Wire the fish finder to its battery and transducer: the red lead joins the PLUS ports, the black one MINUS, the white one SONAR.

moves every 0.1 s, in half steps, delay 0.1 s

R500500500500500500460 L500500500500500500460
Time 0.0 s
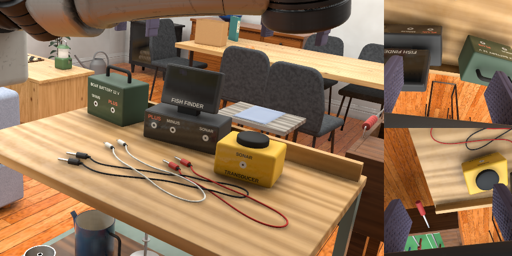C520 R548531455500600500418500557094e529505378 L466547544500600500417500556094e388512566

R493506505500496500460 L504500501502504500460
R483516512502488500460 L513502504504512498460
R469528524502480498500 L521502507505522495500
R456540534504472498460 L528502511507530493500
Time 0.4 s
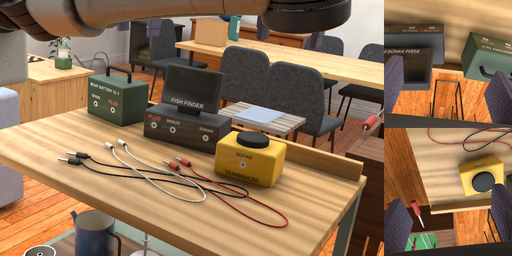C520 R544535458501600501413500550082e529505379 L469548545502600502423500563087e390512565

R449548539504466499461 L532502512509534491460
R449550541504464499500 L534504512511534491460
R451552539506464499500 L536504510509536489460
R454558536506464499500e511514523 L536502512507536489460
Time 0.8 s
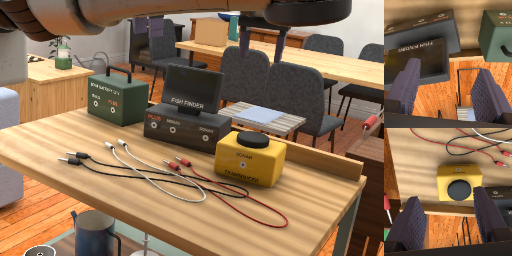C520 R533546467501600504403500525046e531504384 L476548547510599507442500582051e393512564

R460564533506464499500 L536502512507536489460
R464568533506466501500 L536504510506534487460
R466568531504466501500 L535504508506534487467
R467570528504464501500 L536502510504536487500
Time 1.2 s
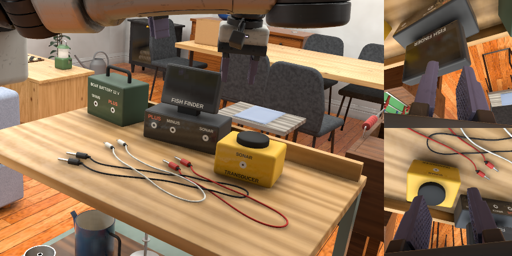C520 R526558474500600508400500502043e533506388 L483549549520598508463500593020e395513563

R470572530506464499500 L536502510504536487500
R470572530506466501500 L536504510502536486500
R467572528506464501500 L535504508502536486500
R467570528504464501500 L533502508502534486500
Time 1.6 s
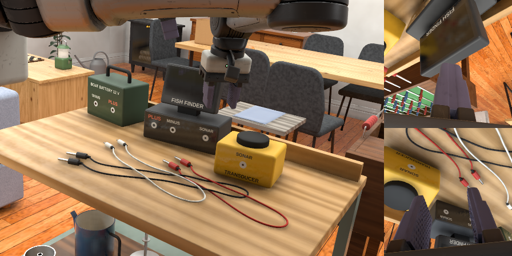C520 R518576481497599511404500471043e536509399 L492550551532595502493500600000e397517562

R467570528504466501500 L535502508500534486500
R468570530504466503500 L536502510498536486500
R469570528504466503500 L533502508498536486500e515508492
R469568526504466501500e503528554 L533502506498534488500
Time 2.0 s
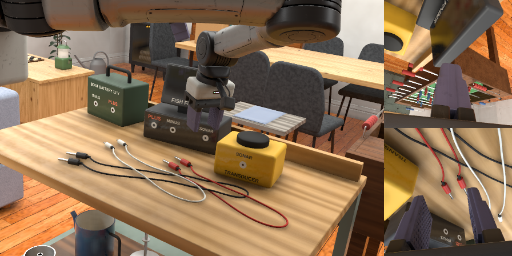C520 R512590487492599512413499450043e537512408 L499550553540591493517501599000e399520560

R475554521504472501500e502518544 L527500505499528490500
R484536516504480501500e500510532 L521500503499520492500
R491524507502488502500e500510516 L510506503499512496500
hold
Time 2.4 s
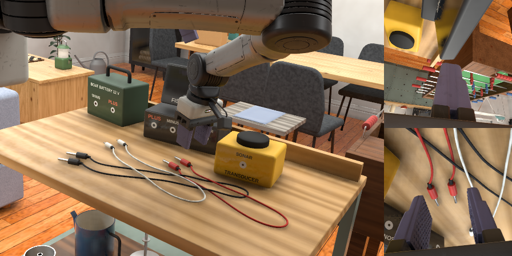C520 R507601491489599513424500434043e538517417 L504551554543589484535500594000e403521558

L500500500500500498500
hold
R500500500500502500488
R499510510
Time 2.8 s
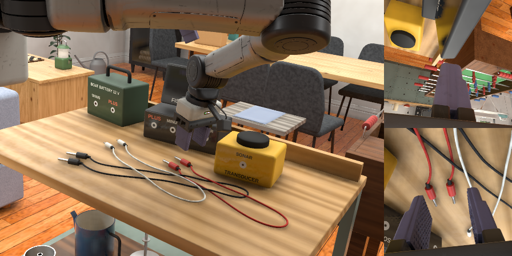C520 R507601491488598513425500434043e538517418 L504551554544588483536500593000e403521557

R501524526
R502538544
R503552558
R503552554
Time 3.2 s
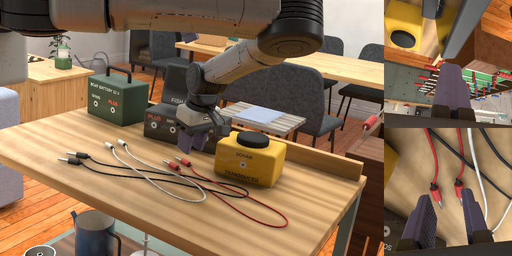C520 R507608498488598513425500434031e537519425 L504551554544588483536500593000e403521557

R501540540
R501530522
R501524508e496506517
R500522502
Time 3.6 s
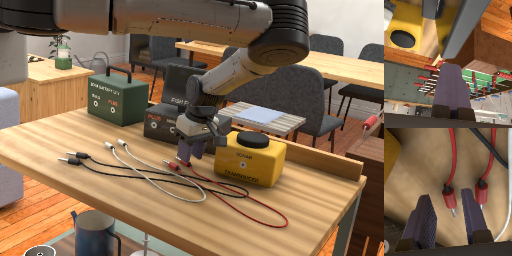C520 R508617506488598513425500434031e535525436 L504551554544588483536500593000e403521557

R502520500
R500520500
R500520500
R500516500
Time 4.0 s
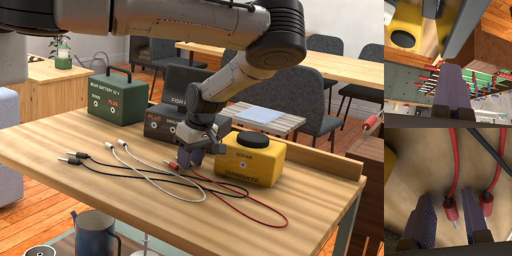C520 R508621506488598513425500434031e535527437 L504551554544588483536500593000e403521557

hold
L500500500
hold
hold
R500506500
R500502500500500500469
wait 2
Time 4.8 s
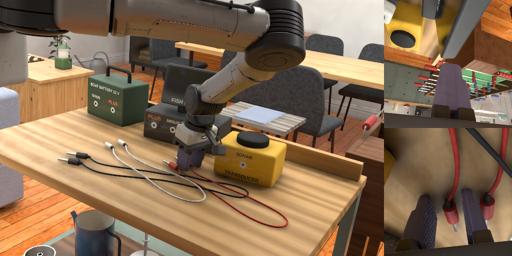C520 R508621506489599513425500434031e535528438 L504551554544588483536500593000e403521557

hold
hold
hold
hold
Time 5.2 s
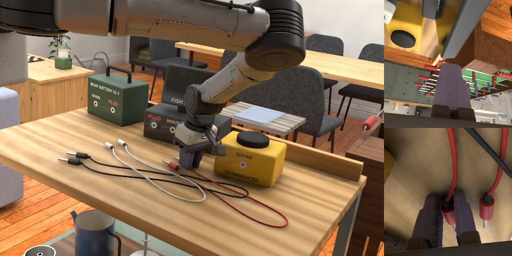C520 R508621506489599513425500434014e535528438 L504550554544588483536500593000e403521557

hold
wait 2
R498480496500504500500 L504516501
R493456493500508500500 L506532503
R489436491500516500500 L510540503
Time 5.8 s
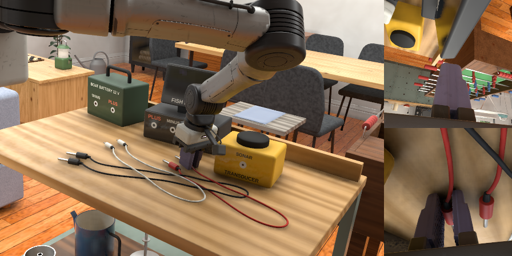C520 R508620506489599513424500435013e535527437 L505552554544588483536500593000e403522557

R481432496500522502500e506460483 L511542505
R477450507500530500500e500472502 L509540505
R476476517498536500500 L504534503
R473494524498536500500 L502524502
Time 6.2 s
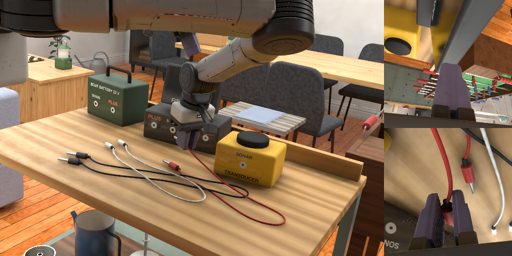C520 R504607505492598515414501449013e536520434 L507561555544588483536500593000e405527555

R473500526500536500500 L502520502
R475500525500536500500 L500518500
R475498525500536500500 L500518498
R475498525500536500500 L500516500
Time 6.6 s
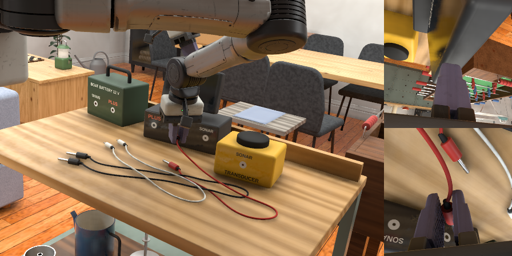C520 R499606511496599516403500474013e535521440 L507565555544588483536500593000e405529555

R475500523500538500500e490504532 L500516500
R475502523500538500500e488506534 L500518500
R475500523500536500500e486504536
R475500523500536500500e486508534
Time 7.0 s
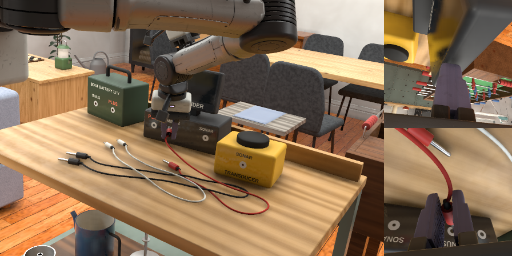C520 R493606516500599517400500503013e532523448 L507566555544588483536500593000e405530555

R475498523500538500500
R475500521500536500500
R474500519500534500500
R480500515500526500500
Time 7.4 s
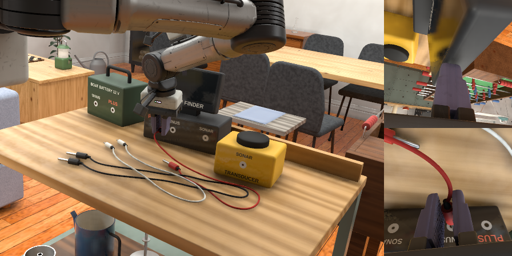C520 R488606522505599516405500530013e529525455 L507566555544588483536500593000e405530555

R487500510500518500500
R495500505
hold
hold
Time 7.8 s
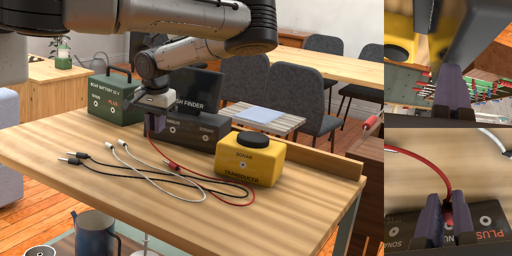C520 R485606525508599515410500544013e527527459 L507566555544588483536500593000e405530555

hold
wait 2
R498500496
hold
hold
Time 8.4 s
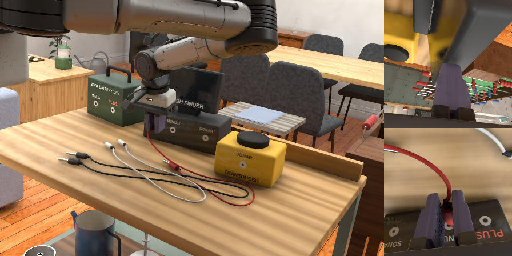C520 R485606524507599515410500543013e527526459 L507566555544588483536500593000e405530555

R500502498
hold
R496502501
R480512515
R461524527e473514544
R456526534
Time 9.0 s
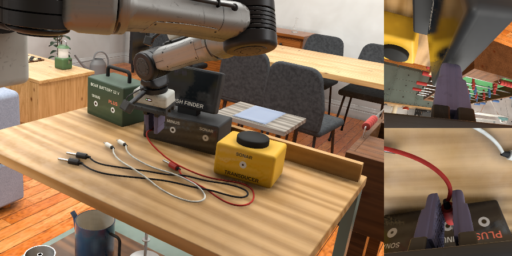C520 R484607526507599515410500543013e526528461 L507566555544588483536500593000e405530555

R466522531
R481514525
R492508519
R502502516
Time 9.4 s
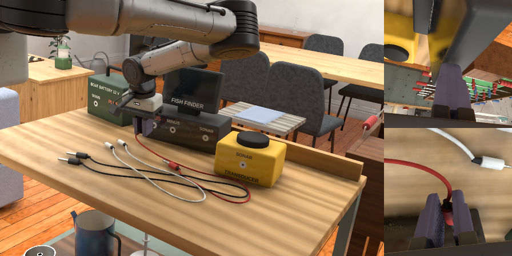C520 R476612533507599515410500543013e520531469 L507566555544588483536500593000e405530555

R506500515
R508500519
R509500521
R511500525
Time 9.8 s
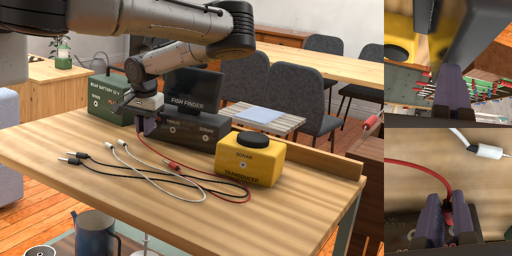C520 R478612537507599515410500543013e519532471 L507566555544588483536500593000e405530555

R513500527
R514500530
R516500532
R513500525
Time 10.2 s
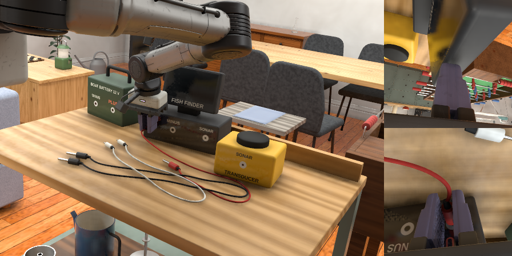C520 R480612541507599514410500543013e517532473 L507566555544588483536500593000e405530555

hold
hold
R505500505e500492502
R499500496
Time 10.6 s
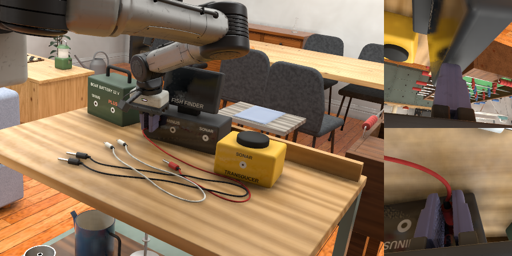C520 R480612542507599514410500543013e517532474 L507566555545588483536499593000e405530555

hold
R499500496
hold
hold
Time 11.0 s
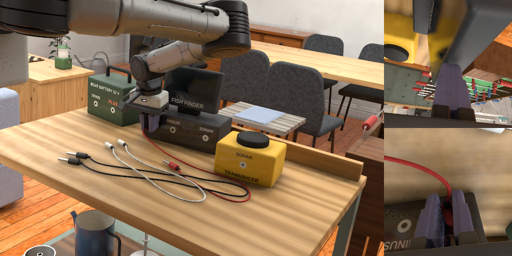C520 R480612542507599515410500543013e517532474 L507566555544588483536500593000e405530555

R499500496500500500517
R500500498
hold
hold
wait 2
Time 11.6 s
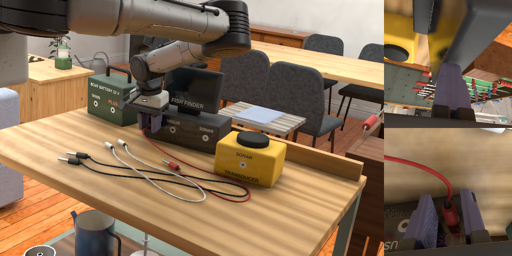C520 R480612542507599515410500543030e517532473 L507566555544588483536500593000e405530555

hold
hold
R495490493500494500504
R492480487498484500500
R490474483498474500500
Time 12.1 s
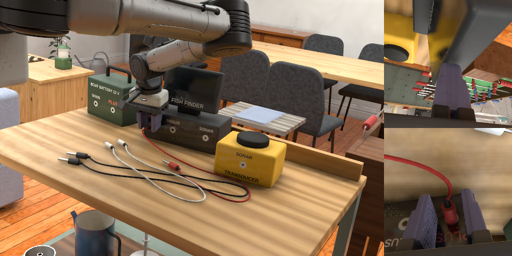C520 R480610541506599515408500538030e518530473 L507566555544588483536500593000e405530555

R485476480498468502500
R481482478498466502500
R481488480498466500500
R483494480496464501500
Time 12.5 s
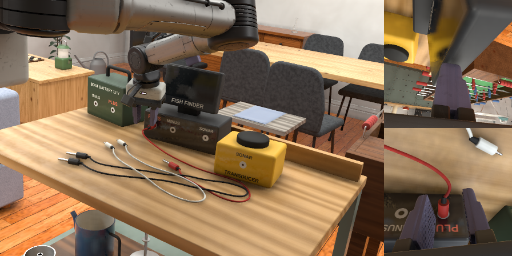C520 R477605538502599515401500517034e520527471 L507566555544588483536500593000e405530555

R481498480496464501500e502490498
R482500482498464500500e500492500
R480502484498464500500e498496502
R482506482496464501500e498500502
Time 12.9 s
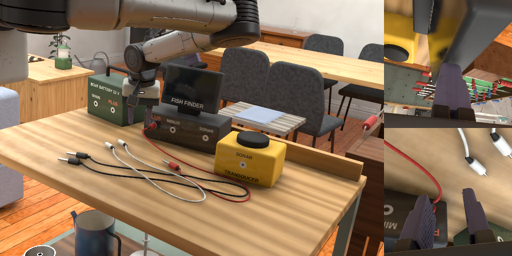C520 R472605534498599513401500486034e520526470 L507566555544588483536500593000e405530555

R482506484498464500500e499494504
R484508486498464498500e499496504
R484508486498464498500
R485512490498464500500
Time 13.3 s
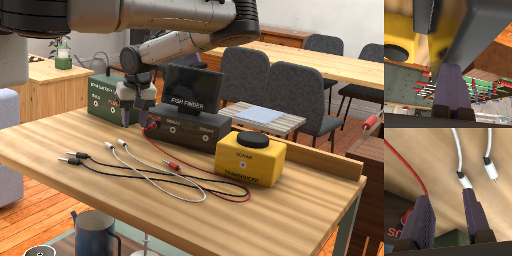C520 R469606531496599511407500463034e520525471 L507566555544588483536500593000e405531555

R487516492498464500500
R489518493498466498500
R492520497498468498500
R494518499498476498500
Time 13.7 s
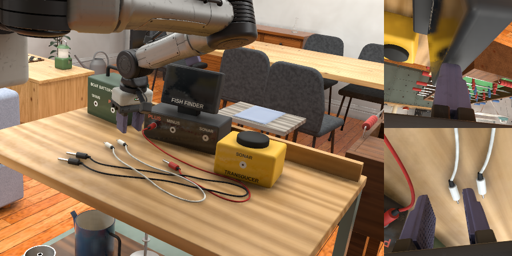C520 R466610530494600507422500437034e518527473 L507566555544588483536500593000e405530555

R496512501498484500500
R498506500500492500500
hold
R500502498500500500500
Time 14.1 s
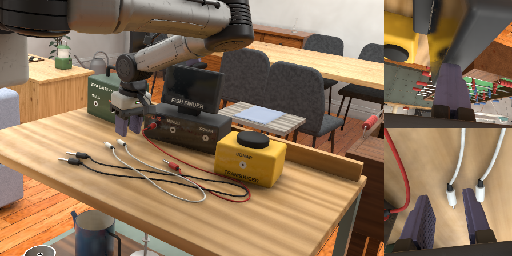C520 R466612530494600506427500431034e518528474 L507566555544588483536500593000e405530555

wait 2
R494514503500502500497
R489528507500504500500
R487534508500504500500e482520516
R489534505500504500500e484518514
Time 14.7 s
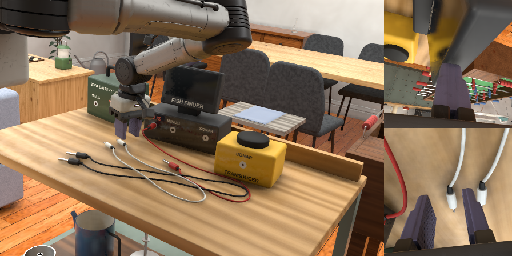C520 R465615531494600506426500432031e516530475 L507566555544588483536500593000e405530555

R494532501e491516507
R498526498
R500514498
hold
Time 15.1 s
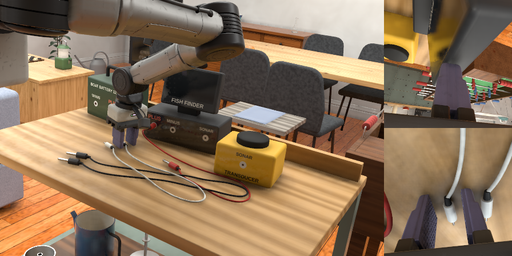C520 R464621532494600506425500434031e514534477 L507566555544588483536500593000e405530555

hold
R498502498500500500469
hold
hold
hold
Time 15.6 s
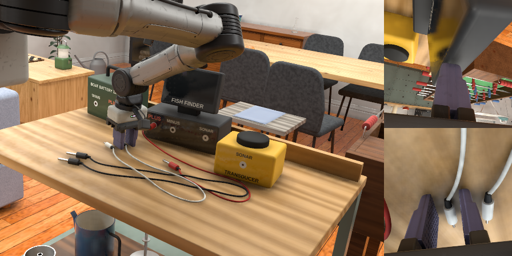C520 R464622532494600506425500434023e514534477 L507566555544588483536500593000e405530555

hold
hold
hold
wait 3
R495480495500502500500
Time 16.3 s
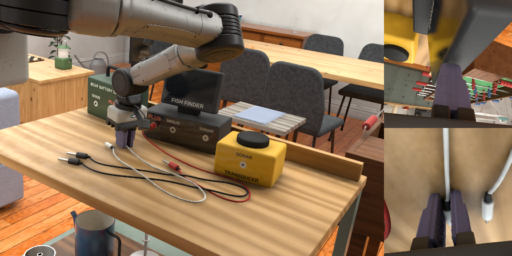C520 R464622532494600506425500434010e514534477 L507566555544588483536500593000e405530555

R495454491500504500500
R502432486500512500500
R514426480500520500500
R535450477500528500500e530464466
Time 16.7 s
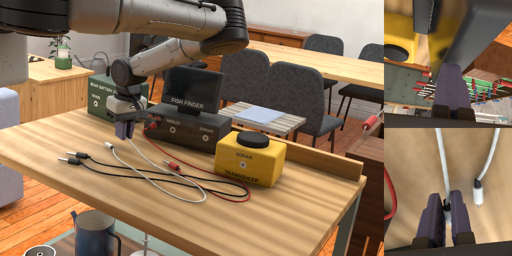C520 R464613530495600507422500437010e516529475 L507566555544588483536500593000e405530555

R556480479498534500500e533480457
R568498479498538502500e534492451
R570502477500538500500e532494452
R570500477500538500500
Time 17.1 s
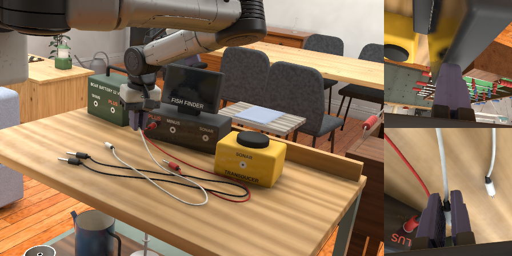C520 R475606526496600508409500458010e523524466 L507566555544588483536500593000e405530555

R568500479500538500500
R570500479500538500500
R570502479500538500500
R570502479500538498500
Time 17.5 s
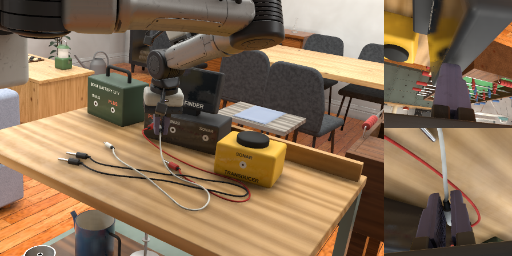C520 R490606521498600509401500486010e529523455 L507566555544588483536500593000e405530555

R568502479498538498500e515494462
R568500479500538500500e513496462
R570500479500538500500e513494462
R568502479500538500500
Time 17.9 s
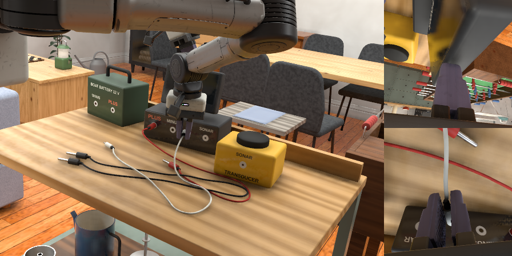C520 R505606516501600509401500515010e533523445 L507566555544588483536500593000e405530555

R562500480500534500500
R548500484500526500500
R533502488500518500500
R515502494500510500500
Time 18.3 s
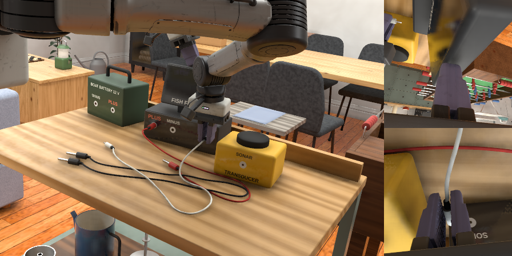C520 R519606512503600508408500539010e535523438 L507566555544588483536500593000e405530555

hold
hold
hold
hold
R481512512
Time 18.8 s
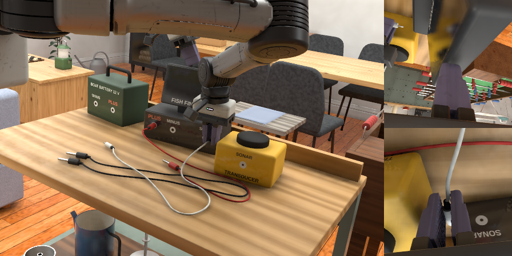C520 R521606511504600508410500543010e535523437 L507566555544588483536500593000e405530555

R467524526
R464528533
R471522528
R485514522
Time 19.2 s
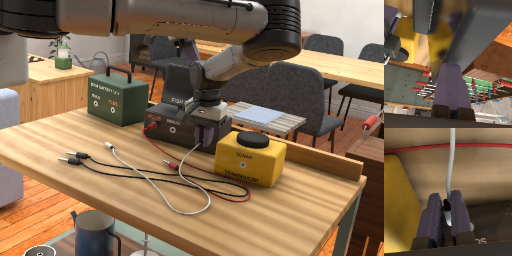C520 R516610516504600508410500543010e534526443 L507566555544588483536500593000e405530555

R496508519
R502504516
R504500514e494494517
R508500515
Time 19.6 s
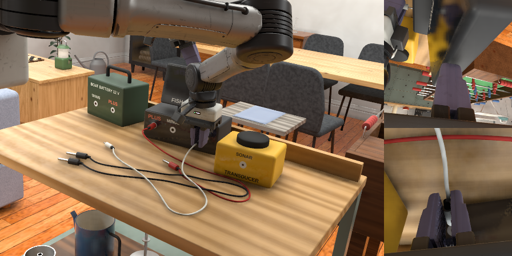C520 R514612521503600508410500543010e532528448 L507566555544588483536500593000e405531555

R508500517
R511500523
R511500525
R511500523
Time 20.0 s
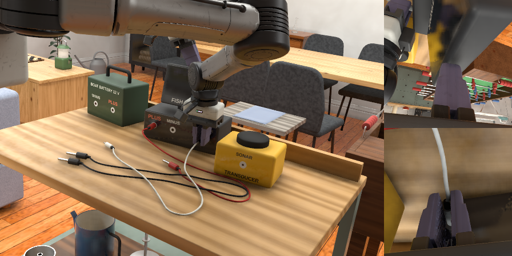C520 R516612524503600507410500543010e531527451 L507566555544588483536500593000e405530555

hold
hold
R502500504
R499500496
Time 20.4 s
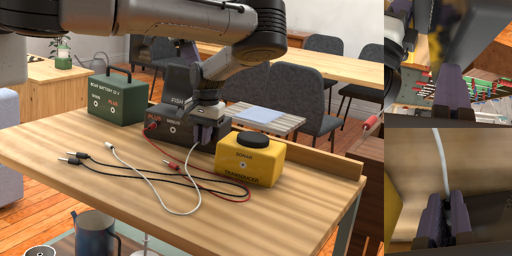C520 R516612525503600507410500543010e530527451 L507566555545588483536499593000e405530555

R497500494
hold
hold
R498500496500500500520
hold
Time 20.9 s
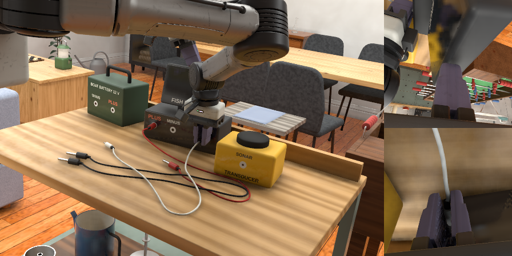C520 R516612525504600508410500543010e531528451 L507566555544588483536500593000e405530555

R500500498
R500500498
hold
hold
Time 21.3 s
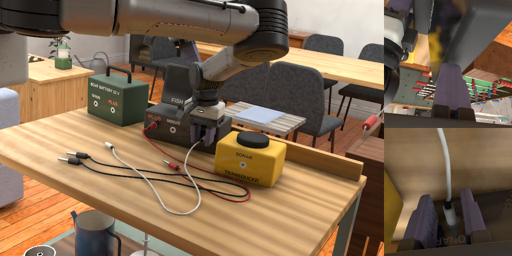C520 R516612525504600508410500543030e531527451 L507566555544588483536500593000e405530555

hold
hold
R495486491500494500504
R492472481500486500500
R488470471502476500500
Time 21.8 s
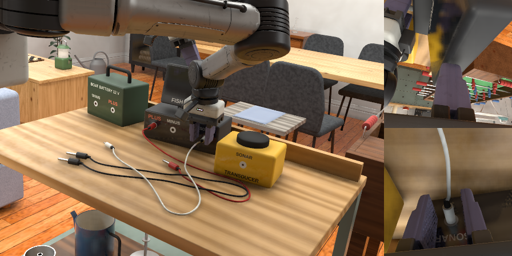C520 R516610524504600508408500540030e531527450 L507566555544588483536500593000e405530555

R486476466504470499500
R485482464504466499500e512482466
R485490464502464500500e510486468
R485496464504464499500e510492466
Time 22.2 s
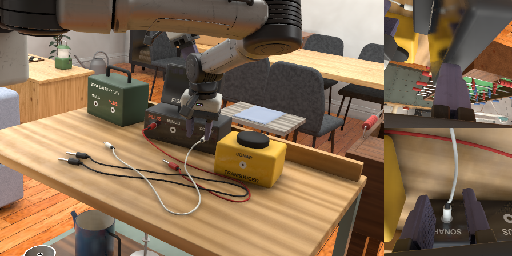C520 R513605517502599511402500518034e534523442 L507566555544588483536500593000e405530555

R485500464504466499500e508498469
R485502464502466500500e508496469
R483504464502466502500e508498467
R485502464504466501500e506498469
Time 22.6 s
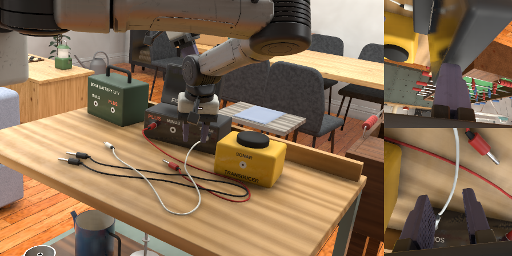C520 R509605509499599514400500491034e536521436 L507566555544588483536500593000e405530555

R485502464504464501500
R486504466502464502500
R484506468502466502500
R484510470504466501500
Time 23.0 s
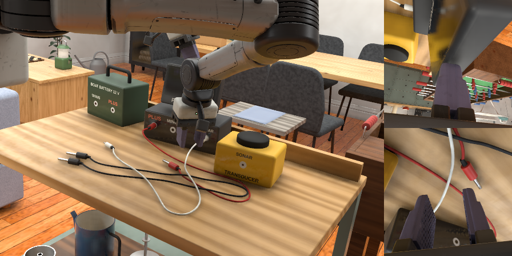C520 R506605501493598516407500462034e537521427 L507566555544588483536500593000e405530555

R487512473504466501500
R487518479502466502500
R488522485502468502500
R491522493502476502500
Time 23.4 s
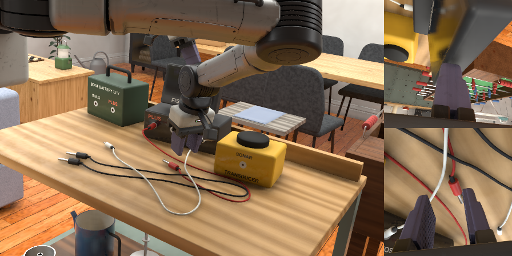C520 R503608497489598516419500442034e537522424 L507566555544588483536500593000e405530555

R494518499500484502500
hold
hold
R500502498500500500500
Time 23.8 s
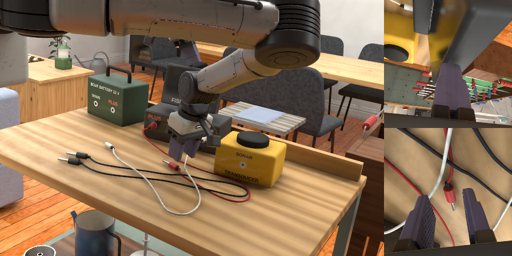C520 R503611497486598516425500434034e537524425 L507566555544588483536500593000e405530555

hold
R498502500500500500487
R489504509
R480506519500498500500e496500531
R476512521e494504535
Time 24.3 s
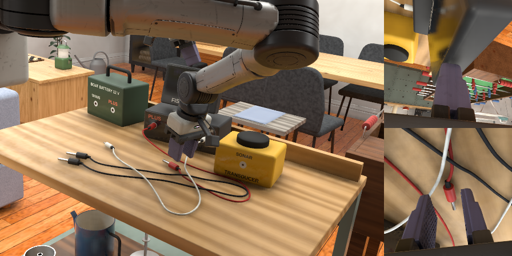C520 R501612499486598516425500433022e537524429 L507566555544588483536500593000e405530555

R480516519e494510531
R483524512e495516523
R489526507e495514521
R496526501
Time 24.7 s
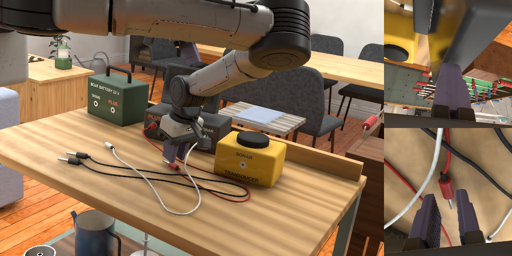C520 R497616502486598515426500433021e536526433 L507566555544588483536500593000e405530555

R501524496
R507520489
R510514485
R512508484
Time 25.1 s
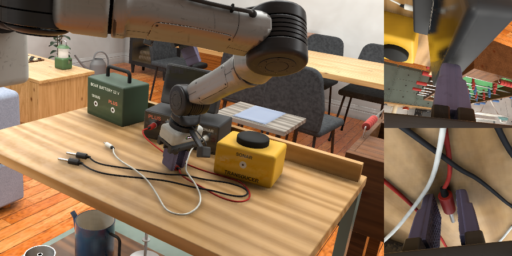C520 R498620501486598515426500433021e535529434 L507566555544588483536500593000e405530555

R510506487
R507504489
hold
hold
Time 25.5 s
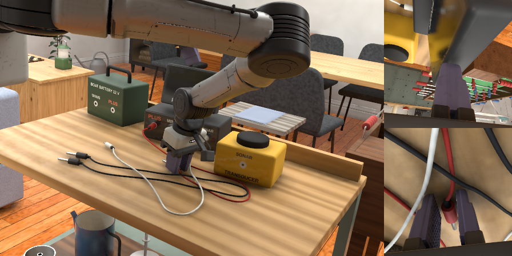C520 R500621499486598516426500433021e536529432 L507566555544588483536500593000e405530555

hold
R500502498500500500479
hold
hold
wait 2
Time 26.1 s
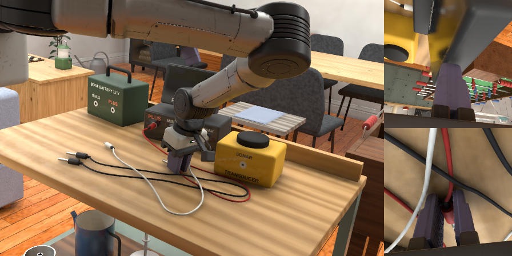C520 R500621499486598516426500433014e536529431 L507566555544588483536500593000e405530555

hold
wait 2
R487490510500506500500
R475476521500512500500
R460464537500522500500
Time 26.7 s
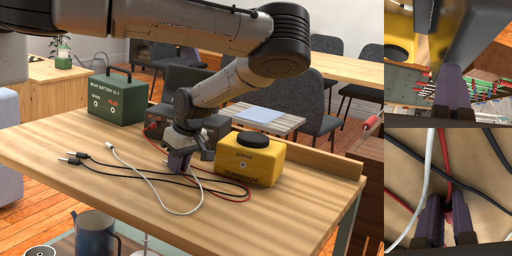C520 R499619501487598516423500436013e536529433 L507566555544588483536500593000e405530555

R449460545498530500500e488488552
R441464546500534500500
R441474544500534500500
R442484538500534502500
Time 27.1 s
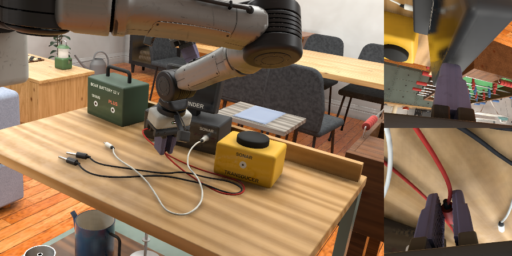C520 R490612509490598518413500452013e534527442 L507566555544588483536500593000e405530555

R444490535500534502500
R446494531500536500500
R446496531500536500500
R446494533500536500500e471510556
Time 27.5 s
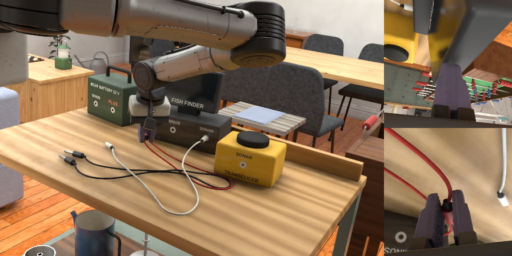C520 R478610518495598520403500476013e529531453 L507566555544588483536500593000e405530555

R450496535500536500500
R452496538500534500500
R452496538500534500500
R453494540500536500500
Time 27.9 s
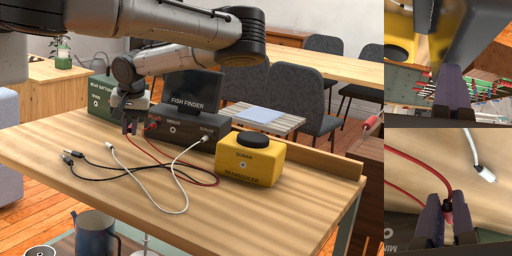C520 R467609526501598521400500503013e523534465 L507566555544588483536500593000e405530555

R455496542500536500500
R459496544500534500500
R459496546500534500500e452508551
R460496548500536500500e452504549
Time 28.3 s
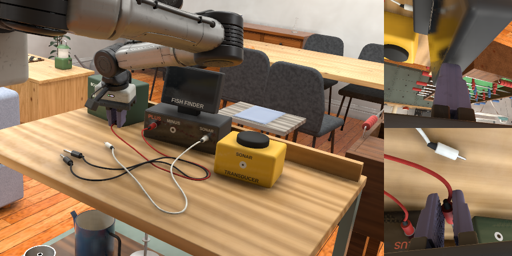C520 R457607536506598520404500530013e514538476 L507566555544588483536500593000e405530555

R460494549502536500500
R461496545500534500500
R465496543500530500500
R472498534500524500500
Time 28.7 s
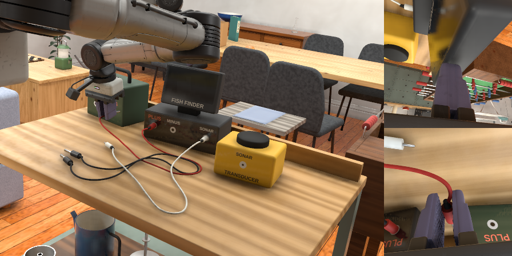C520 R449606546511598517416500554013e503539486 L507566555544588483536500593000e405530555

R480500521500516500500
R491500507
R498500500502502500500
R500500498
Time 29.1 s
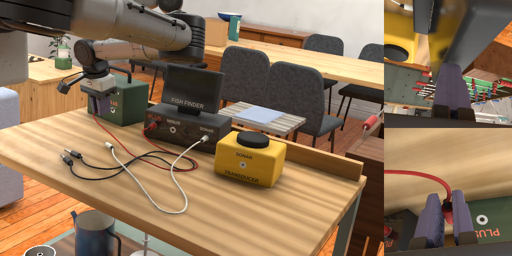C520 R445606552513598516423500564013e497541491 L507566555544588483536500593000e405530555

hold
R496502502
R484512518
R472524534
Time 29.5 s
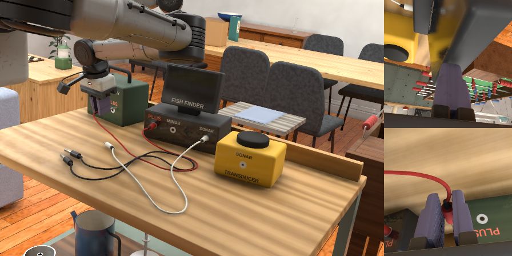C520 R445606552514598516424500565013e496541491 L507566555544588483536500593000e405530555

R471526538
R478522535e458508521
R489514526
R499506520
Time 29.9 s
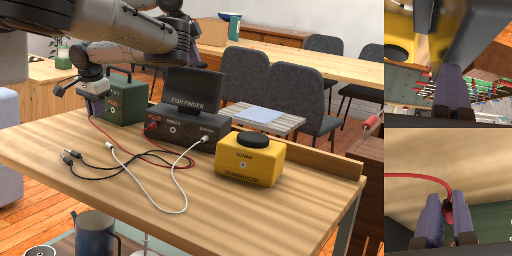C520 R440611561514598516424500565013e486544496 L507566555544588483536500593000e405530555

R508504513
R510502513
R516500518
R519500524
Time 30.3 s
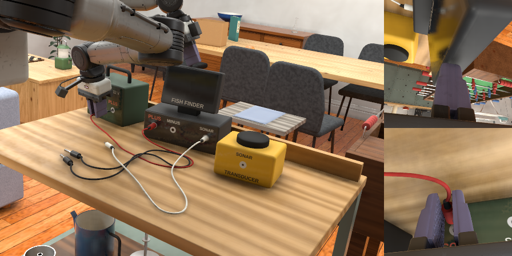C520 R441612564514598516424500564013e485544497 L507566555544588483536500593000e405530555

R512500515
R505500507500500500500
hold
hold
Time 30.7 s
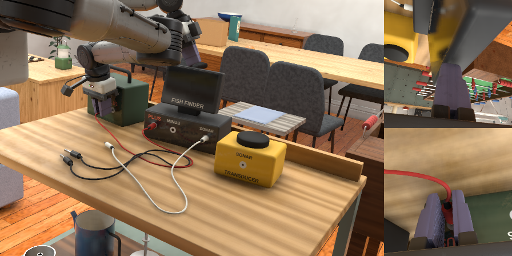C520 R444612567514598516424500565013e484544497 L507566555544588483536500593000e405530555

R502500502500500500514
hold
hold
hold
hold
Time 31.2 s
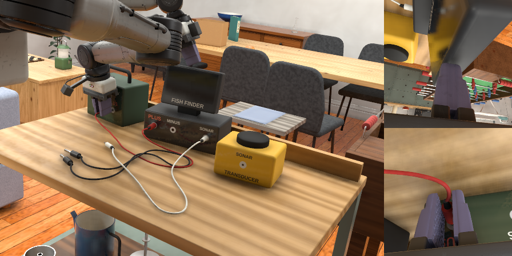C520 R444612567513598515424500565014e484544497 L507566555544588483536500593000e405530555

hold
R498502496502500500500
R495504493509500493500
R493506491517500488500
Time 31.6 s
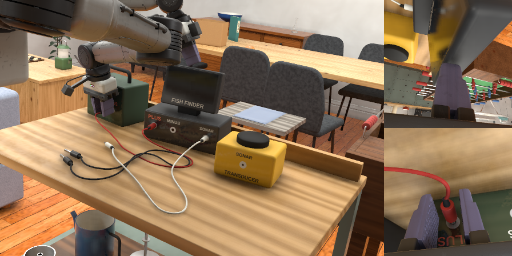C520 R444612568514598516424500565027e484544497 L507566555544588483536500593000e405530555

R493506493515500488500
R497504494509500491500
R498502496505500495500
hold
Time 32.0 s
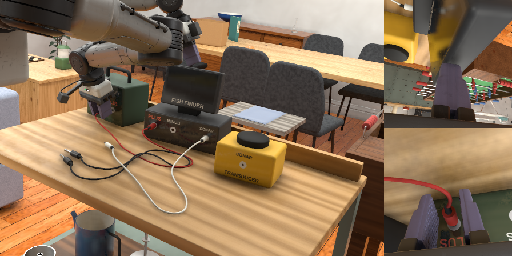C520 R443612566522594526424500565027e485544497 L507566555544588483536500593000e405530555

hold
R498500498500500500473
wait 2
R500502500
hold
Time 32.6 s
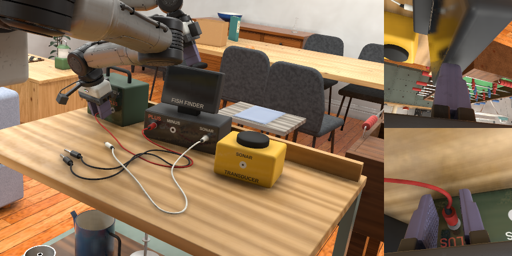C520 R443612566523594527424500565024e485544497 L507566555544588483536500593000e405530555

hold
hold
R505500505498500502500
R512498515496500502500e498492502
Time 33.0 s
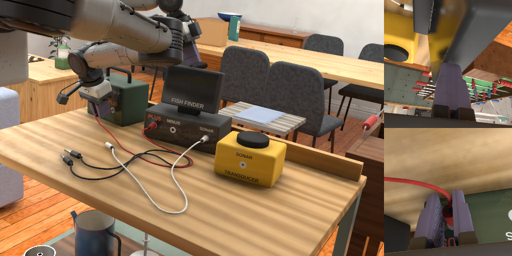C520 R443613566523594527424500565013e485544497 L507566555544588483536500593000e405530555

R519500524e495492505
R526500529
R519500522
R514500514
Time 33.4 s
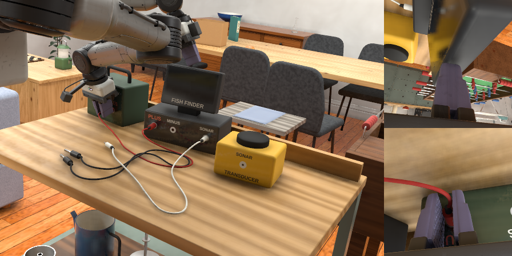C520 R445612569521595524424500565013e484543498 L507566555545588483536499593000e405530555

hold
hold
R505500505
R500500498
R498500496
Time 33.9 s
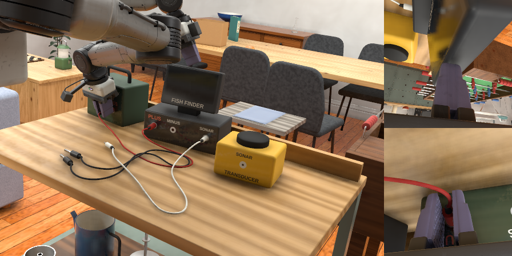C520 R445612569521595524424500565013e484544497 L507566555545588483536500593000e405530555

R498500496
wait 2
R498500496500500500516
hold
R498500498
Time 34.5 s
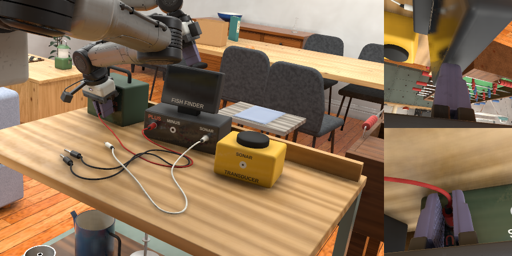C520 R445612569521594525424500565013e484544497 L507566555544588483536500593000e405530555

hold
hold
hold
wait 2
R495486489500494500505
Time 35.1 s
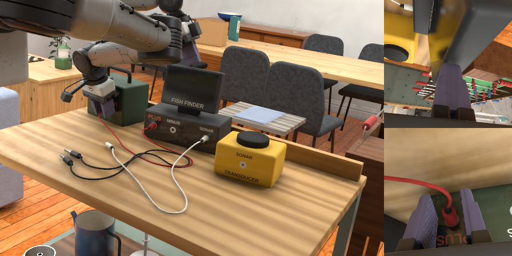C520 R445612569521594525424500565029e484544497 L507566555544588483536500593000e405530555

R491470479498486502500
R494466469496478502500
R499474462494470503500
R507484457494466503500e546480478
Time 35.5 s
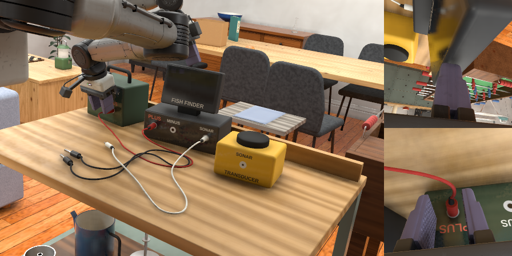C520 R444607565518595526418500557034e489540496 L507566555544588483536500593000e405530555

R513492456494464503500e545480476
R515498456494464503500e543486474
R516502456492466503500e539490475
R516502456492466503500
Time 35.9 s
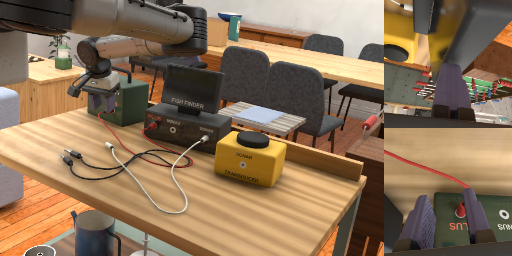C520 R446605556509596526406500533034e499537490 L507566555544588483536500593000e405530555

R516502456494466501500
R516502454494466501500
R516502456494464501500
R516504456494464501500
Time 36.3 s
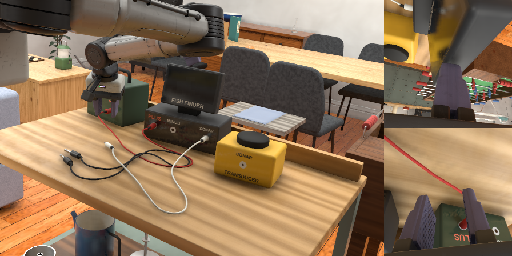C520 R450605546502597523400500507034e507535484 L507566555544588483536500593000e405530555

R516504456492466499500
R516502456492466499500
R516502456494466499500e525482477
R516502454494464499500
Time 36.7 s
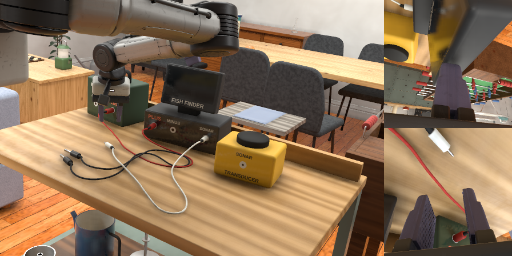C520 R453605537496598518402500481034e513533478 L507566555544588483536500593000e405530555

R516502456494464499500
R515506460494466497500
R514510464494466497500
R510518470494466497500
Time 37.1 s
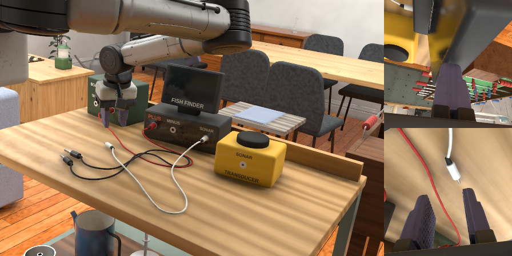C520 R457606527494599512411500455034e518530473 L507566555544588483536500593000e405530555

R507524477496468497500
R500524488498476498500
R498520496498484498500
R496512501
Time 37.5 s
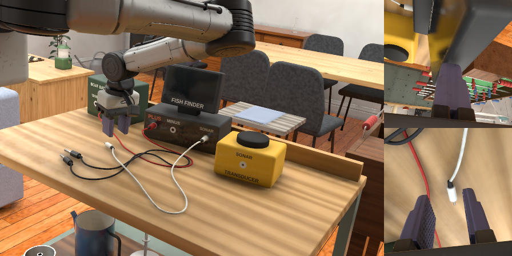C520 R459610523494600507423500436034e519531472 L507566555544588483536500593000e405530555

hold
hold
hold
R492514503500504500495
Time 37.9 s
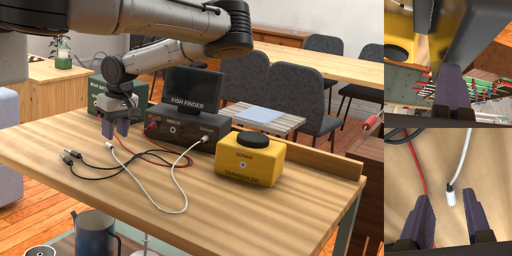C520 R458612523494600507425500433034e518531472 L507566555544588483536500593000e405530555

R487528506500508500500e486516514
R484536504500508500500e484522514
R488534504500506500500e487522510
R494532501e491520505
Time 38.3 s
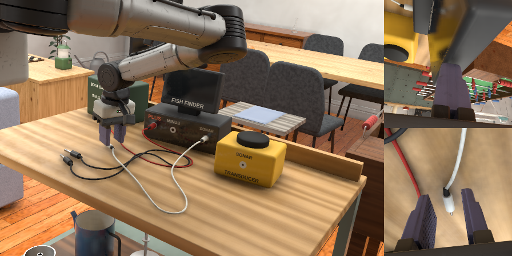C520 R456618524495600507422500437029e516535475 L507566555544588483536500593000e405530555

R498526498500502500500
R498514498
hold
hold
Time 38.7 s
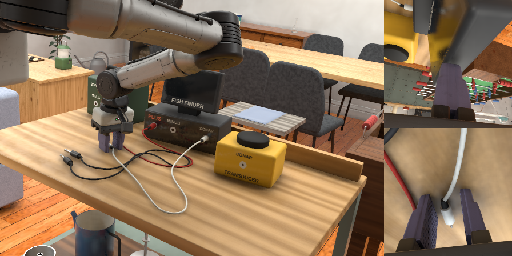C520 R456622524495600507421500438029e514538475 L507566555544588483536500593000e405530555

R498502498500500500471
hold
hold
hold
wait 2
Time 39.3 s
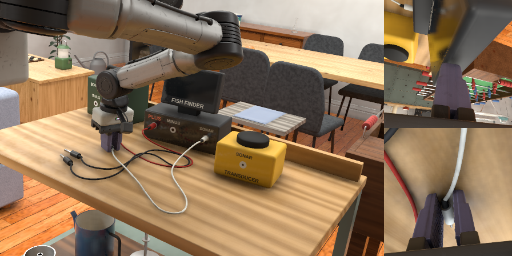C520 R456622525495600507421500438012e514538476 L507566555544588483536500593000e405530555

hold
hold
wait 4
R500482498500506502500
R503460496500512502500
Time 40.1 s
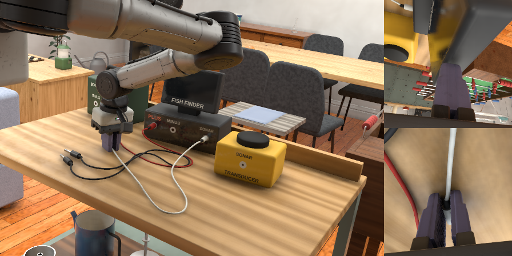C520 R456621524495600507421500438010e514538476 L507566555544588483536500593000e405530555

R511440491500520500500
R522434483498528498500
R539452473498532500500
R555476461500534500500e542476446
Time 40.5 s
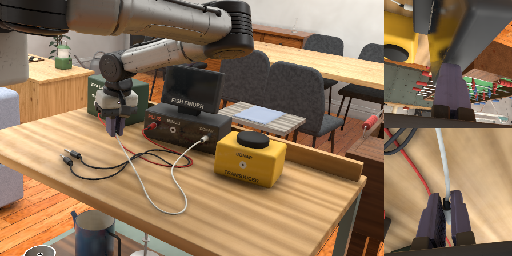C520 R459608522496600508412500453010e518532472 L507566555544588483536500593000e405530555

R567492453500534500500
R569498453500534500500
R571502453498536500500
R570500451498536500500
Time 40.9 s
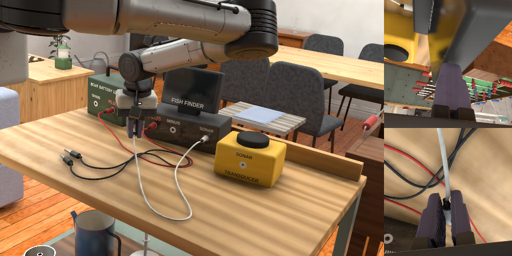C520 R474607512498600509402500478010e527529458 L507566555544588483536500593000e405530555

R571500453500534500500
R571500453500534500500e525490426
R569500453498534500500e521488429
R569498453500534500500e518492423
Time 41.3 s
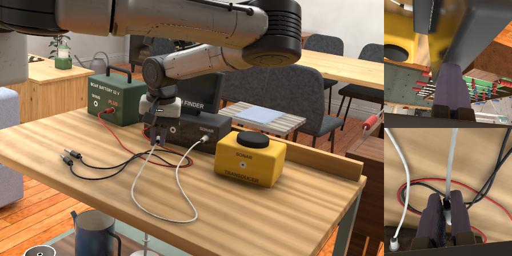C520 R489606502500600509400500504010e534527440 L507566555544588483536500593000e405530555

R570500451500534500500e514494422
R570500451500534498500e510492424
R567500455500534498500
R563500458498532500500
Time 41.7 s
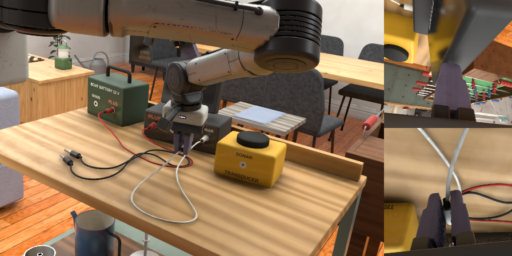C520 R505606491503600509405500530010e537526423 L507566555544588483536500593000e405530555

R548500468498524500500
R531500478500516500500
R513500488
R503500496
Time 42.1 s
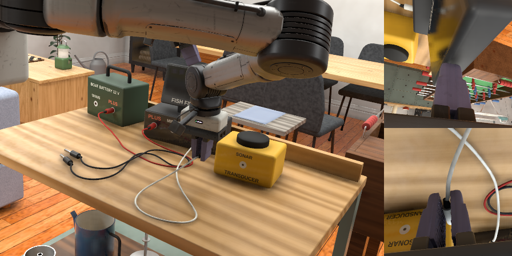C520 R514606485504600508411500545010e537525412 L507566555544588483536500593000e405530555

hold
hold
R521508491
R544516484
R561520476
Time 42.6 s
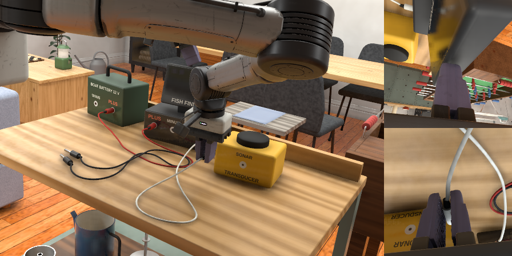C520 R518607484504600508411500545010e537525411 L507566555544588483536500593000e405530555

R565522475
R560520482e500494482
R547514490
R530508498
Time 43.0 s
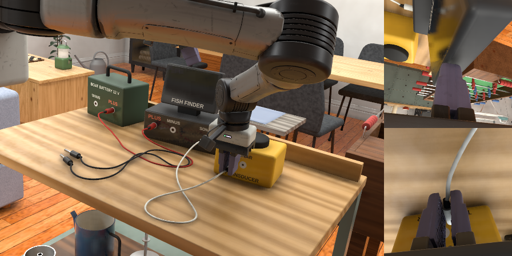C520 R531611480504600508411500545010e537525405 L507566555544588483536500593000e405530555

R517506504
R509502511
R508500515
R508500515
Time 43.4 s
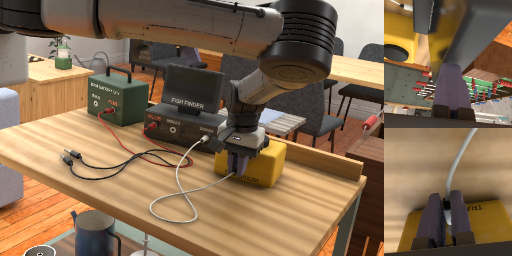C520 R535612482504600508411500545010e537525407 L507566555544588483536500593000e405530555

R508502515
R508500519
R511500523
R508500519
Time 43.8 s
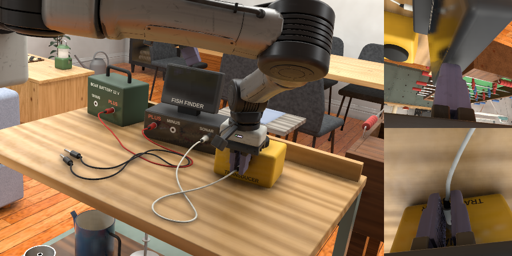C520 R537612485503600507411500545010e537526411 L507566555545588483536500593000e405530555

hold
hold
R500500502
R498500496
R497500494
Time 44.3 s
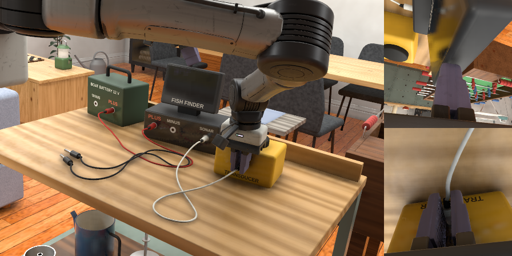C520 R537612485503600507411500545010e537526411 L507566555544588483536500593000e405530555

hold
hold
R498500496500500500520
R498500498
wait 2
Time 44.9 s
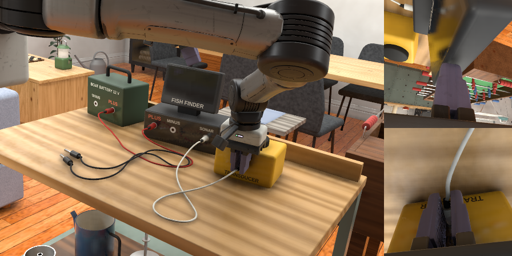C520 R537612485504600508411500545010e537526410 L507566555544588483536500593000e405530555

hold
hold
hold
hold
R491482489500496500504
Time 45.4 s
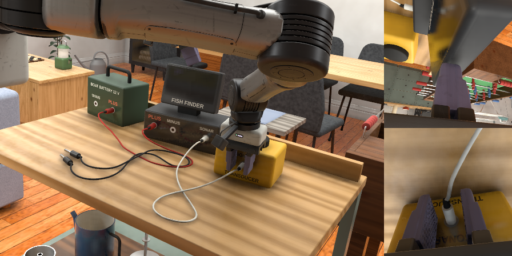C520 R537612485504600508411500545030e537526410 L507566555544588483536500593000e405530555

R478464483500490500500
R452464490502478500500
R424474502502468500500
R409486512502464500500e503490520
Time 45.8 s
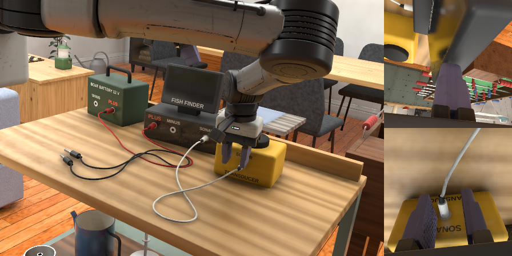C520 R529605483503600509406500534034e537524406 L507566555544588483536500593000e405530555

R403496516502462500500
R404502518502462500500
R402504521502462500500
R402502521502462502500
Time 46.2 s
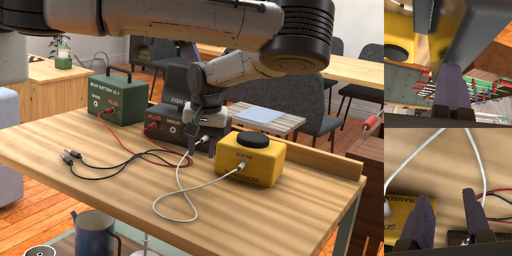C520 R511604487501599511400500510034e538524413 L507566555544588483536500593000e405530555

R402502521502462502500e496508565
R404502518502462502500e493504571
R404502518502462502500
R404502518502462502500
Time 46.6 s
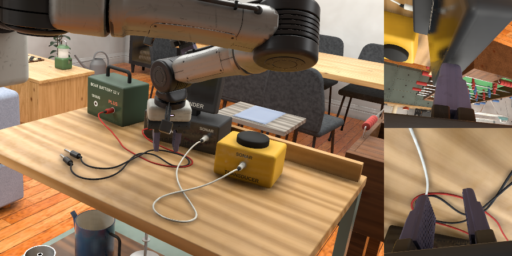C520 R490604492498599513402500481034e537526427 L507566555544588483536500593000e405530555

R404502518502464502500
R404502518502464502500
R404502518502462502500e465510591
R402502519502462502500
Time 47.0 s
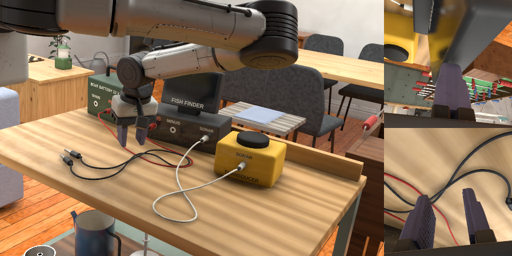C520 R469605497493599513411500454034e533529445 L507566555544588483536500593000e405530555

R404502518502462502500
R411510517500464502500
R421518516500466502500
R445528511500472502500
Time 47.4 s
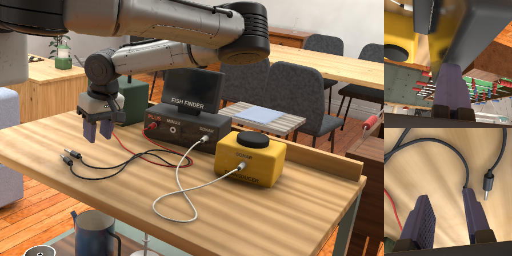C520 R449606502489599512428500431034e523532464 L507566555544588483536500593000e405530555

R472530506500482502500
R490520501500492502500
hold
hold
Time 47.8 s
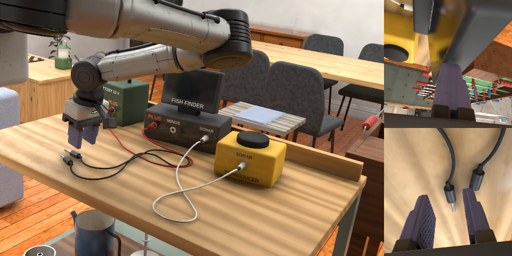C520 R441611504486599510439500421034e518536471 L507566555544588483536500593000e405530555

hold
R495514505500502500494
R489528507
R489534507500502500500e487520510
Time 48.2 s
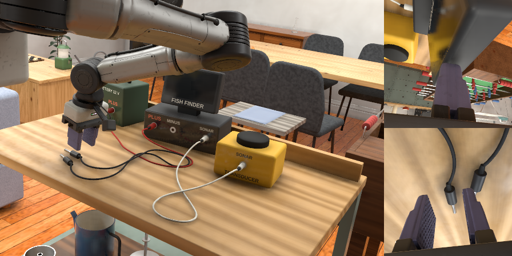C520 R440613505486599510438500421034e517537471 L507566555544588483536500593000e405530555

R493536505e487520508
R496532501500502500500e490520503
R498524498
R498514498
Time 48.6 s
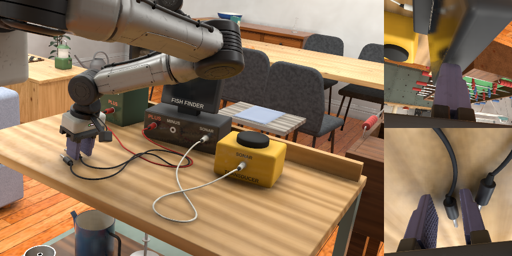C520 R439620506486599510437500422028e515542473 L507566555544588483536500593000e405530555

hold
hold
R500500498500500500472
hold
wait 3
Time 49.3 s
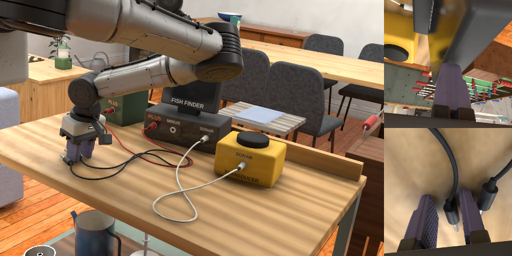C520 R439621506486599510437500422023e514543473 L507566555544588483536500593000e405530555

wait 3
R498502498
hold
hold
R500484498500508500500
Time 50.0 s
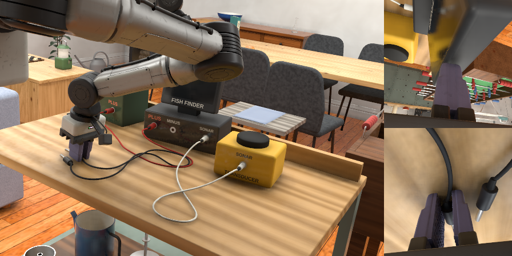C520 R439621506486599511437500422013e514543473 L507566555544588483536500593000e405530555

R502464498500516500500
R508446499500524500500
R516440500500530500500
R531452502500534500500
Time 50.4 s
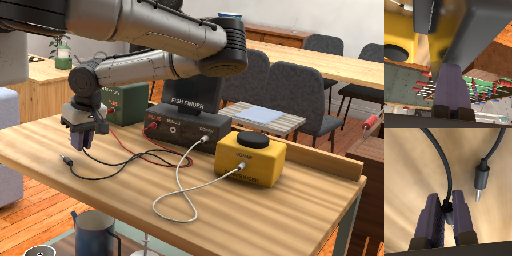C520 R441611506488598513425500434013e518539471 L507566555544588483536500593000e405530555

R543472507500536500500
R554488511498536500500e526486466
R558496513498536500500e526484466
R562500514500536500500e523492463
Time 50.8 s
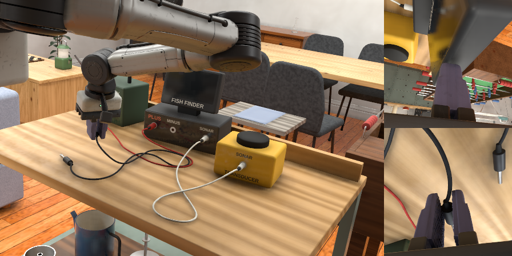C520 R451607508492599515411499454013e522536465 L507566555544588483536500593000e405530555

R562500514500536498500
R560500512500536498500
R562500514500536500500
R562500512500536500500
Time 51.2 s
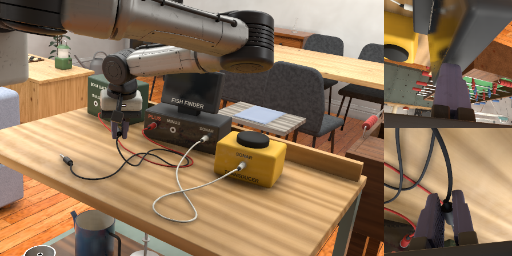C520 R464606511497599517402500480013e527535457 L507566555544588483536500593000e405530555

R562500512500536500500
R560498514500536500500
R560500514500536500500
R560500512500536500500e510490481
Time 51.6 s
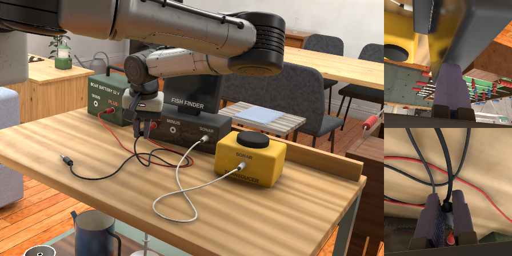C520 R479606514501599517400500508013e530534450 L507566555544588483536500593000e405530555

R562500512500534500500
R560498512500534498500
R556500511500532498500
R541500509500524500500
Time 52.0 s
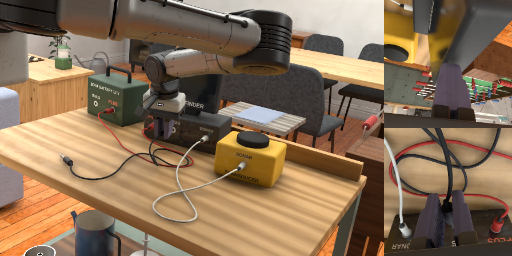C520 R492606517506599516406500533013e532533446 L507566555544588483536500593000e405530555

R527500505500518500500
R512500500
R504500499
hold
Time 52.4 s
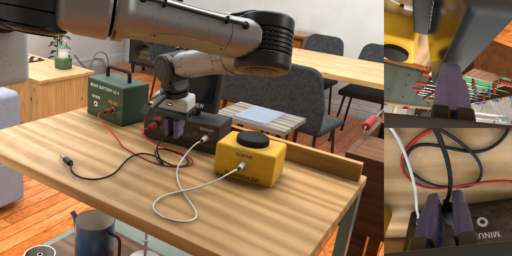C520 R497606518507599515410500543013e532533444 L507566555544588483536500593000e405530555

hold
R479514513
R463526529
R460528535
R470522532
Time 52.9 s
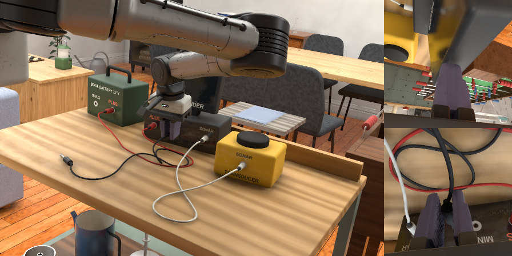C520 R494608521507599515410500543013e530535449 L507566555544588483536500593000e405530555

R483514524
R494508517
R502504514e495498511
R506502515e496494513
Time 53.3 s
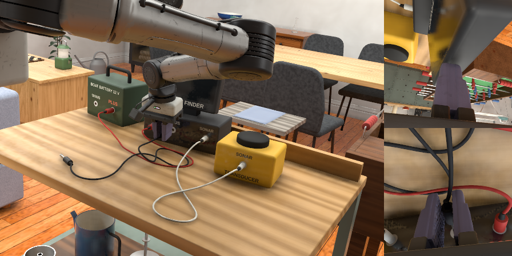C520 R490612528507599515410500543013e527538456 L507566555544588483536500593000e405530555

R508500519
R509500521
R511500525
R511500527
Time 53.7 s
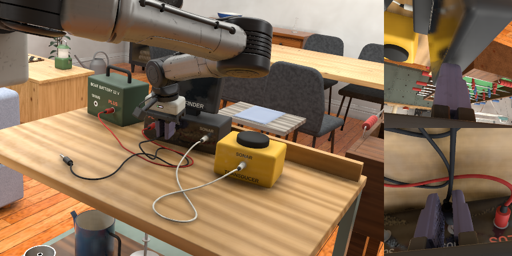C520 R492612531507599515410500543013e526538458 L507566555544588483536500593000e405530555

R514500528
R516500534
R511500525
R508500519
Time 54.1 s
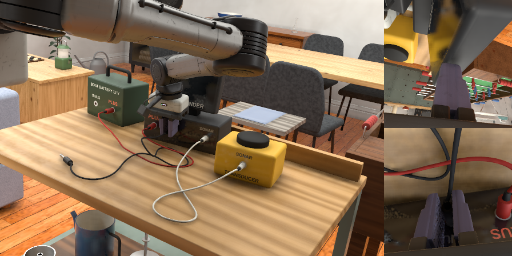C520 R494612536507599514410500543013e524538461 L507566555545588483536499593000e405530555

hold
hold
R503500508
R500500498
R498500496
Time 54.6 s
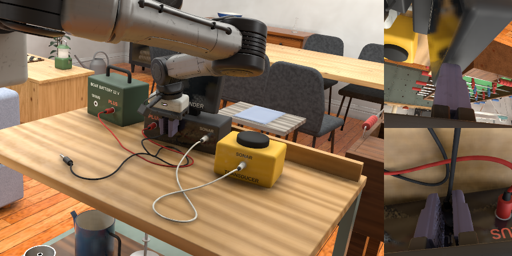C520 R494612536507599514410500543013e524538461 L507566555545588484536499593000e405530555

R498500496
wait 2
R498500496500500500517
R498500498
hold
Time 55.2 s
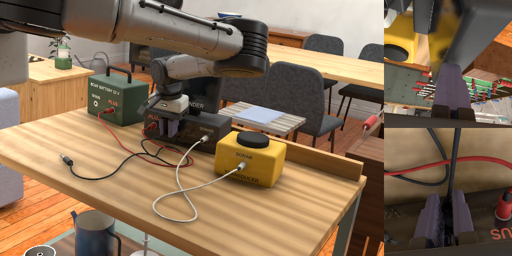C520 R494612536507599515410500543013e524538460 L507566555544588483536500593000e405530555

hold
hold
hold
hold
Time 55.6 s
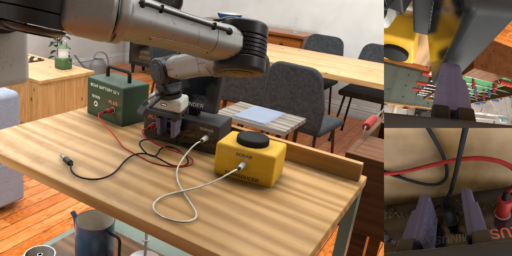C520 R494612536507599515410500543030e524538460 L507566555544588483536500593000e405530555

hold
R492482487500496500504 L500500500500500502540
R483464474500488500500e514474484 L498480500500500502540
R464462458502478500500e516472480 L487450508500500500540
R445472449502468500500e514480480 L472430520500500498540
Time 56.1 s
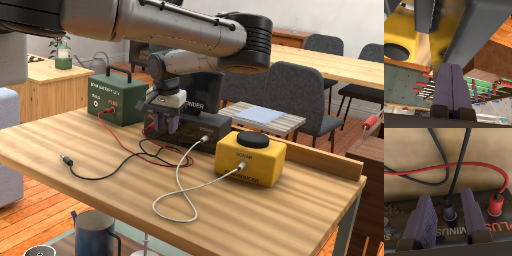C520 R491607532507599516407500537032e526536458 L507563555543588483536500593004e406529555

R432488444500464500500e510490485 L452440532500500498540
R428498443500462500500 L437456540500500500533
R428502443500462502500 L433464545
R430504442500462502500 L439466542
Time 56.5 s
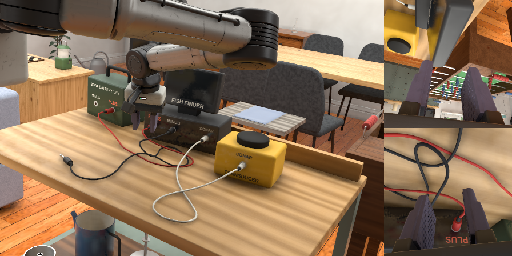C520 R476604520502598518401500511034e528533455 L496551563544588483536500593040e397524562

R430504444502462500500 L454474532
R430502444502462500500e492504513 L468484520
R430502444500462500500e492502517 L483492508
R430502444500462502500e488508520 L496498502
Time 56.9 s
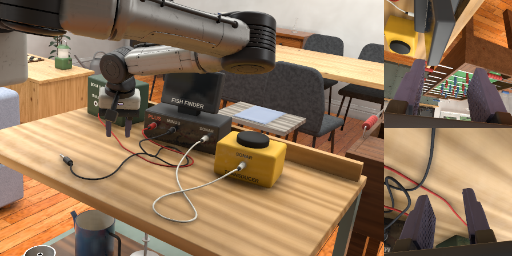C520 R459604506496598519402500478034e527535457 L486546569544588483536500593050e387522567

R430502442500460502500
R432504444500462500500 L500502500
R435512452500464500500
R443520461500466502500
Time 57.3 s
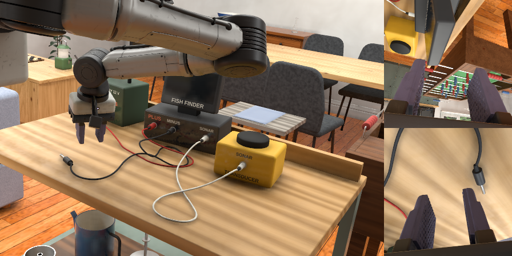C520 R443606495490598517413500451034e523539463 L486546569544588483536500593050e387522567

R463526479500472502500
R481528492500480502500
R494520501
R498508500500498500500
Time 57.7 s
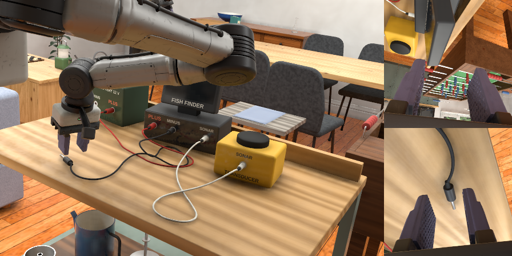C520 R438611492487598516421500439034e520543465 L486546569544588483536500593050e387522567

hold
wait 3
R500498502
hold
R502500502
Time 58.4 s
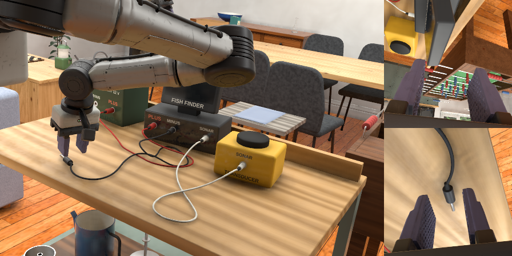C520 R438611492487598516421500439034e520543465 L486546569544588483536500593050e387522567

hold
hold
hold
R495514505
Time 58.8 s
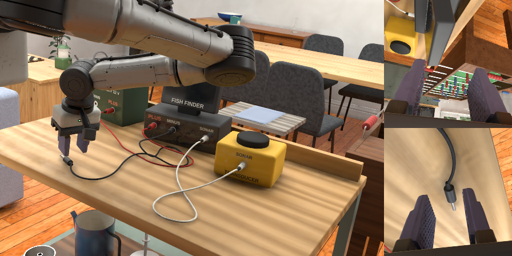C520 R438611492487598516421500439034e520543465 L486546569544588483536500593050e387522567

R491528509e485516512
R489534509e485518512
R493534509
R497532504
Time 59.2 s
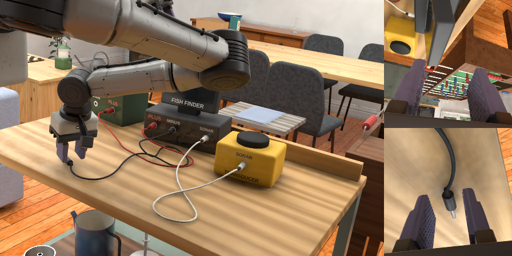C520 R437617494487598516421500439034e518546467 L486546569544588483536500593050e387522567

R498526500
R500514500
hold
R500500500500500500466
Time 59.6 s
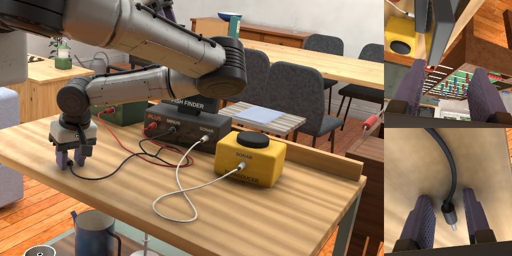C520 R436621494487598516421500439034e517549467 L486546569544588483536500593050e387522567

hold
hold
hold
hold
hold
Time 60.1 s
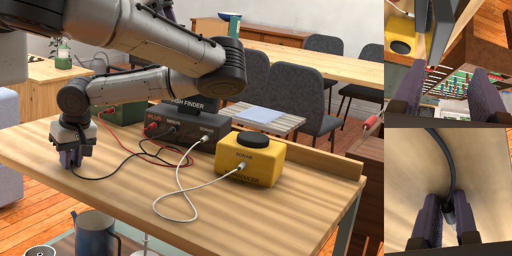C520 R436621494487598516421500439014e517549467 L486546569544588483536500593050e387522567

hold
hold
R502478500500508500500
R504456499500516500500
R503442508500524500500
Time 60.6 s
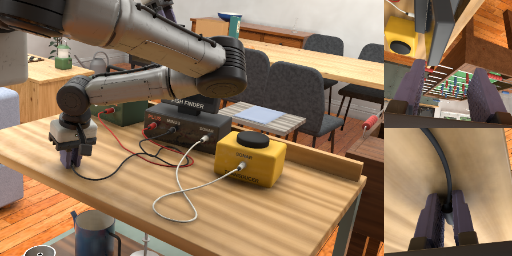C520 R436619494487598516420500440013e517549467 L486546569544588483536500593050e387522567

R501440520500532500500
R495454543500536500500e489482524
R494478561500536500500e478490533
R491492572500536500500
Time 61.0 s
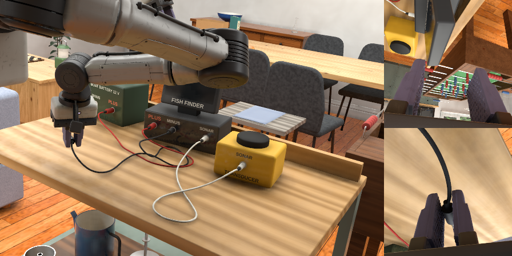C520 R436608499491598519408499460013e517545469 L486546569544588483536500593050e387522567

R491496574500536500500
R490498576502536500500
R490500576502536500500
R490500576500536500500
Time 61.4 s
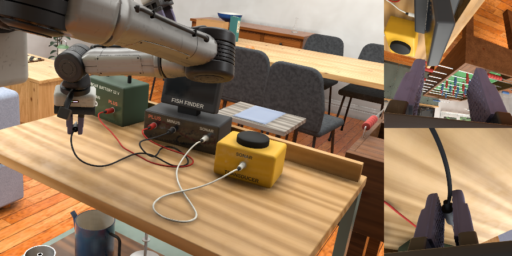C520 R435606515497598520401500486013e511546476 L486546569544588483536500593050e387522567

R491498574500536500500
R492498576502536500500
R492498576502536498500e456500536
R489498574500536500500e454498536
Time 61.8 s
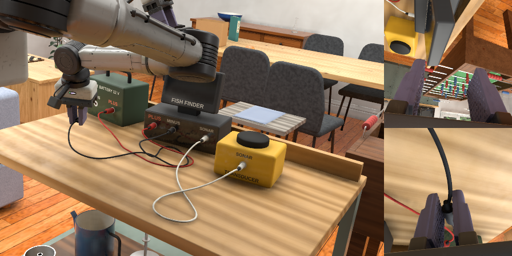C520 R433606532503598520401500514013e502548483 L486546569544588483536500593050e387522567

R490498576500538500500
R491498574500536500500
R491498572502536500500
R491498572502536500500
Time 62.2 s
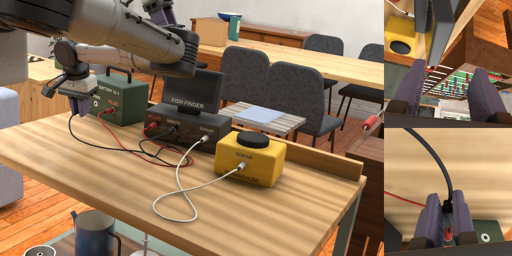C520 R431606548508598518409500541013e492548491 L486546569544588483536500593050e387522567

R491498568500532500500
R493498553500524500500
R496500535502518500500
R500500516
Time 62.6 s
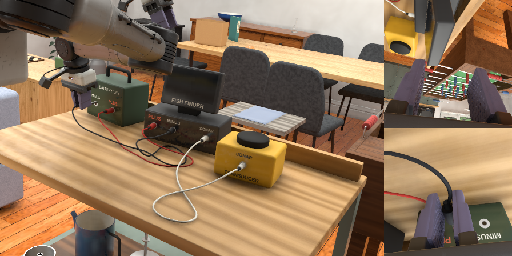C520 R429606562512598516421500561013e480549497 L486546569544588483536500593050e387522567

hold
hold
hold
R486512520
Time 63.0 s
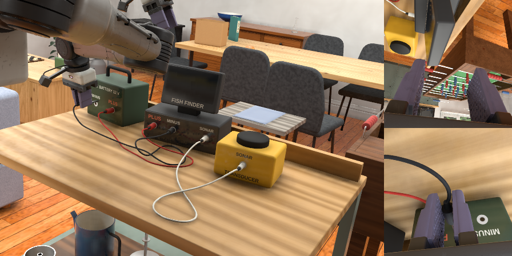C520 R429606564513598516424500565013e479549498 L486546569544588483536500593050e387522567

R473524538
R469526542
R477522539
R492516529
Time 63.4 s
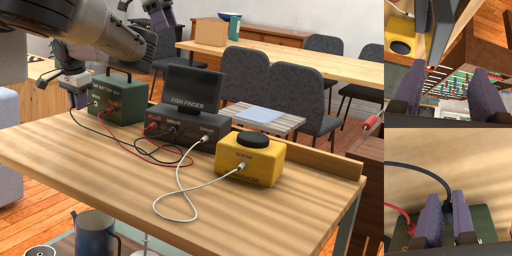C520 R425610572513598516424500564013e470551501 L486546569544588483536500593050e387522567

R501508520
R506502515
R510500515
R514500516e495492505
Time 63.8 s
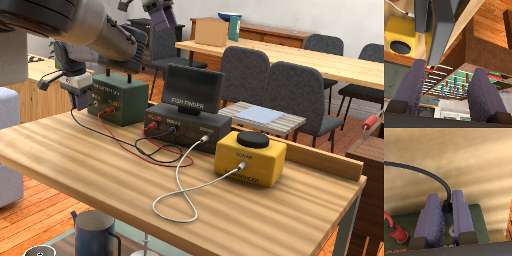C520 R425612576513598516423500564013e463551502 L486546569544588483536500593050e387522567

R514500516e495490505
R514500518
R512500515
R509500511
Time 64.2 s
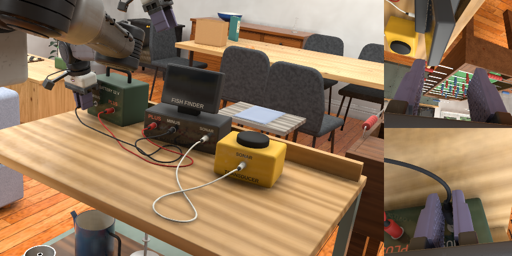C520 R428612580513598516424500565013e462549503 L486546569544588483536500593050e387522567

hold
hold
R503500506500500498513
hold
hold
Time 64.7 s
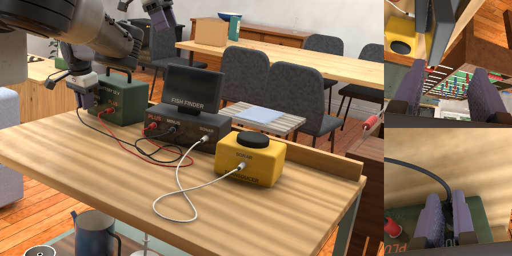C520 R428612580514598515424500565013e461549503 L486546569544588483536500593050e387522567

hold
hold
R500500498
R498502496506500497500
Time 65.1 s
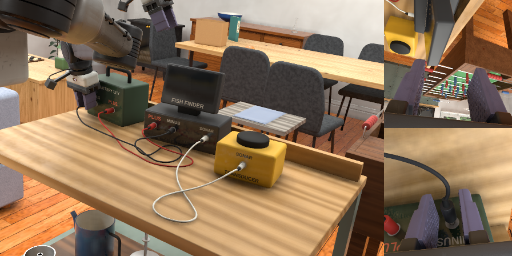C520 R429612581514598516424500565026e461549503 L486546569544588483536500593050e387522567

R497504494515500490500
R495506493517500488500
R495504495511500491500
R498502498507500493500
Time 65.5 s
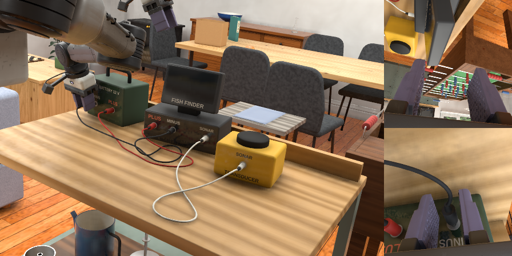C520 R428612580519595523424500565026e463550503 L486546569544588483536500593050e387522567

hold
hold
hold
R500500500500500500473
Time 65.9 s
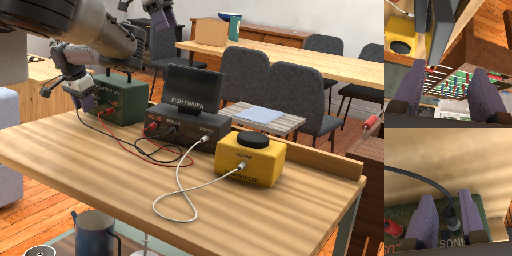C520 R428613579522594526424500565026e463550503 L486546569544588483536500593050e387522567

hold
hold
hold
hold
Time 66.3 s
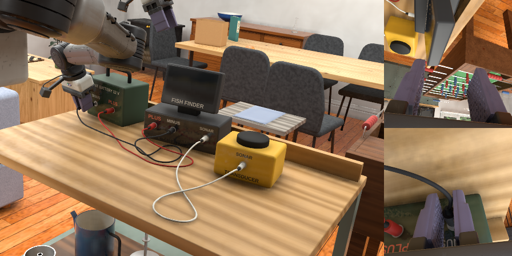C520 R428613579522594527424500565014e463550503 L486546569544588483536500593050e387522567

hold
R505500505
R512498513498500502500
R519498522496500502500
R524498529
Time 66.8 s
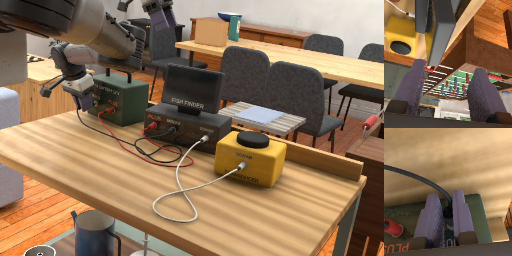C520 R428613580521594525424500565013e462550503 L486546569544588483536500593050e387522567

R524498529
R516500518
hold
hold
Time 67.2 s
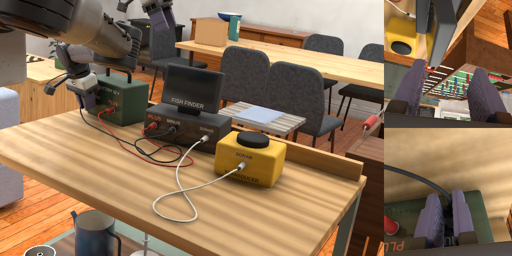C520 R429613582521595524424500565013e461549503 L486546568544588483536500593050e387522567

R507500507
R500500500
R498500498
hold
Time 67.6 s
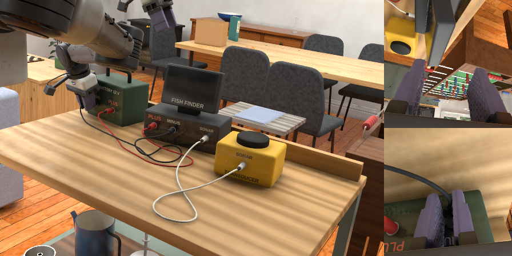C520 R429613582521595524424500565013e462550503 L486546569544588483536500593050e387522567

hold
R500500500502500500516
hold
hold
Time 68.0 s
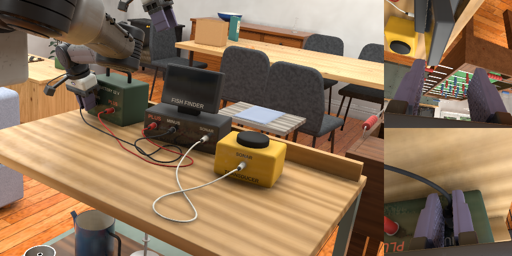C520 R429613582521594525424500565013e462550503 L486546569544588483536500593050e387522567

hold
hold
hold
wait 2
R495484495500500500504
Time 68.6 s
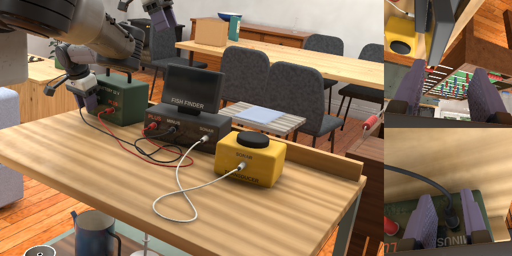C520 R429613582521594526424500565029e462550503 L486546569544588483536500593050e387522567

R488466487500500500530e517478504
R481450476e525470505
R474440467
R466434458
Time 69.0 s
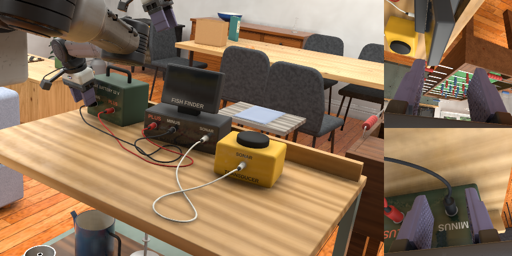C520 R427606579521594526424500565044e466546503 L486546569544588483536500593050e387522567

R462434454
R464438454
R466444458
R474458467e503476506
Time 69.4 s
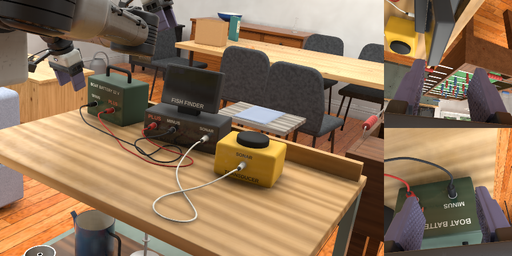C520 R419592569521594526424499564059e470541504 L486546569544588483536500593050e387522567

R481472480
R491486491
R498496496498500500500
hold
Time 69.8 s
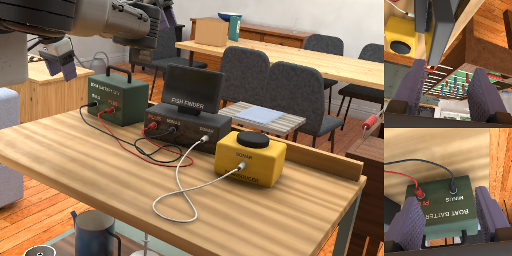C520 R415585564521594526424500565059e471537504 L486546569544588483536500593050e387522567

hold
hold
hold
hold
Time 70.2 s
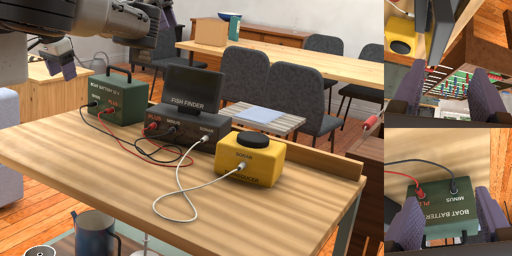C520 R415585564521594525424500565059e471537504 L486546569544588483536500593050e387522567

hold
hold
hold
hold
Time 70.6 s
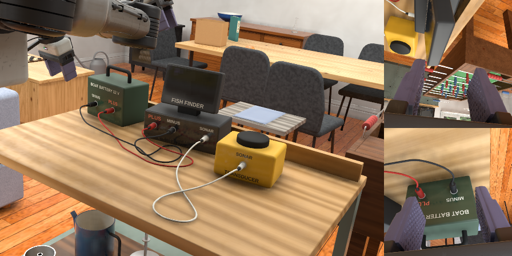C520 R415585564521594525424500565059e471537504 L486546569544588483536500593050e387522567

done
